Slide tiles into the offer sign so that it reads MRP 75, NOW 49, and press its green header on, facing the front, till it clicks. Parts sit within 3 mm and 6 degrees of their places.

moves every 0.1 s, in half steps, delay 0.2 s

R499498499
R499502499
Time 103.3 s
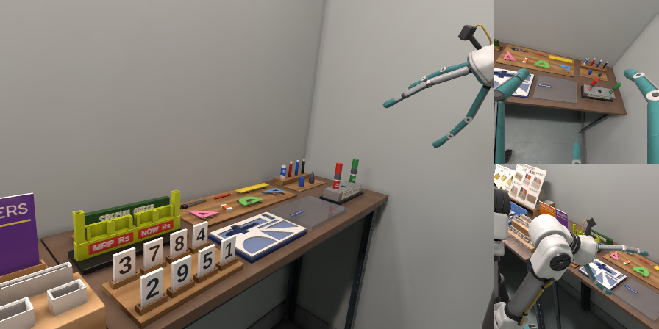C513 R600502432456561566588512547175t500404700i583548700m417548700e652530337

R499510499e514502488
R497524497e523510483
R497540497e529520480
R499554499e522534476
R497564500e514542472
R497564500e510544477
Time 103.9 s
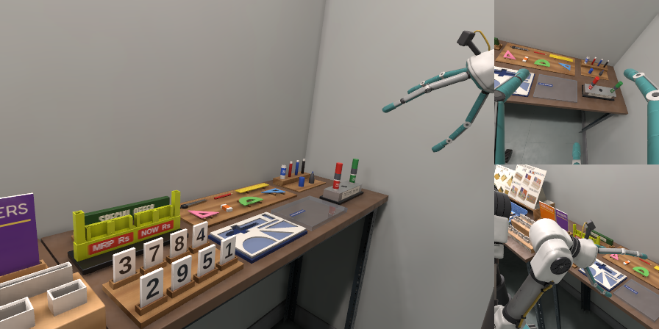C513 R600506432456561566588512547175t500404700i583548700m417548700e655532335

R497562500e509546481
R497558500e508546488
R499556499e508546491
R497554497e508546494
R497554497e507548493
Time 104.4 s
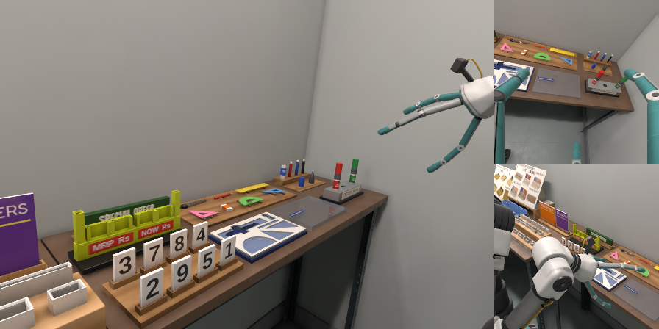C513 R600519432456561566588512547175t500404700i583548700m417548700e658541330

R497558500e505548491
R497560500e502548489
R499556499e504546490
R499556499e502546489
R499552499e504544493
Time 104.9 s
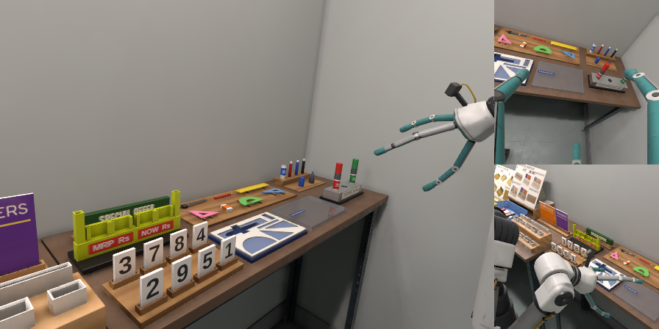C513 R600531432456561566588512547175t500404700i583548700m417548700e659550328

R499544499e507540498
R499528499e507528498
Re506512497
hold
hold
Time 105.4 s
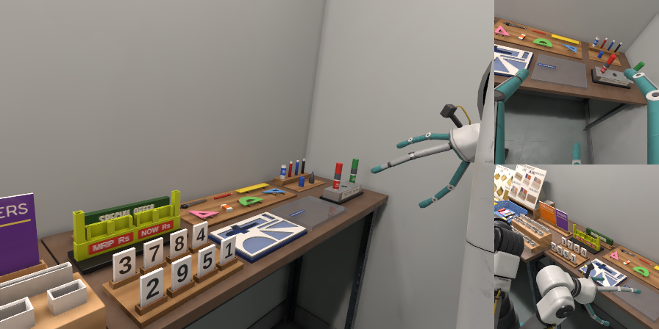C513 R600541432456561566588512547175t500404700i583548700m417548700e661559327

hold
hold
hold
R472494498499492501500t500501500i499500500m501500500
R442488495497482503500t500507500i494497500m506497500
R409480493496472504500t500512500i490494500m510494500
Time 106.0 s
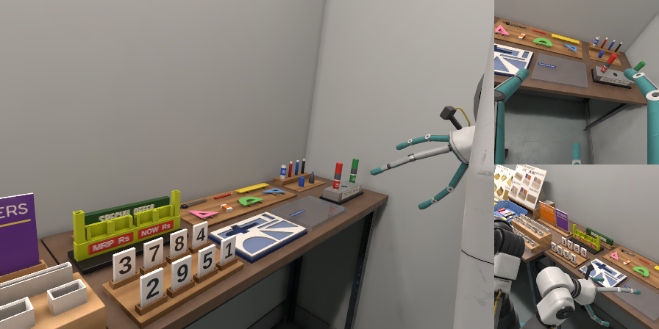C513 R600542432456561566588512547175t500404700i583548700m417548700e661559327

R388474489496464504500t500511500i490494500m510494500
R376468481497458503500t500511500i491494500m509494500
R370464476497454500500t500511500i491494500m509494500
R374460469501454496500t500511500i491495500m509495500
R377458463502452491500t500511500i490495500m510495500
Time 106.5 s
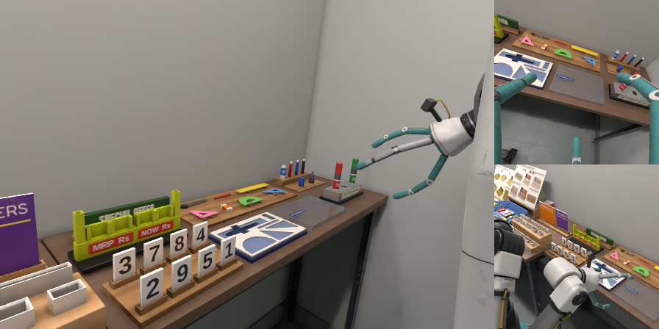C513 R585539430445561557579515560152t500417700i571541700m429541700e664556341

R384458458505454488500t500511500i490495500m510495500
R389458455508454486500t500511500i490494500m510495500
R393460454511456485500t500511500i490494500m510494500
R397464452512456484500t500511500i490494500m510494500
R399470453513456482500t500511500i490494500m510494500e491386611
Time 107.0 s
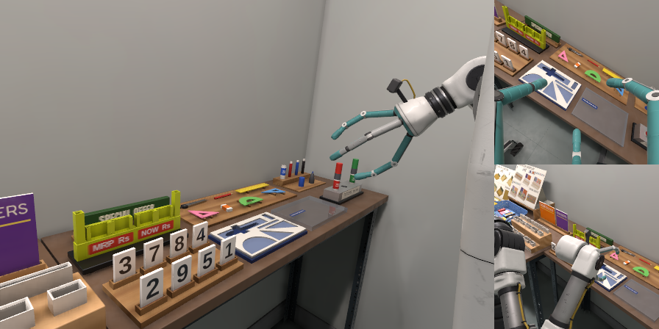C513 R557531421432564536554509584111t500439700i554531700m446532700e666542368

R399476453515456484500t500512500i490494500m510494500
R396484454512456487500t500512500i490494500m510494500
R393492457511458491500t500512500i490494500m510494500
R389500455508456494500t500505499i494497499m505497499
R383508456506456497500t500519496i476486494m524486494
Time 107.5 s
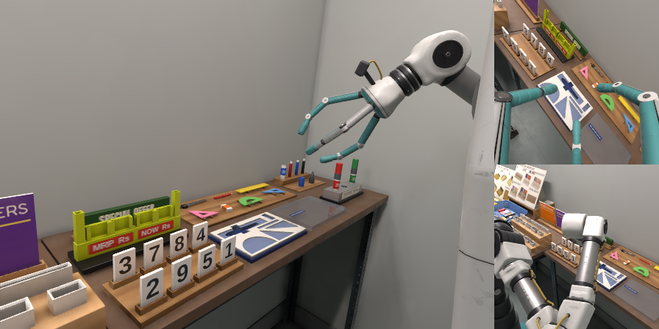C513 R536525411432570521526496597073t500458700i538522700m462522700e663516393

R379516454503454500500t500502500i497498500m503498500
R375522453500452503500t500513498i485491497m516491497
R373526452497452506500t500493502i509506503m491505503e399396560
R372530450496452504500e385418563
R373538449496452504500i510506502e370442562
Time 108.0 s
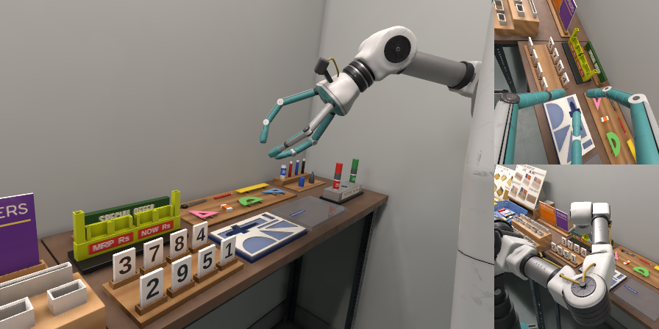C513 R512528401431572502494492599038t500473698i521512698m479512698e649485409

R373542446494450503500e358460560
R376548446494450503500t500499500e351476553
R379554446494452503500e343484544
R383562450496452502500e344496537
R389568450497454500500
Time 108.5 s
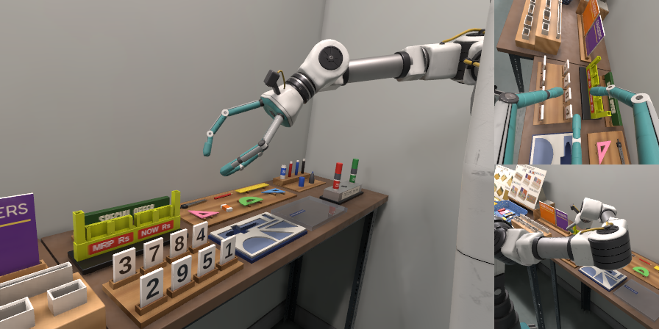C513 R486536389435571475460495592053t500467700i529517700m472516700e620469422

R399570453499456499500
R413566458499462499500
R432556468500468497500e396538507
R449544475501476499500e416518499
R468528484e449502497
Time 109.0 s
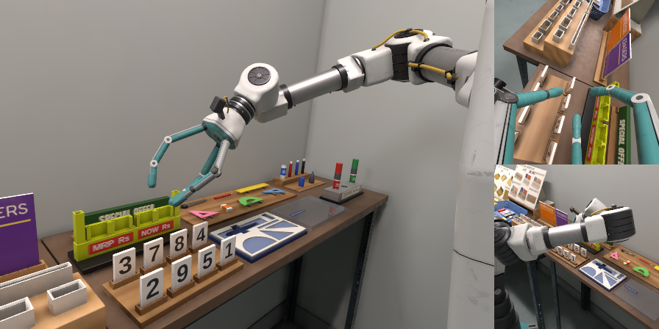C513 R465550379447572454433498574053t500467700i529517700m472516700e587472428

R485512489501492501500e477498498
R497504494e496504502
hold
hold
hold
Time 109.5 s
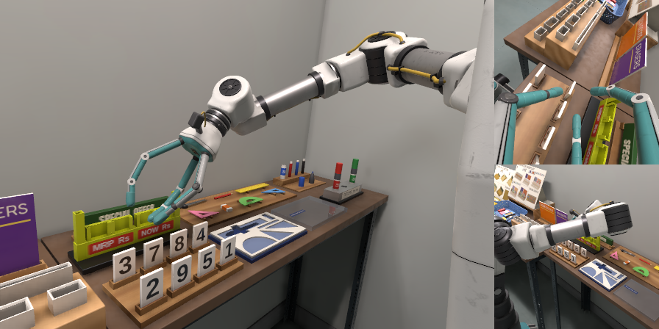C513 R459556375454572449425498566053t500467700i529517700m472516700e575473427

hold
hold
R500496494
R501496493
hold
hold
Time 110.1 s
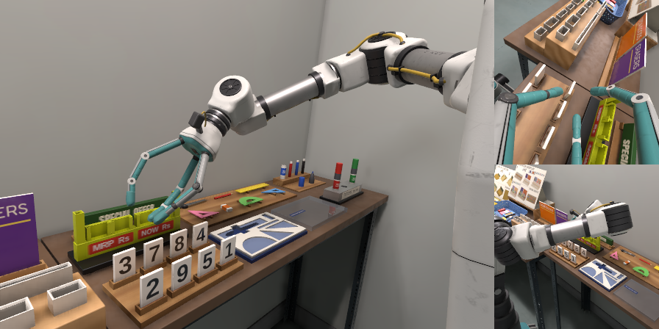C513 R458556375453572449425498566053t500467700i529517700m472516700e576473427

hold
R506508500500502500500t500503500i498498500m503498500
R511518502t500505500i496497500m505497500e512510505
R514532505t500505500i496497500m505497500e509510502
R514540505t500505500i495498500m505497500e503508500
R510552501t500505500i496498500m505497500e493508499
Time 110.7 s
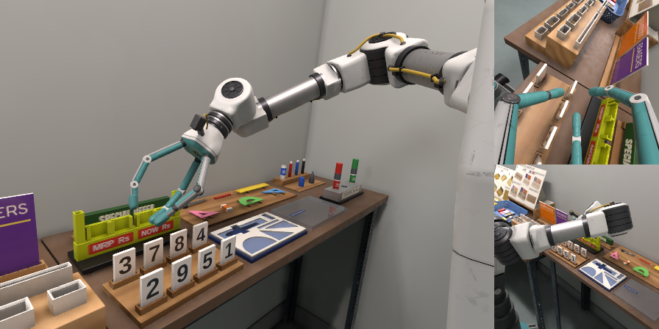C513 R460557375453572449425498566045t500471700i526514700m475514700e576474427

R507552498501502499500t500505500i496498500m505497500e489502500
R504538496503502497500t500505500i496498500m505497500e489504500
Rt500505500i496498500m505497500e494500500
R501506496t500505500i496498500m505497500
Rt500505500i496497500m505497500
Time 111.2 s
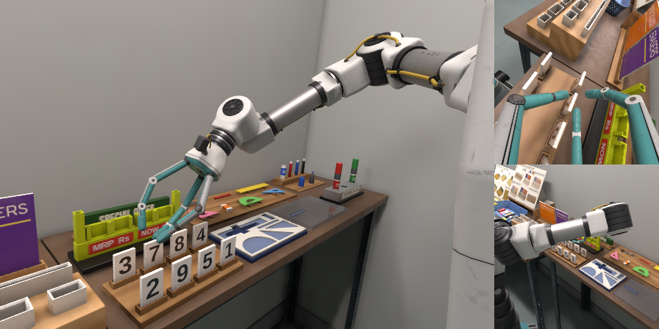C513 R461567376453573450426498567029t500479700i519511699m483510700e575474427

Rt500505500i496497500m505497500
Rt500505500i496498500m505497500
Rt500505500i496498500m505497500
Rt500505500i496498500m505497500
Rt500505500i496498500m505497500
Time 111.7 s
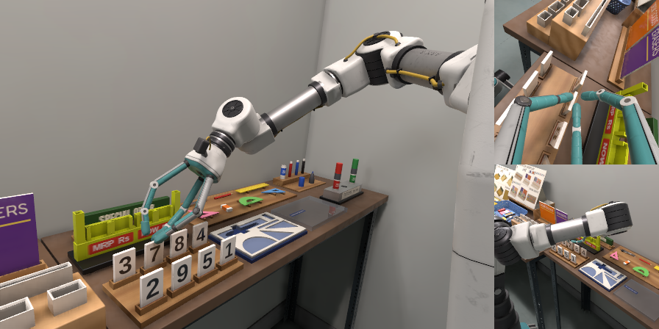C513 R462567376453573450426498567012t500487700i513507699m491505700e574474427

Rt500505500i496498500m504498500
Rt500505500i496498500
R500480497t500494500i503502500m492504499
R500450497t500487499i509505500m488506499e518492501
R507420498t500483500i514508500m484508500
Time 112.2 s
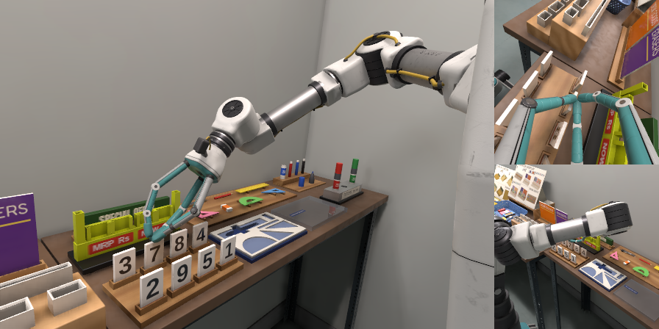C513 R461567376453573450426498567001t500494700i507504700m496504700e574474427

R521400498t500483500i515508500m485509500
R551406498499500501500t500486500i513507500m487508500
R589430498499498501500m492505500
R620456499i503502500
R637472498
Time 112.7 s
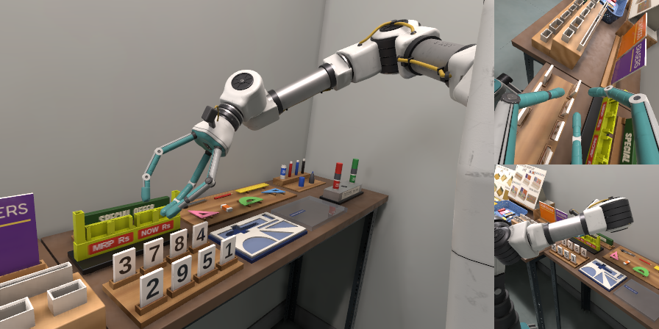C513 R466551376453573450426498567050t500468700i527516700m473516700e581467426

R644478497
R646480495
R644482497
R644482497
R634484496499498499500
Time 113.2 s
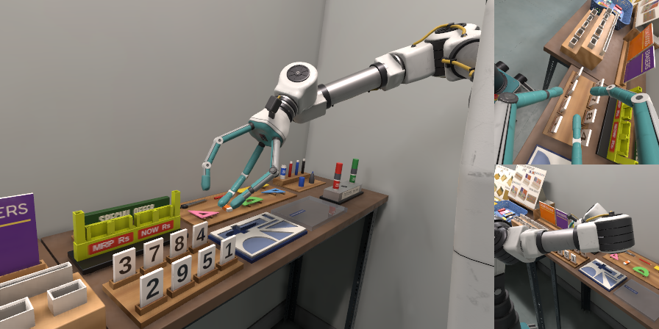C513 R494546377452572450426497567054t500466700i529517700m471517700e611467424

R613486495
R580490495
R545494495
hold
hold
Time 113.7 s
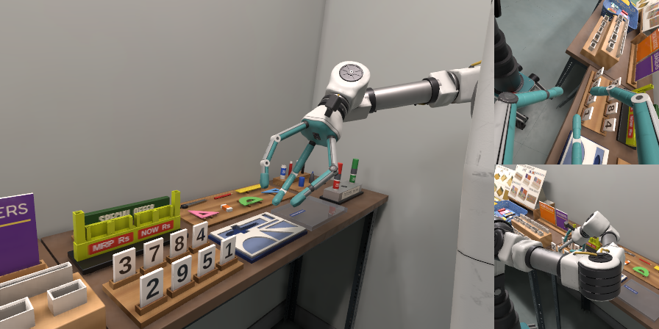C513 R518543376452571449426497567054t500466700i529517700m471517700e640480415

hold
hold
hold
R500498503
R502498507501502501500
R502498515501506501500
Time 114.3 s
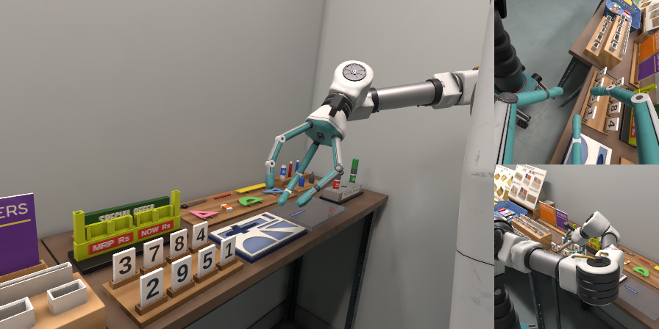C513 R520543376453572449425498566054t500466700i529517700m471517700e642481414

R505500524501508501500
R507500531501510501500e528522485
R509500538501514501500e532526480
R510500542500516503500e534534477
R512502546500518503500e534544474
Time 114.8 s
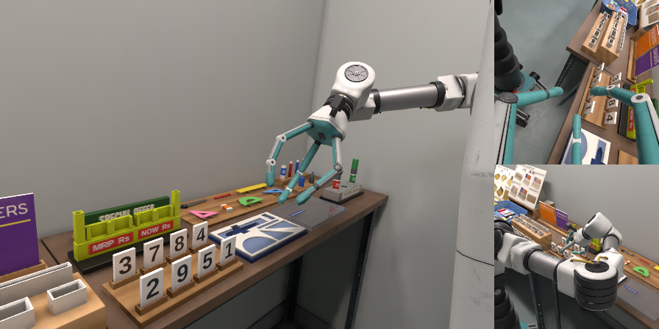C513 R520543380450572451428497569054t500466700i529517700m471517700e645483412

R511504550499518504500e534552474
R511506553499520504500
R508508553496520504500
R507512552495520506500e524574476
R501514550493518505500e516582479
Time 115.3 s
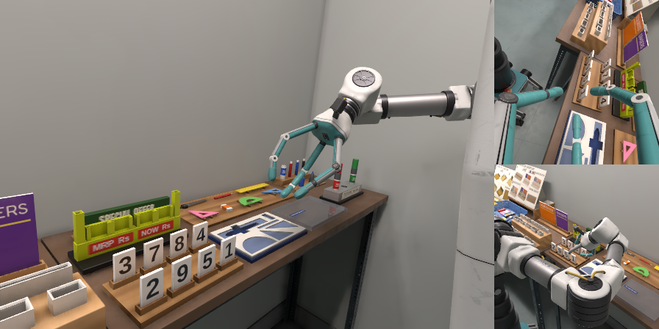C513 R522544391443570457437496578054t500466700i529517700m471517700e651491408

R495516544492518506500e509590484
R486518539490516507500e497598489
R477524531490514507500e486608492
R466524523490510507500e474606498
R454522515489506506500e459604506
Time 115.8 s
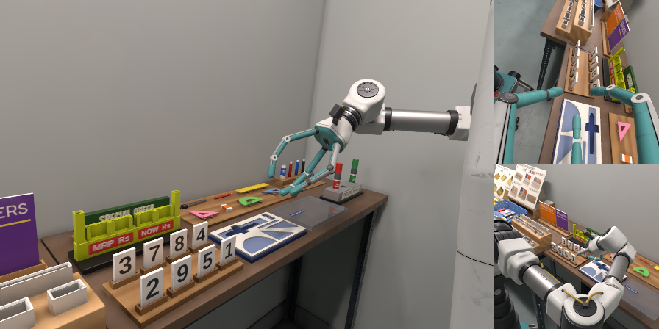C513 R522547402435565462448498585054t500466700i529517700m471517700e654505405

R444522505489502506500e448596512
R432520497489500506500
R423518486490496505500
R415512477492494503500e418570525
R408508470494490503500e408558529
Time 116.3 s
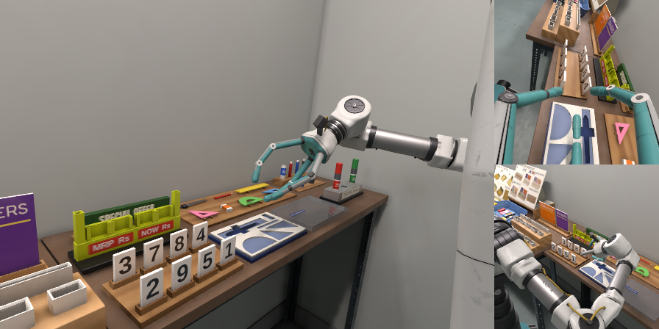C513 R512552405430559459451503587054t500466700i529517700m471517700e646526406

R404504463496488502500e402544533
R402502456500484500500e395534534
R404498450503482497500e391522536
R406494446506482497500e390512535
R410492444507482495500e391502533
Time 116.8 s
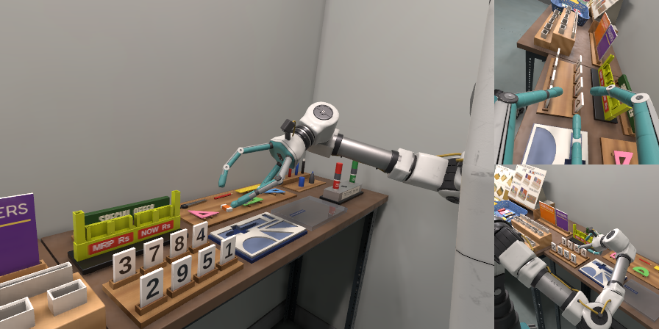C513 R494554399432555451445506583054t500466700i529517700m471517700e625538413

R414490446510482495500e395492531
R421488447511484494500e399482527
R428488448514484494500e405476524
R437488450514486494500e413472521
R444490454514486494500e420470519
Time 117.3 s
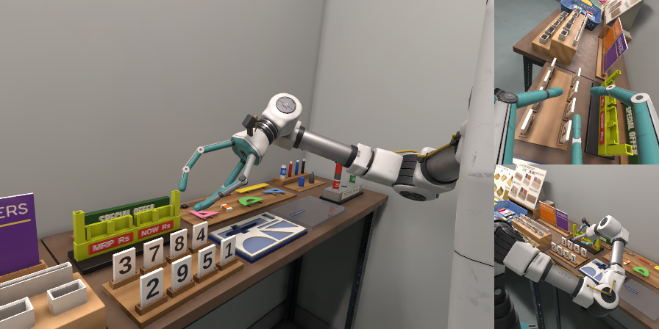C513 R476553388441560446434504575054t500466700i529517700m471517700e602539420

R453492460514488494500e428470516
R459492465514490494500e438470511
R465492470513492495500e448472509
R473492476511492497500e459476506
R481496482508494497500e471482506
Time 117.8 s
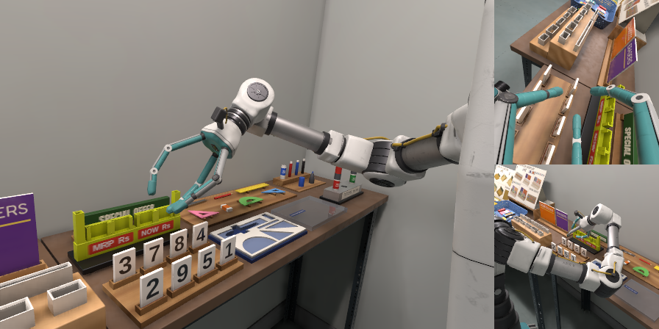C513 R465552379450568447428501569054t500466700i529517700m471517700e585533423

R487496488
R493498490
R497496494503500500500
hold
hold
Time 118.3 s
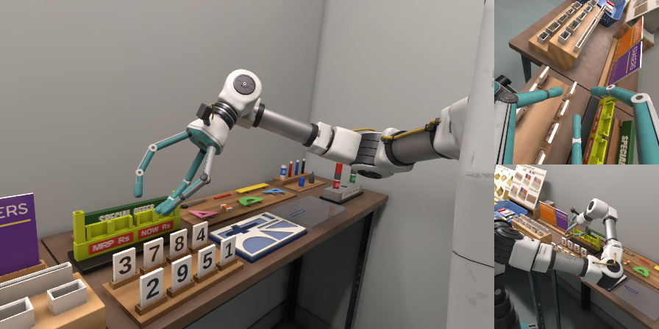C513 R461552376453572448425499566054t500466700i529517700m471517700e578529424

hold
R500510497t500503500i497499500m503498500
R501522496t500505500i495497500m505497500
R501540496t500505500
R501550496t500505500i496497500m505497500
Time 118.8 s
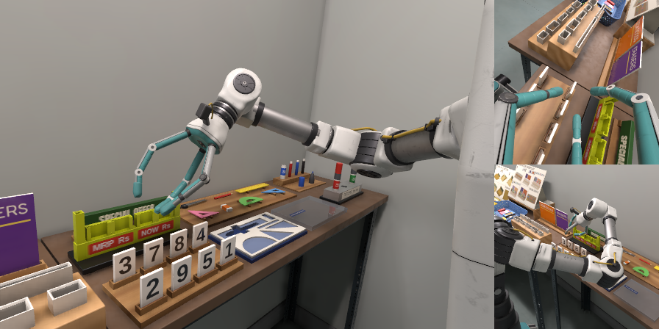C513 R461552376453572449425498566054t500467700i529517700m471517700e578529424

R500564497t500505500i496497500m505497500
R500572497t500505500i496498500m505497500
R500574497t500505500i495498500m505497500
R500566497t500505500i495498500m505497500
R500544497t500505500i496497500m505497500
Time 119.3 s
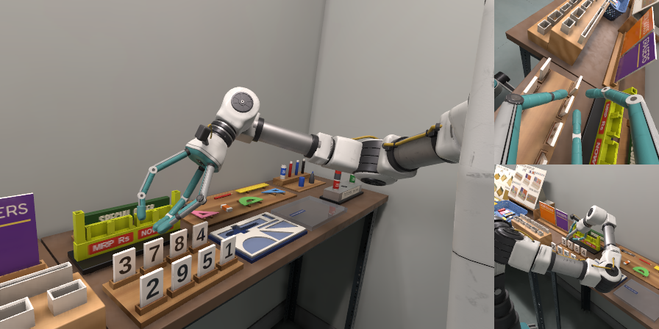C513 R461563376453572449425498566034t500476700i521512700m480512700e580534422

R500522497t500505500i496497500m505497500
Rt500505500i496497500m505497500
Rt500505500i496498500m505497500
Rt500505500i496498500m505497500
Rt500505500i496498500m505497500
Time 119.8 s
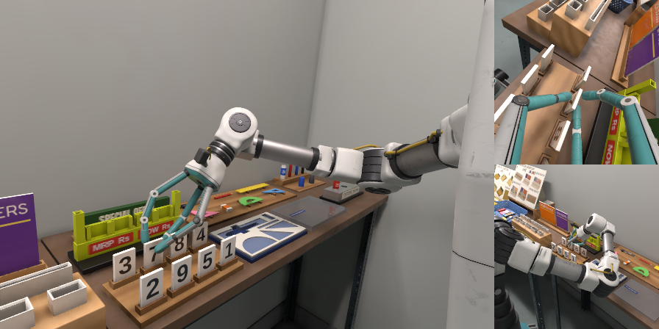C513 R461572376453572449425498566017t500485699i514508700m488507700e582538421

Rt500505500i496498500m501499500
Rt500500499i496497500
Rt500499499i495497499
Ri495496499
Rt500505499i498498499m505497498
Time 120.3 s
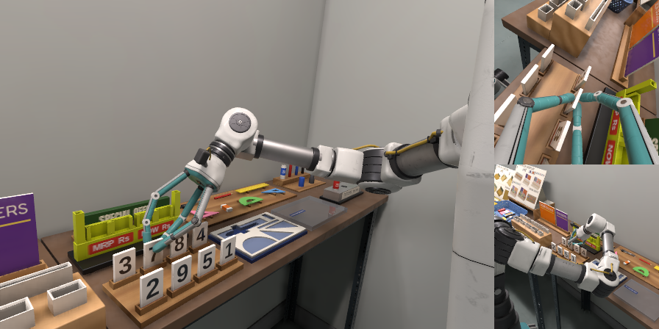C513 R461572376453572449425498566008t500489700i509506700m492506700e582538421

Rt500510497i494496497m510494496
R500486497t500513496i490493495m513492494
R500462497i489491495m511491495
R499430499i489491495
R499402499499500499500m510491495
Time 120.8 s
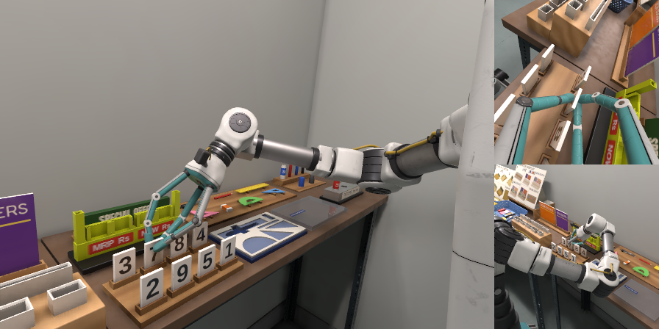C513 R461572376453572449425498566003t500490699i505504699m495504699e582538421

R482394502498500496500i490491495
R452402508
R420428513498500496500
R395458520497500497500m509490495
R385484525
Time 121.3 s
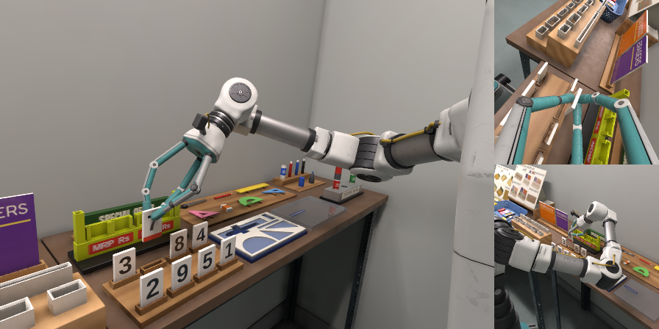C513 R459555377454572449425499566002t500490699i505504699m495504699e576530423

R385500528499500499500
R401510528
R423520530i491490495m509490495
R450522525
R474516517
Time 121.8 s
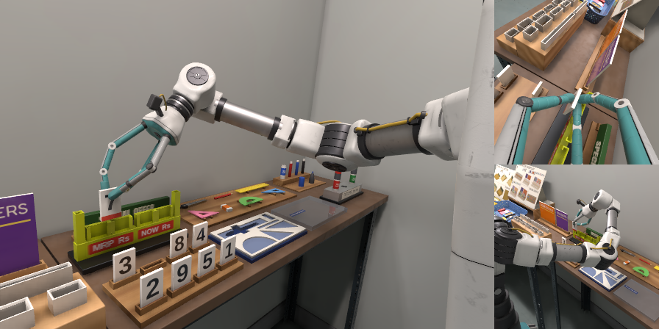C513 R437550382456572447425502566002t500490699i505504699m495504699e554525419

hold
hold
hold
Ri492491496m508489496
hold
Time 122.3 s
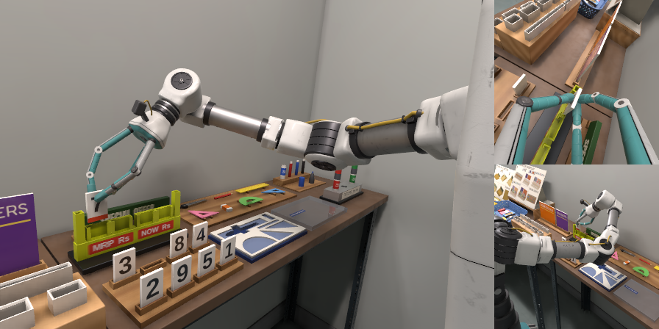C513 R430554386455572447425502566002t500489699i505503699m495503699e549525417

R500500497
R499504499500502500500
R499508499
R500512497
R500512497500500500500
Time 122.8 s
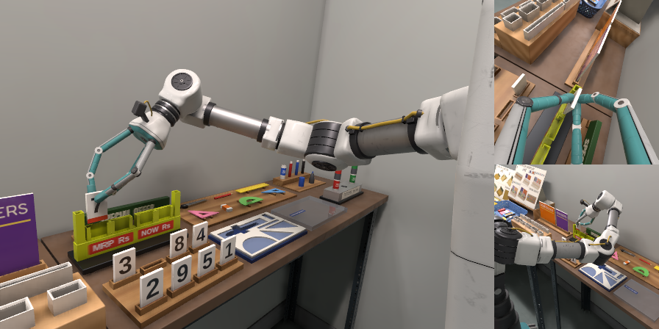C513 R430554386455572447425502566002t500489699i505503699m495503699e549525417

R501514496
R500514497i493491495m507489495
R500514497
R500512497
R500512497i494491497
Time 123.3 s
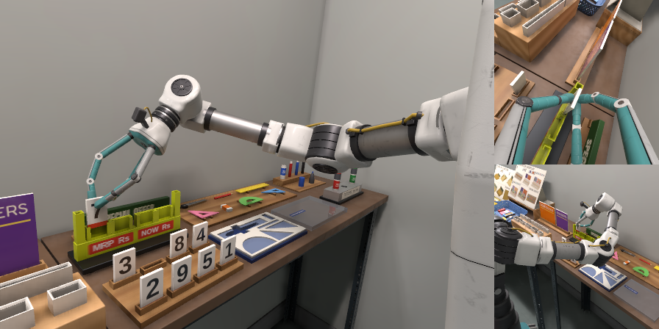C513 R430557386455572447425502566002t500489699i505503699m495503699e549527417

R500512497
R500514497
R500514497
R500512497i488493495m512493495
R500512497
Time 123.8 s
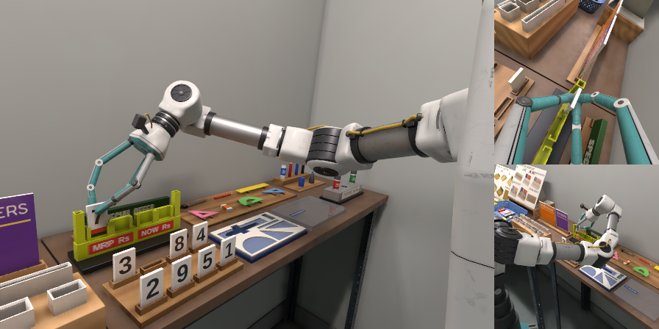C513 R430560386455572447425502566002t500489699i505503699m495503699e550528416

R500510497
hold
hold
R500498497t500510496i490493495m511492495
Rt500505499i495497498m505497498
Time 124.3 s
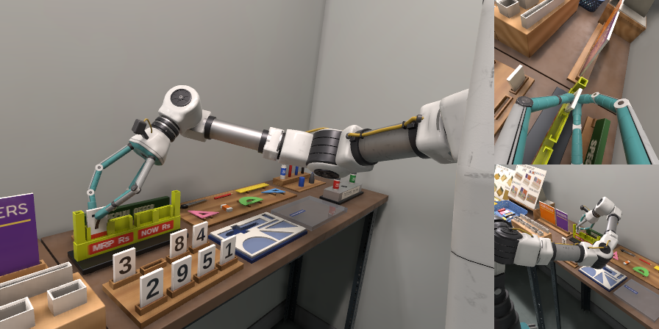C513 R430563386455572447425502566002t500489699i505503699m496503699e550529416

Rt500499500i501500500m499500500
Rt500499500i501500500m499500500
Rt500499500i501501500m499501500
Rt500498500i502501500m498501500
Rt500496500i503502500m496502500
Rt500491500i511505500m490505500
R501482496t500487500i514507500m486508500
R501454496t500491500i512506500m488506500
R511428494t500497500
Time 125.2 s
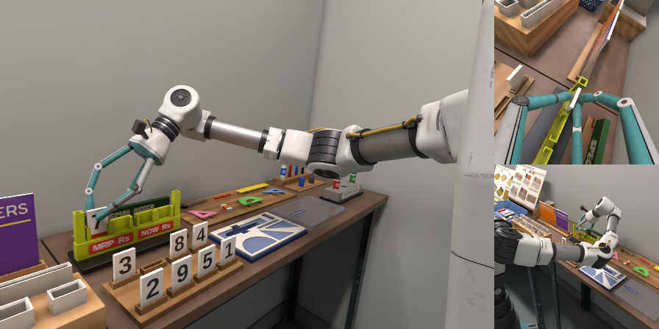C513 R430563386455572447425502566016t500482700i511507699m489507699e550529416

R532418489503500500500
R562432483
R597464475504498501500
R619496471
R630518467503498500500
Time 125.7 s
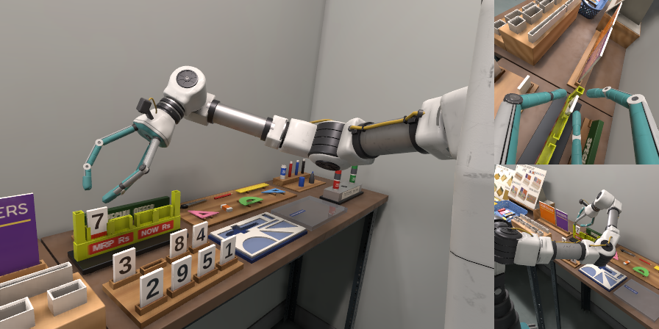C513 R434551385455573448425501567039t500474700i523513699m477513699e553525419

R633528467
R633532464501498499500
R633534465501498499500
R633534465503498500500
R625530468e629502496
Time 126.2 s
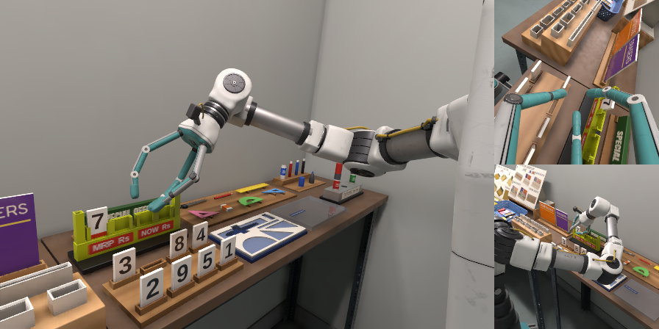C513 R460554379454573450425499567039t500474700i523513699m477513699e577529424

R608526471e614494494
R580520478
R545512487
hold
hold
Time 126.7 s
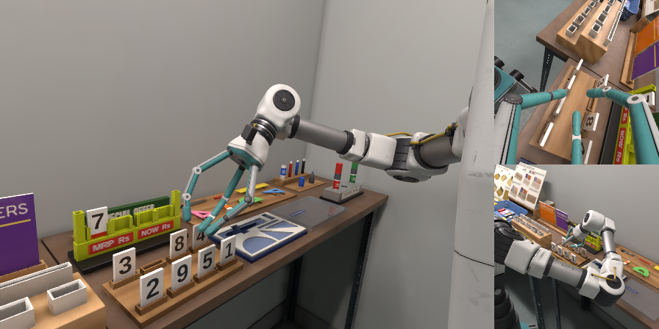C513 R484560374454574451425498566039t500474700i523513699m477513699e602530424

hold
hold
R501520496t500503500i498499500m501499500
R501542496503500500500t500505500i496498500m504498500
R501560496t500505500i496498500
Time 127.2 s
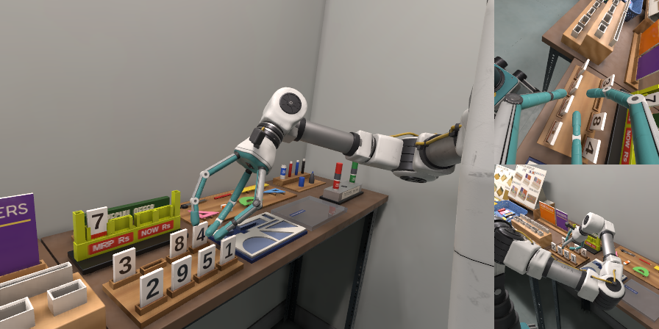C513 R486561373455574450425498566039t500474700i523513699m477513699e604530423

R500560497t500505500i496498500m504498500
R499544499t500505500i496498500m504498500
Rt500505500i496498500m504498500
R500506497t500505500i496498500m504498500
Rt500505500i496498500m504498500
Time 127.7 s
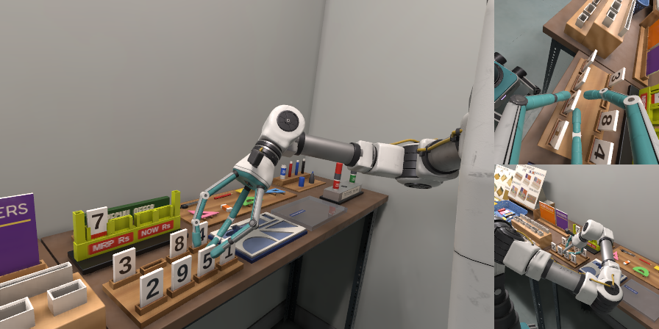C513 R487570373455574451425498566027t500481700i518510699m482510699e605533422

Rt500505500i496498500m504498500
Rt500505500i496497500m504498500
Rt500505500i497497500m503498500
Rt500501500i496497500m504497500
Rt500500499i501500500m504497500
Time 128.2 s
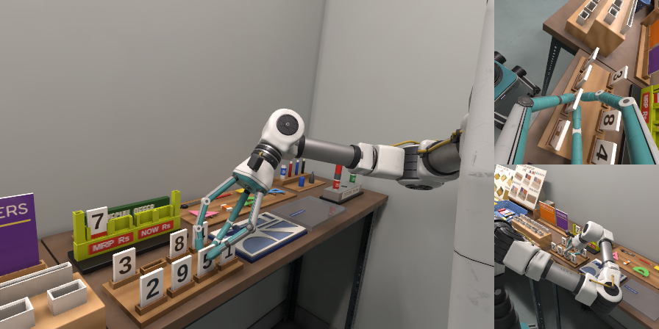C513 R487572373455574451425497566011t500490700i511507699m489507699e606534421

Rm504497500
Rt500502499i499499499m501499499
Rt500507498i493495497m505496497
R500482497t500511496i488492495m510493495
R500456497t500513495i487491495m513491494
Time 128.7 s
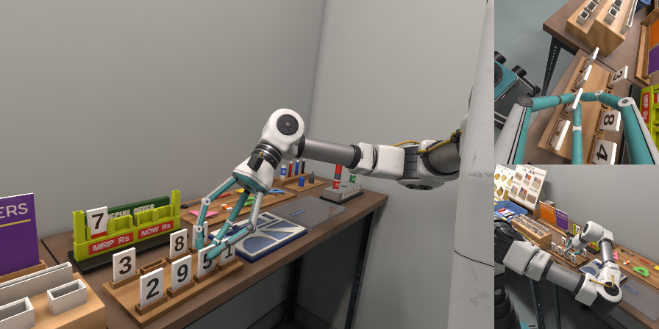C513 R487572373455574451425497566009t500489700i510507700m492506700e606534421

R497420497499500499500i491492496m510491495
R493390499t500511496
R469386507m509490496
R434408521499500499500i492491497m508490496
R400440535497500497500
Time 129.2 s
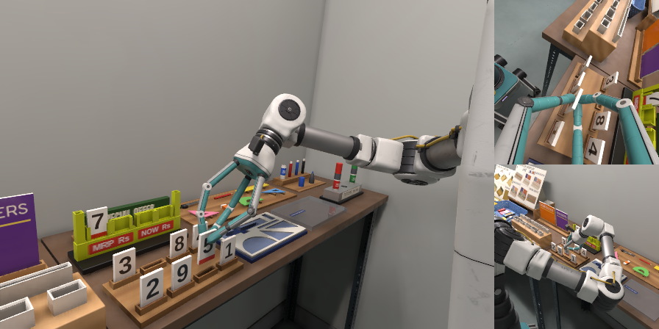C513 R486562373455574451425498566003t500491699i505505698m495505698e603530423

R376470544
R366486548
R365494550500500497500
R368498550t500512496i493491496m508490496
R371502550
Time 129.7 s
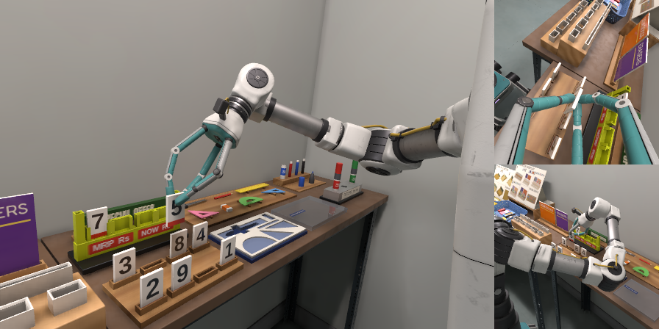C513 R467550380456574449425501566002t500490699i505505699m495504698e582527425

R387512546500502500500
R411522544i494491496m507489496
R442526534
hold
hold
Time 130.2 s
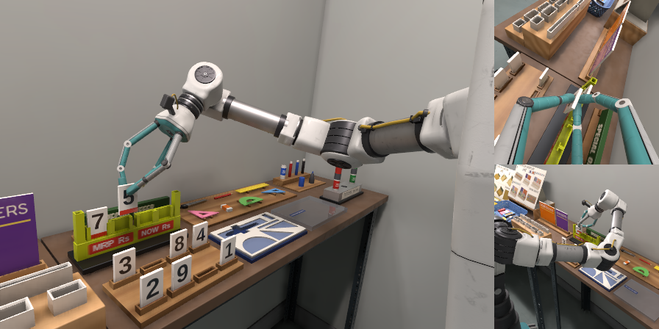C513 R442551391458574448424503565002t500490699i505504698m495504699e558524421

hold
R501498499
Ri495491497m506489496
hold
R500498497
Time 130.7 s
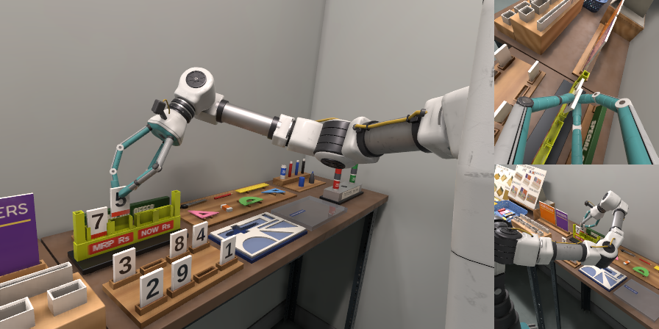C513 R438553394457574449425502566002t500490699i505504698m495504699e555524420

R499500499
R497504500
R499510501i496490497
R499516501
R499524499
R500530497
R500536497i489494495m511494495
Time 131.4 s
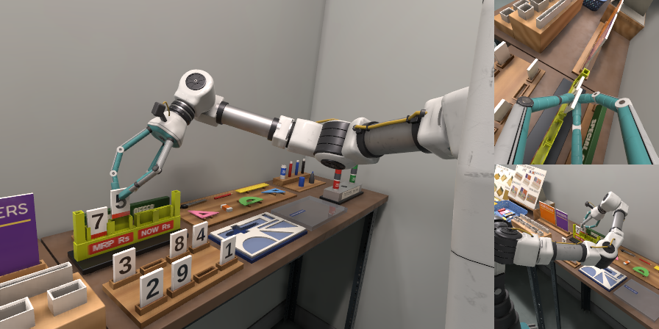C513 R438555394457574449425502566002t500490699i506503698m495503699e555525420

R500536497
R501528499
R500516497i490491495m510492495
hold
hold
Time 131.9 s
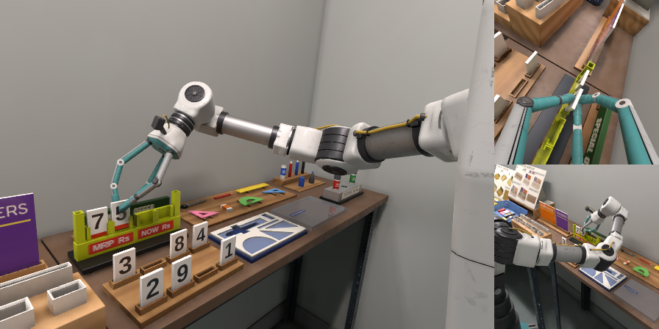C513 R438562394457574449425502566002t500490699i505505698m496504698e556528419

hold
Rt500506498i495496498m505496498
R500498497t500501500i499500500m500500501
Rt500499500i501500500m499500500
Rt500499500i501501500m499501500
Rt500498499i502501499m498501499
Rt500498500i503501500m497501500
Rt500492500i509504500m491504500
Rt500487500i513506501m486507501
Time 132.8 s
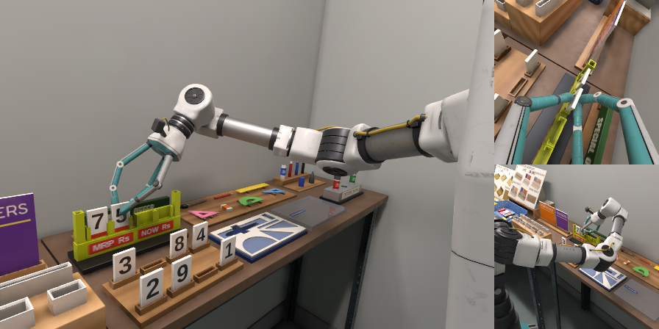C513 R438563394457574449425502566008t500487699i507506698m493506698e556528419

R500484497i512506501m487506501
R500456497501500501500
R508430497
R527418497
R554430500500500503500i501500500
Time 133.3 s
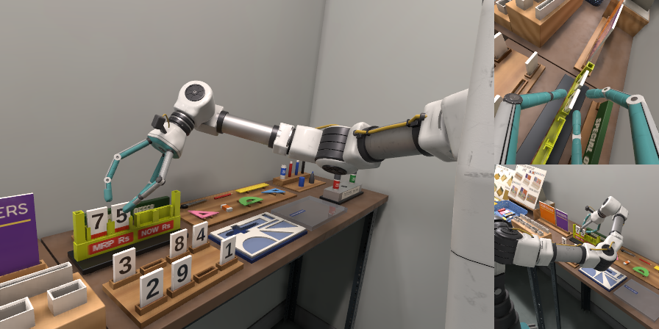C513 R438559394457574449425501566038t500474699i522513699m478513700e556527419

R586462503500500503500
R612498508
R625524506500500503500
R626538507e634524511
R625546506500498503500
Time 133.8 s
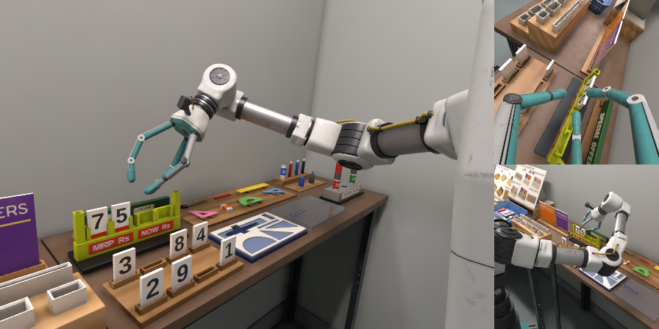C513 R452551396455574450425500566039t500474699i523513699m478513700e567525424

R615544505501498501500
R598538503
R571526503
R541516500
hold
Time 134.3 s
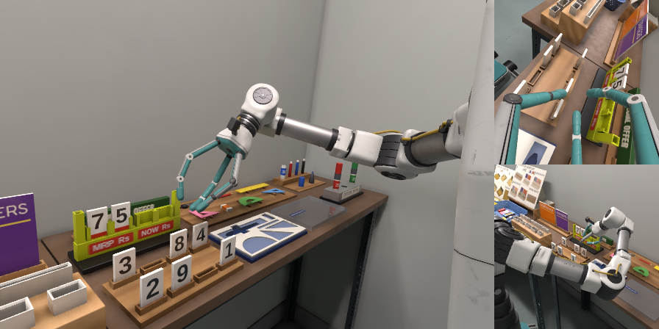C513 R476559398454573450425498566039t500474699i523513699m478513700e593529425

hold
R500498497500500500500
hold
R500500497t500502500i498499500m502499500
R500516497t500504500i496498500m505497500
R500538497499500501500t500504500i496498500
R500556497t500504500i496498500m505497500
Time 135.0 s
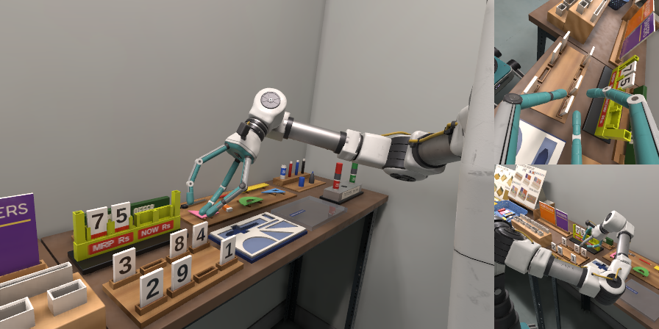C513 R480561398454573450425498566039t500474699i523513699m478513700e599529424

R500562497t500504500i496498500m505497500
R500546497t500504500i496498500m505497500
Rt500504500i496498500m505497500
Rt500504500i496497500m505497500
Rt500504500i496497500m505497500
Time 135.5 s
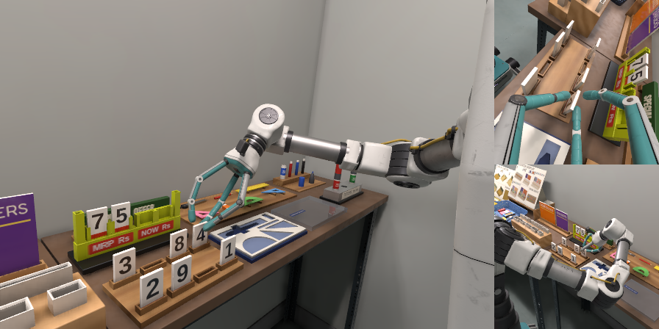C513 R479571398453573449425498566022t500481699i516509699m486508700e600534422

Rt500504500i496498500m505497500
Rt500504500i496498500m505497500
Rt500504500i496498500m505497500
Rt500499500i496498500
Ri496497500m501498499
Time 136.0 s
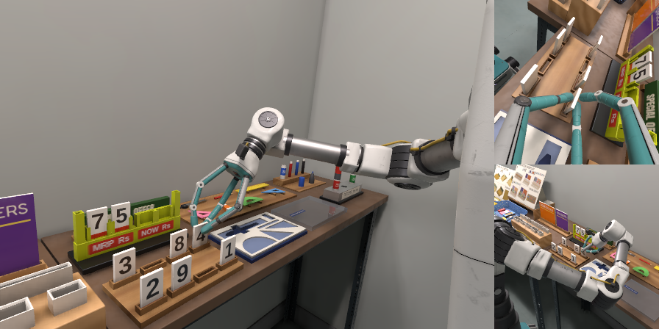C513 R479572398453573449425498566008t500487699i509506699m493504700e600534422

Ri496497500
Rt500502500i499499500m503498499
Rt500506498i494497497m509495497
R500486497t500510496i489494494m514492494
R500464497t500512496i486492494m516491493
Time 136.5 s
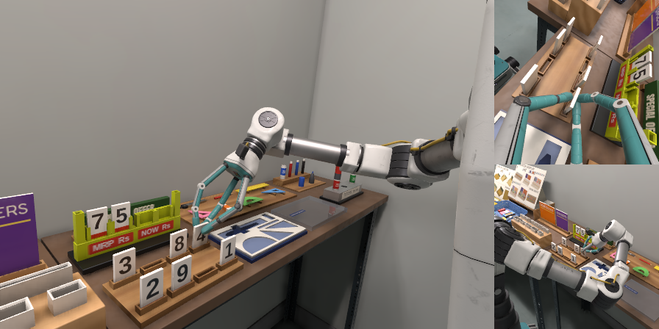C513 R479572398453573449425498566005t500486700i505503700m494503700e600534422

R500432497i487493494
R499404499499500499500t500510497m515491493
R483392501
R455400502497500497500
R421424503498500496500
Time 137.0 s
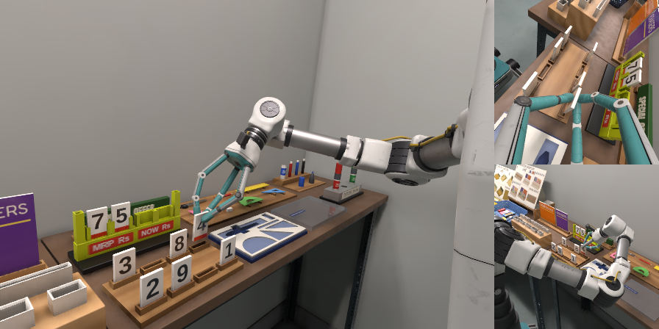C513 R479563398453573450425498566001t500488699i505503699m496503700e599531423

R394456506
R380480509500500497500
R380498512499500499500
R395508517499500499500
R419520523
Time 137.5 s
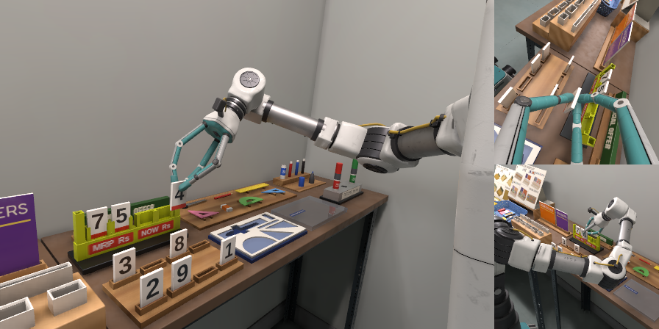C513 R464550399455573448425501566001t500488699i505503699m496503700e580526426

R447522522
R472516515
hold
hold
hold
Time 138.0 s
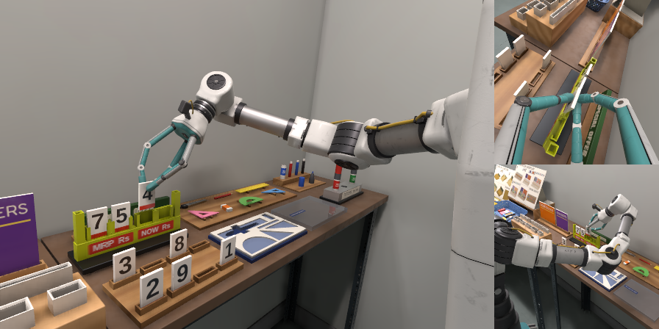C513 R448553404456573447425502566001t500488699i505503699m496503700e564524423

hold
R499500499501506501500
R499500499501512499500
R500502500
R499502499
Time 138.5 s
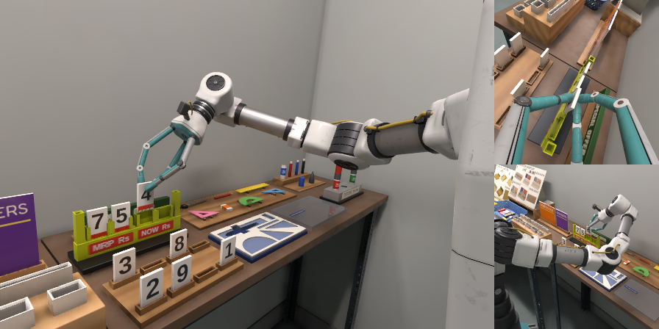C513 R448554404455573448426501567001t500488699i505503699m496503700e564525423

R500504497
R500504497
R500510497
R500516497
R500526497
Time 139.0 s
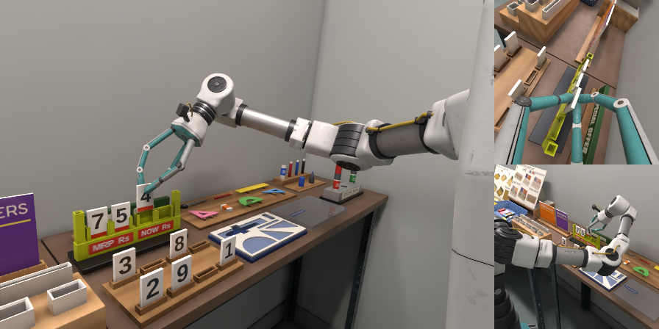C513 R447555405454573450428502570001t500488699i505503699m496503700e565525423

R500532497
R500534497
R500532497
R500522497
hold
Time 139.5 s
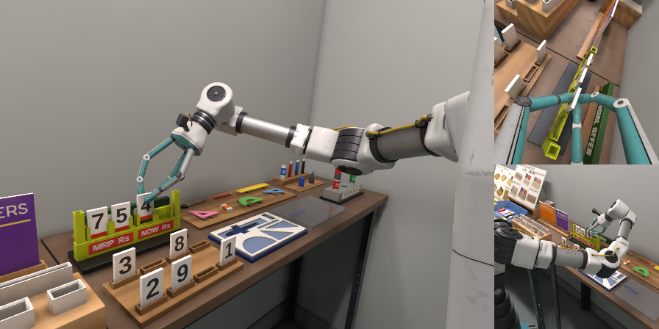C513 R447561405454573450428502570001t500488699i505503699m496503700e566528422

hold
hold
Rt500505499i493496498m508495497
R500498497t500500501i499500500m500500501
Rt500499500i501501500m499500500
Rt500499499i501501499m499501499
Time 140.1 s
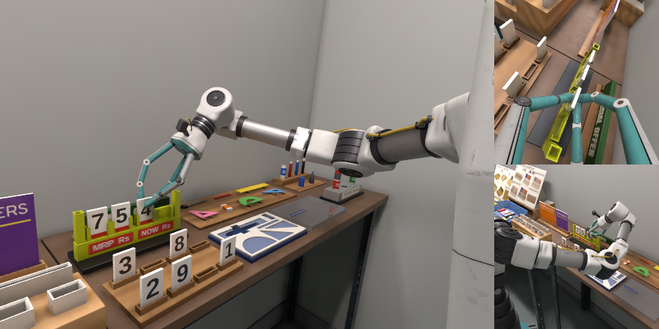C513 R447563405453573450428502570002t500488699i505503699m496503700e566529422

Rt500498499i502501499m498501499
Rt500498500i502501500m497501500
Rt500492500i509505500m489506500
Rt500487501i514508501m485508500
R500482497t500488500i513507500m486508499
R500454497501500501500t500495500i507504500m492504500
R505428488t500501500
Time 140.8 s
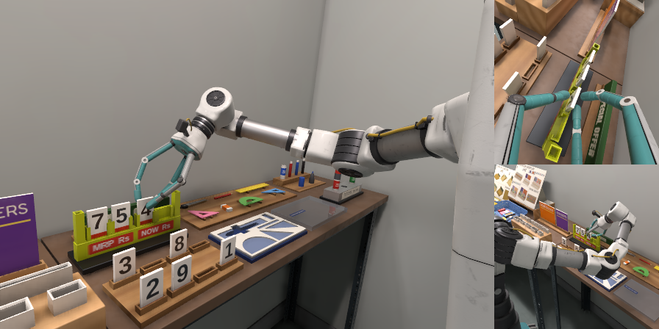C513 R447563405454573450428502570026t500477699i516509699m485509700e566529422

R516416474501498501500
R530432449503496500500
R546462423503496500500
R559496403503496500500e560510509
R566518392501496501500
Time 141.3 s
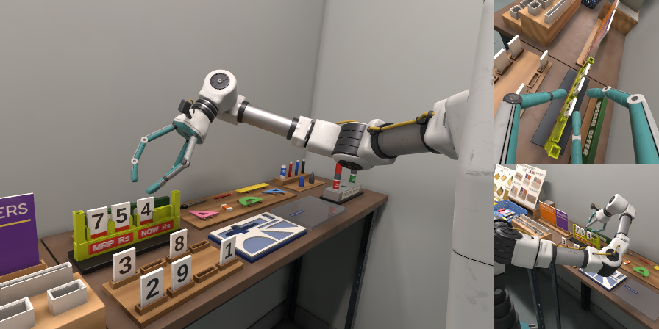C513 R449551402453573451428501569040t500473699i523513699m477513700e567524424

R569530389501496501500
R569534389
R569536389501496501500
R569536389
R564532398500496500500
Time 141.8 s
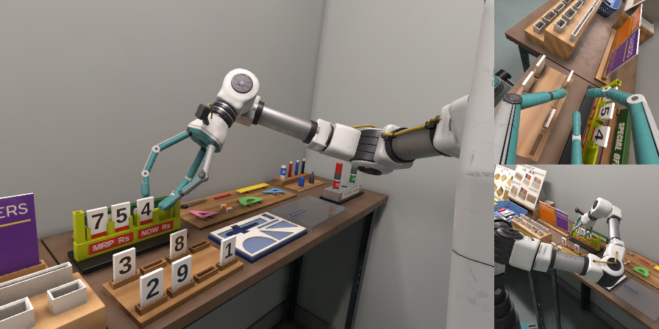C513 R462554381454574452427499568040t500473699i523513699m477513700e580528425

R553526413500496500500
R537518439
R520510464
hold
hold
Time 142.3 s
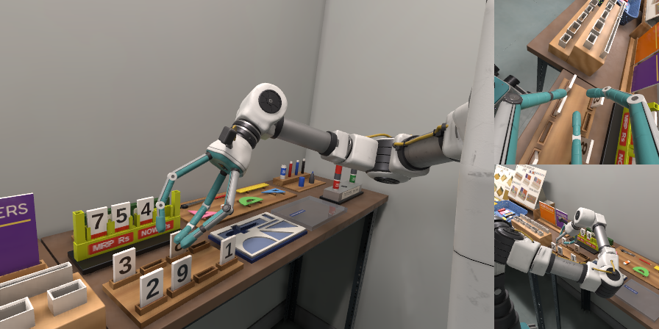C513 R475560362454574451425497566040t500473699i523513699m477513700e589532424

hold
R503520497t500503500i498499500m503499500
R503542497501500499500t500505500i496498500m505497500
R503560497t500505500
R501560499t500505500i496498500m505497500
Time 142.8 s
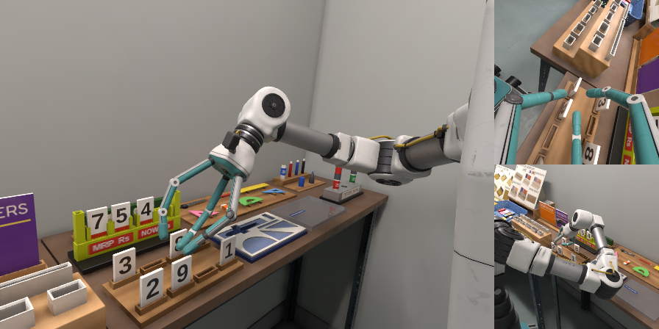C513 R476562361455574451425498566037t500475699i522512699m478513700e589533423

R500544497t500505500i496498500m505497500
Rt500505500i496498500m505497500
Rt500505500i496498500m505497500
R500500497t500505500i496498500m505497500
Rt500505500i496498500m505497500
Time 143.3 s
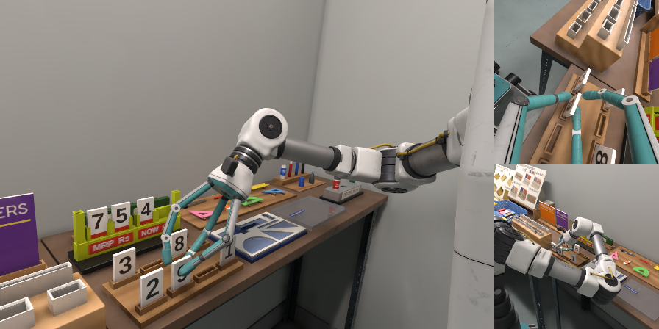C513 R476572361455575451425498566020t500484699i515509699m486508700e591537421

Rt500505500i496498500m505497500
Rt500505500i496498500m501499500
Rt500500499i496498500
Rt500499499i496497500
Ri496497500
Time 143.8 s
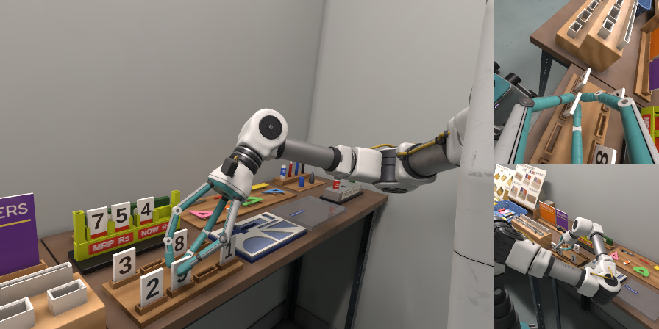C513 R476572361455575451425498566009t500490700i510506699m491506700e591537421

Rt500503499i499498499m504498498
Rt500508498i495496497m509495496
R500484497t500512496i490493495m513492495
R500460497t500512496i489492495m510492496
R499428499m508491496
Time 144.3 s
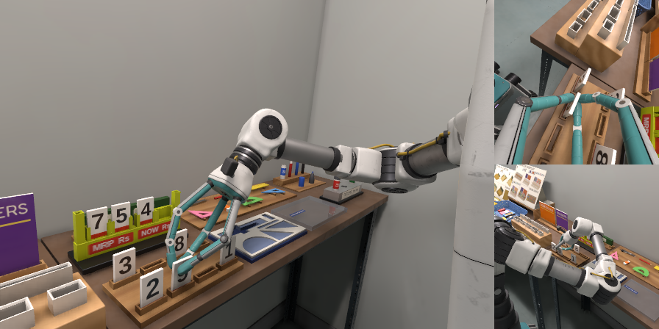C513 R476572361455575451425498566004t500490699i506505699m495505698e591537421

R499402499499500499500
R492394514i490492495
R481404542
R469428572499498499500i489493495m511492495
R462458598497498497500
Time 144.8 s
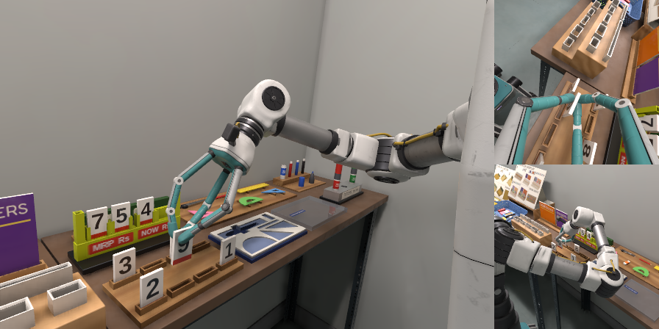C513 R475557362455575451425499566002t500490699i505504699m495504698e588532424

R457480612
R454492618
R453496620499502499500
R453498620
R453500617
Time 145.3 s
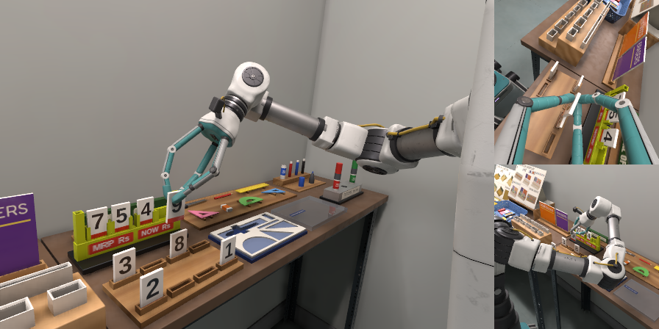C513 R467549383457574449424501565002t500490699i505504699m496504698e582527425

R454504610501500499500
R455512594
R456520571
R467522545
R480514522
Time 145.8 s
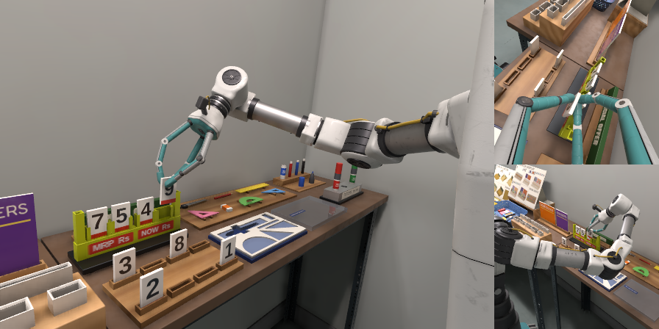C513 R457551406458574448424502565002t500490699i505504699m496504698e572524425

hold
hold
hold
R500500497501502499500
R499504499503502497500
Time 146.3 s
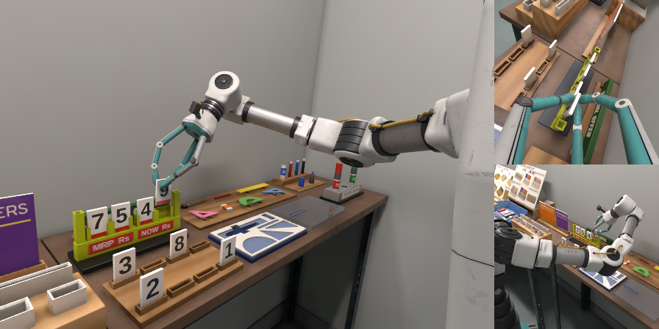C513 R454553411457575449425502566002t500490699i505504699m496504698e568523424

R499506499
R500506497
R500510497
R503518497
R500526497
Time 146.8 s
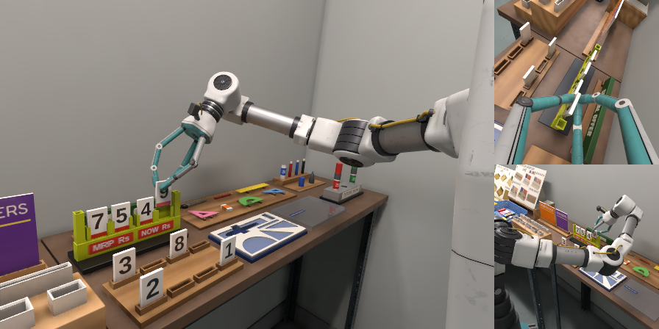C513 R454555411458576450425502566002t500490699i505504699m496504698e568523424

R500534497
R500534497
R500532497
R500522497
hold
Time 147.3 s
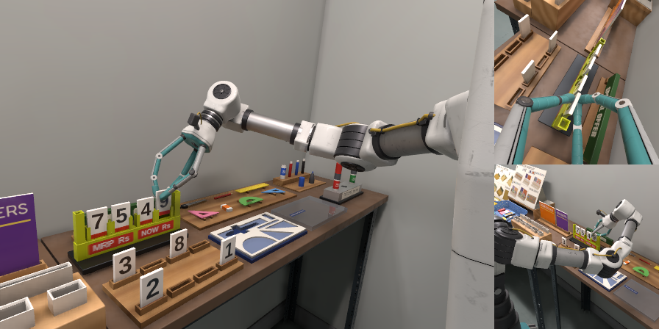C513 R454561411458576450425502566002t500490699i505504699m496504698e568525424

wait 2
Rt500505499i495496498m505496498
R500498497t500499500i499500500m500500501
Ri501500500m499500500
Rt500499500i501501500m498501500
Rt500499500i502501500
Rt500498500i502501500m497501500
Rt500491500i509504500m490505500
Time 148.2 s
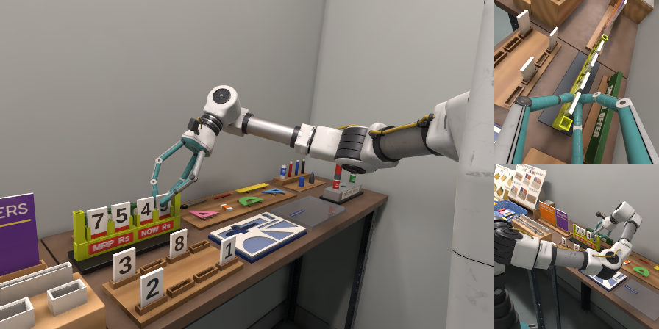C513 R454563411458576450425502566006t500488699i506506699m494506699e568527423

Rt500486500i514507500m486507500
R501484496501502501500t500497500i505502500m495501500
R501454496502504504500t500497500i504502500m496501500
R494428500500506508500t500493500i507503500m493503500
R476418508500510511500t500487500i512506500m488507500
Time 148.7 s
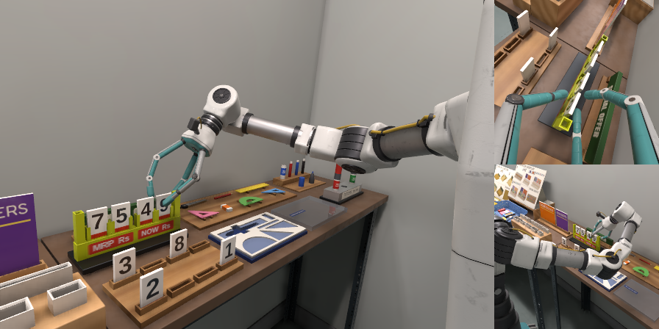C513 R454562411458576450425502567028t500478699i517511699m483510699e569527423

R447432519501512514500t500492500
R415458531501512514500
R397494538501512514500
R400536538501510514500
R421566530
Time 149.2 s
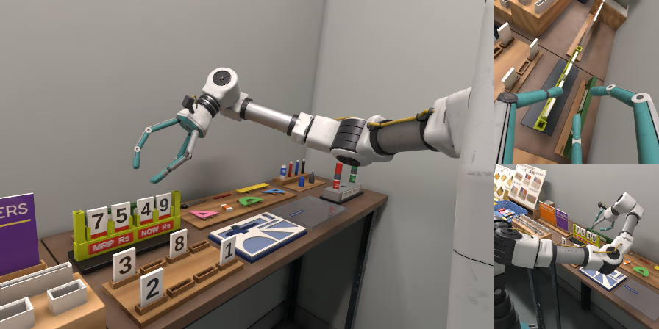C513 R444549415448572454430496572054t500466699i529516699m471517699e566522424

R454580518502506507500
R480570507
R497544500
hold
hold
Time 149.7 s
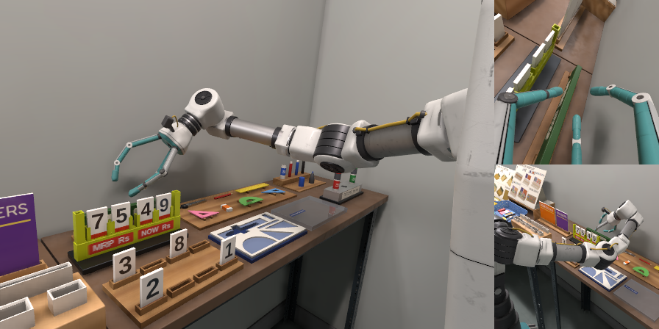C513 R431562420442569456434492574054t500466699i529517699m471517699e555526419

hold
hold
R500522497t500505500i496498500m503498500
R498544496t500510500i491495500m508495500
R498564496t500512500i490495500m509495500
R500564497t500512500i490495500m509495500
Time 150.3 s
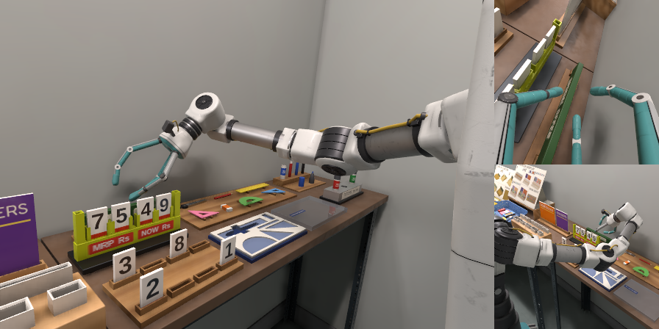C513 R431564421442569457434491575052t500468699i528516699m472516699e556528419

R500546497500500500500t500505500i492495500m509495500
Rt500505500i497498500m503498500
Rt500501500i497498500m503498500
Rt500503499i497498499m502499499
Rt500508497i491494497m509495497
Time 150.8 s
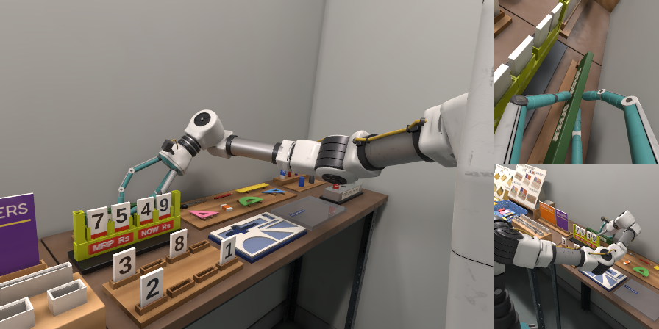C513 R431575420442569456434492575022t500482700i514509699m485509699e555533417

Rt500513496i485491494m515491495
Rt500513496i485490494m514491495
Rt500514496i487490495m512490495
Ri490490496m509491496
Ri491490496
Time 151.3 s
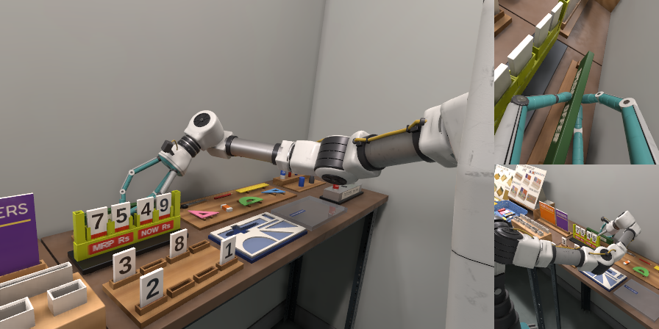C513 R431575420442569456434492575012t500484699i507508697m492508697e555533417

R501484499m508490496
R500460497
R500428497500498500500
R500398497499496499500i493490496
R503380494497494497500
R505372486496492496500
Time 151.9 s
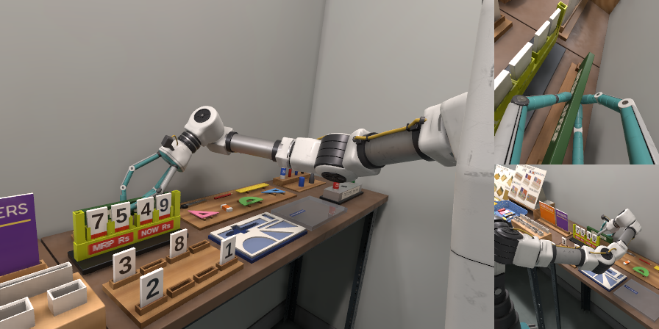C513 R431571420442569456434492574011t500484699i506507698m493507697e555531418

R515384465496492496500t500514495i494489496m507490496
R530410438494492495500
R543444417495492493500
R552472404496492496500
R547498410
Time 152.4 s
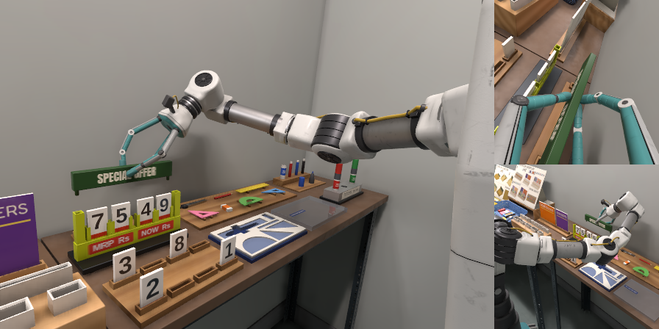C513 R433548416446569452430495571011t500484699i506507698m493507697e554520421

R538520432497496497500i495488496m506490496
R522526458
R509520478
R504510490499498499500
hold
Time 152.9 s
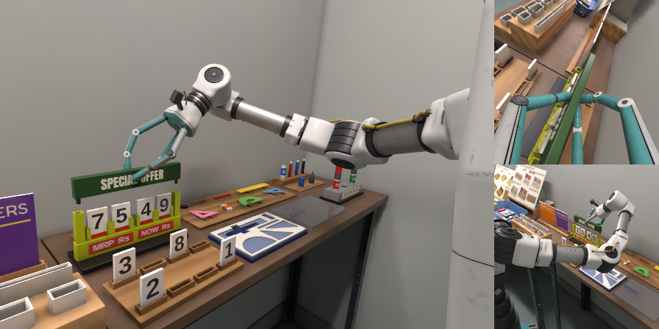C513 R442547400449569449428498569010t500483699i507506697m493506697e562525422

hold
Ri495489496m505490497
hold
R500500497497500503500
R499502499496500504500t500516495i496489497m505490497
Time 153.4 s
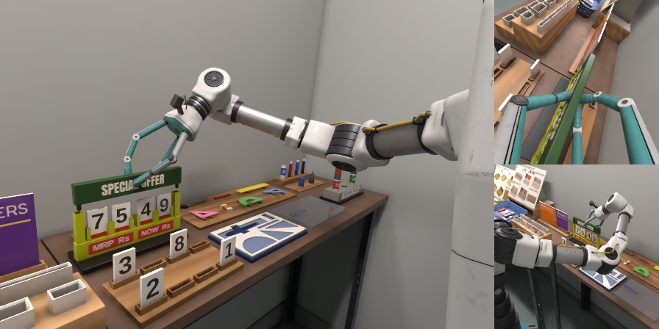C513 R443549400450569448427499569010t500483699i507506697m493506697e563526422

R499504499
R499504499
R500506497
R500510497i497488497m504490497
R500516497
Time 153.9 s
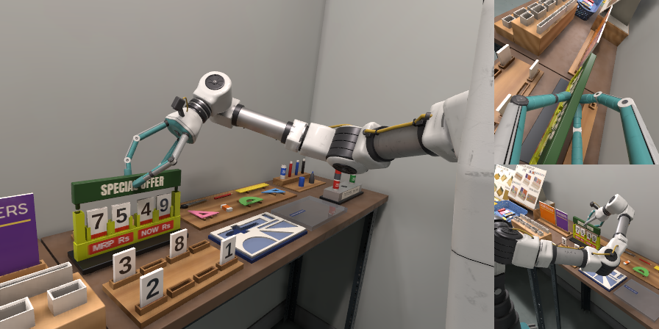C513 R442549400449567447427499569011t500483699i507506697m492506697e563527422

R500520497
R500516497
hold
hold
hold
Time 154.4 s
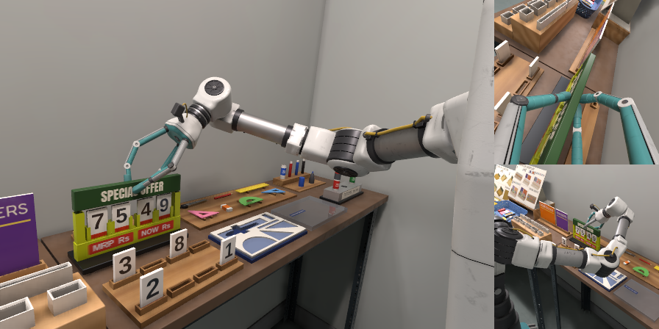C513 R442553400449567447427499569011t500483699i507505697m492505697e564529421

R500504497t500526490i488483493m512484493
R500510497t500532486i482479488m519480489
R500516497t500532486i481478488
R500522497t500529488m517480489
R500528497i482478488
R500532497
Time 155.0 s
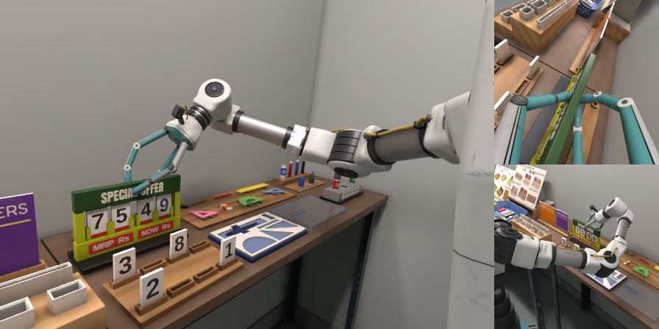C513 R442553400449567446427499569009t500484699i506505697m495505697e564529421

Rm514480490
R500526497t500528490i474484486m522485488
R500512497
R498496496
R497492497
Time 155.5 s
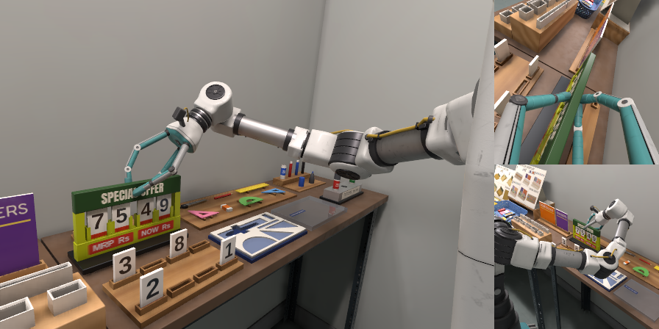C513 R443555400448566446427499569007t500484698i506505697m497505695e564530421

hold
hold
hold
Rt500514495i488491494m512491494
Rt500499500i500500501m501500500
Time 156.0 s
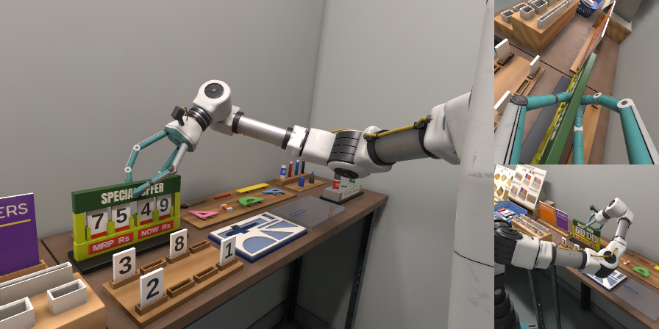C513 R443554399449567446427500568007t500484698i504506697m497506695e564529421

Ri501500500m499500500
R500496497t500499500i501501500m499501500
Rt500499500i502501500m499501500
R500496497t500499500i502501500m498501500
Rt500491500i512506501m488505502
Rt500486500i518508501m481508502
R503484500t500496500i509503501m490503502
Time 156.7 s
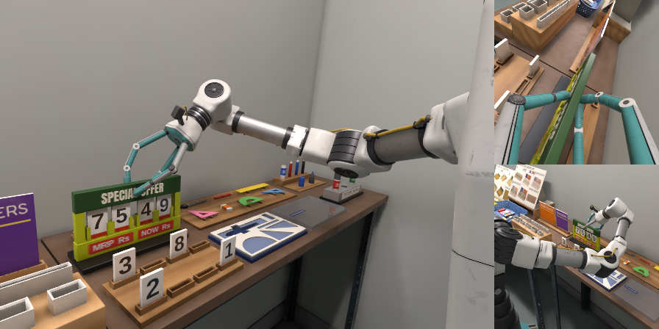C513 R442554400449567447427499569015t500479699i508508698m493508696e564529421

R507460504t500496501i507502501m492503502
R513432509t500492501i509504501m491504502
R517412511t500486501i514507501m486507501e504454517
R533410506t500491500
R556420492t500498500
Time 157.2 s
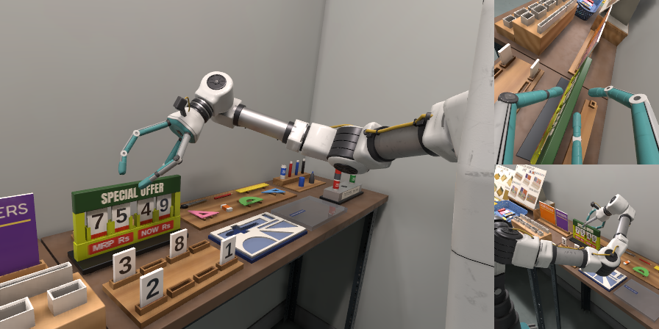C513 R444547401449567447427499569054t500464700i528516700m473516700e564527422

R580434478
R598446467
R607454460
R610458457
R602464460
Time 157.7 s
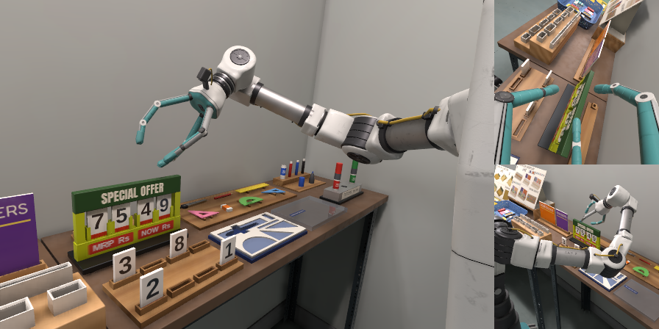C513 R457533399448567447428499569069t500459700i535520700m465520700e573521426

R585470467
R560480476
R533488484
hold
hold
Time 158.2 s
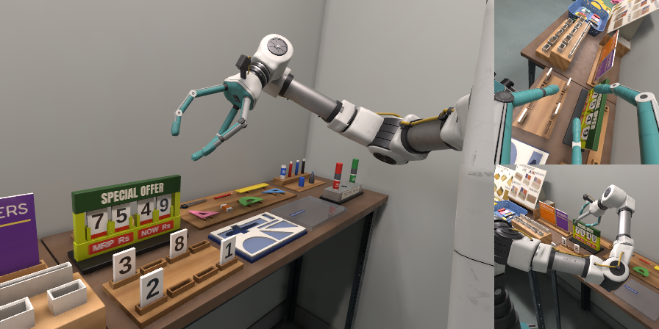C513 R475527392448567447428499569069t500459700i535520700m465520700e590520428

hold
hold
hold
hold
hold
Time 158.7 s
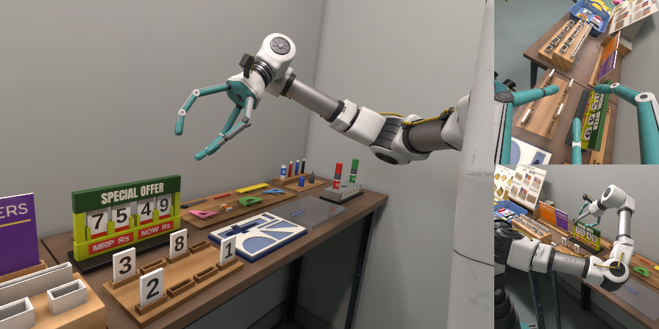C513 R476526392449567447427499569069t500459700i535520700m465520700e591520428

hold
hold
hold
hold
hold
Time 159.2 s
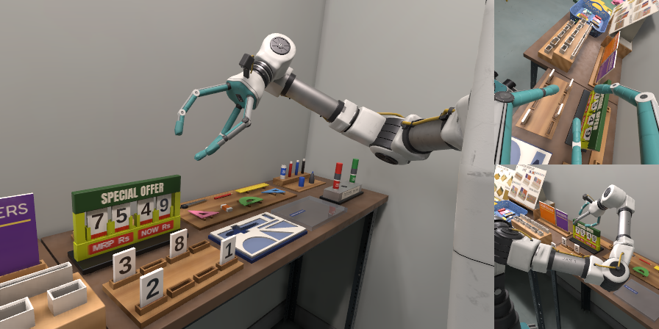C513 R476526392449567447427499569069t500459700i535520700m465520700e591520428

done
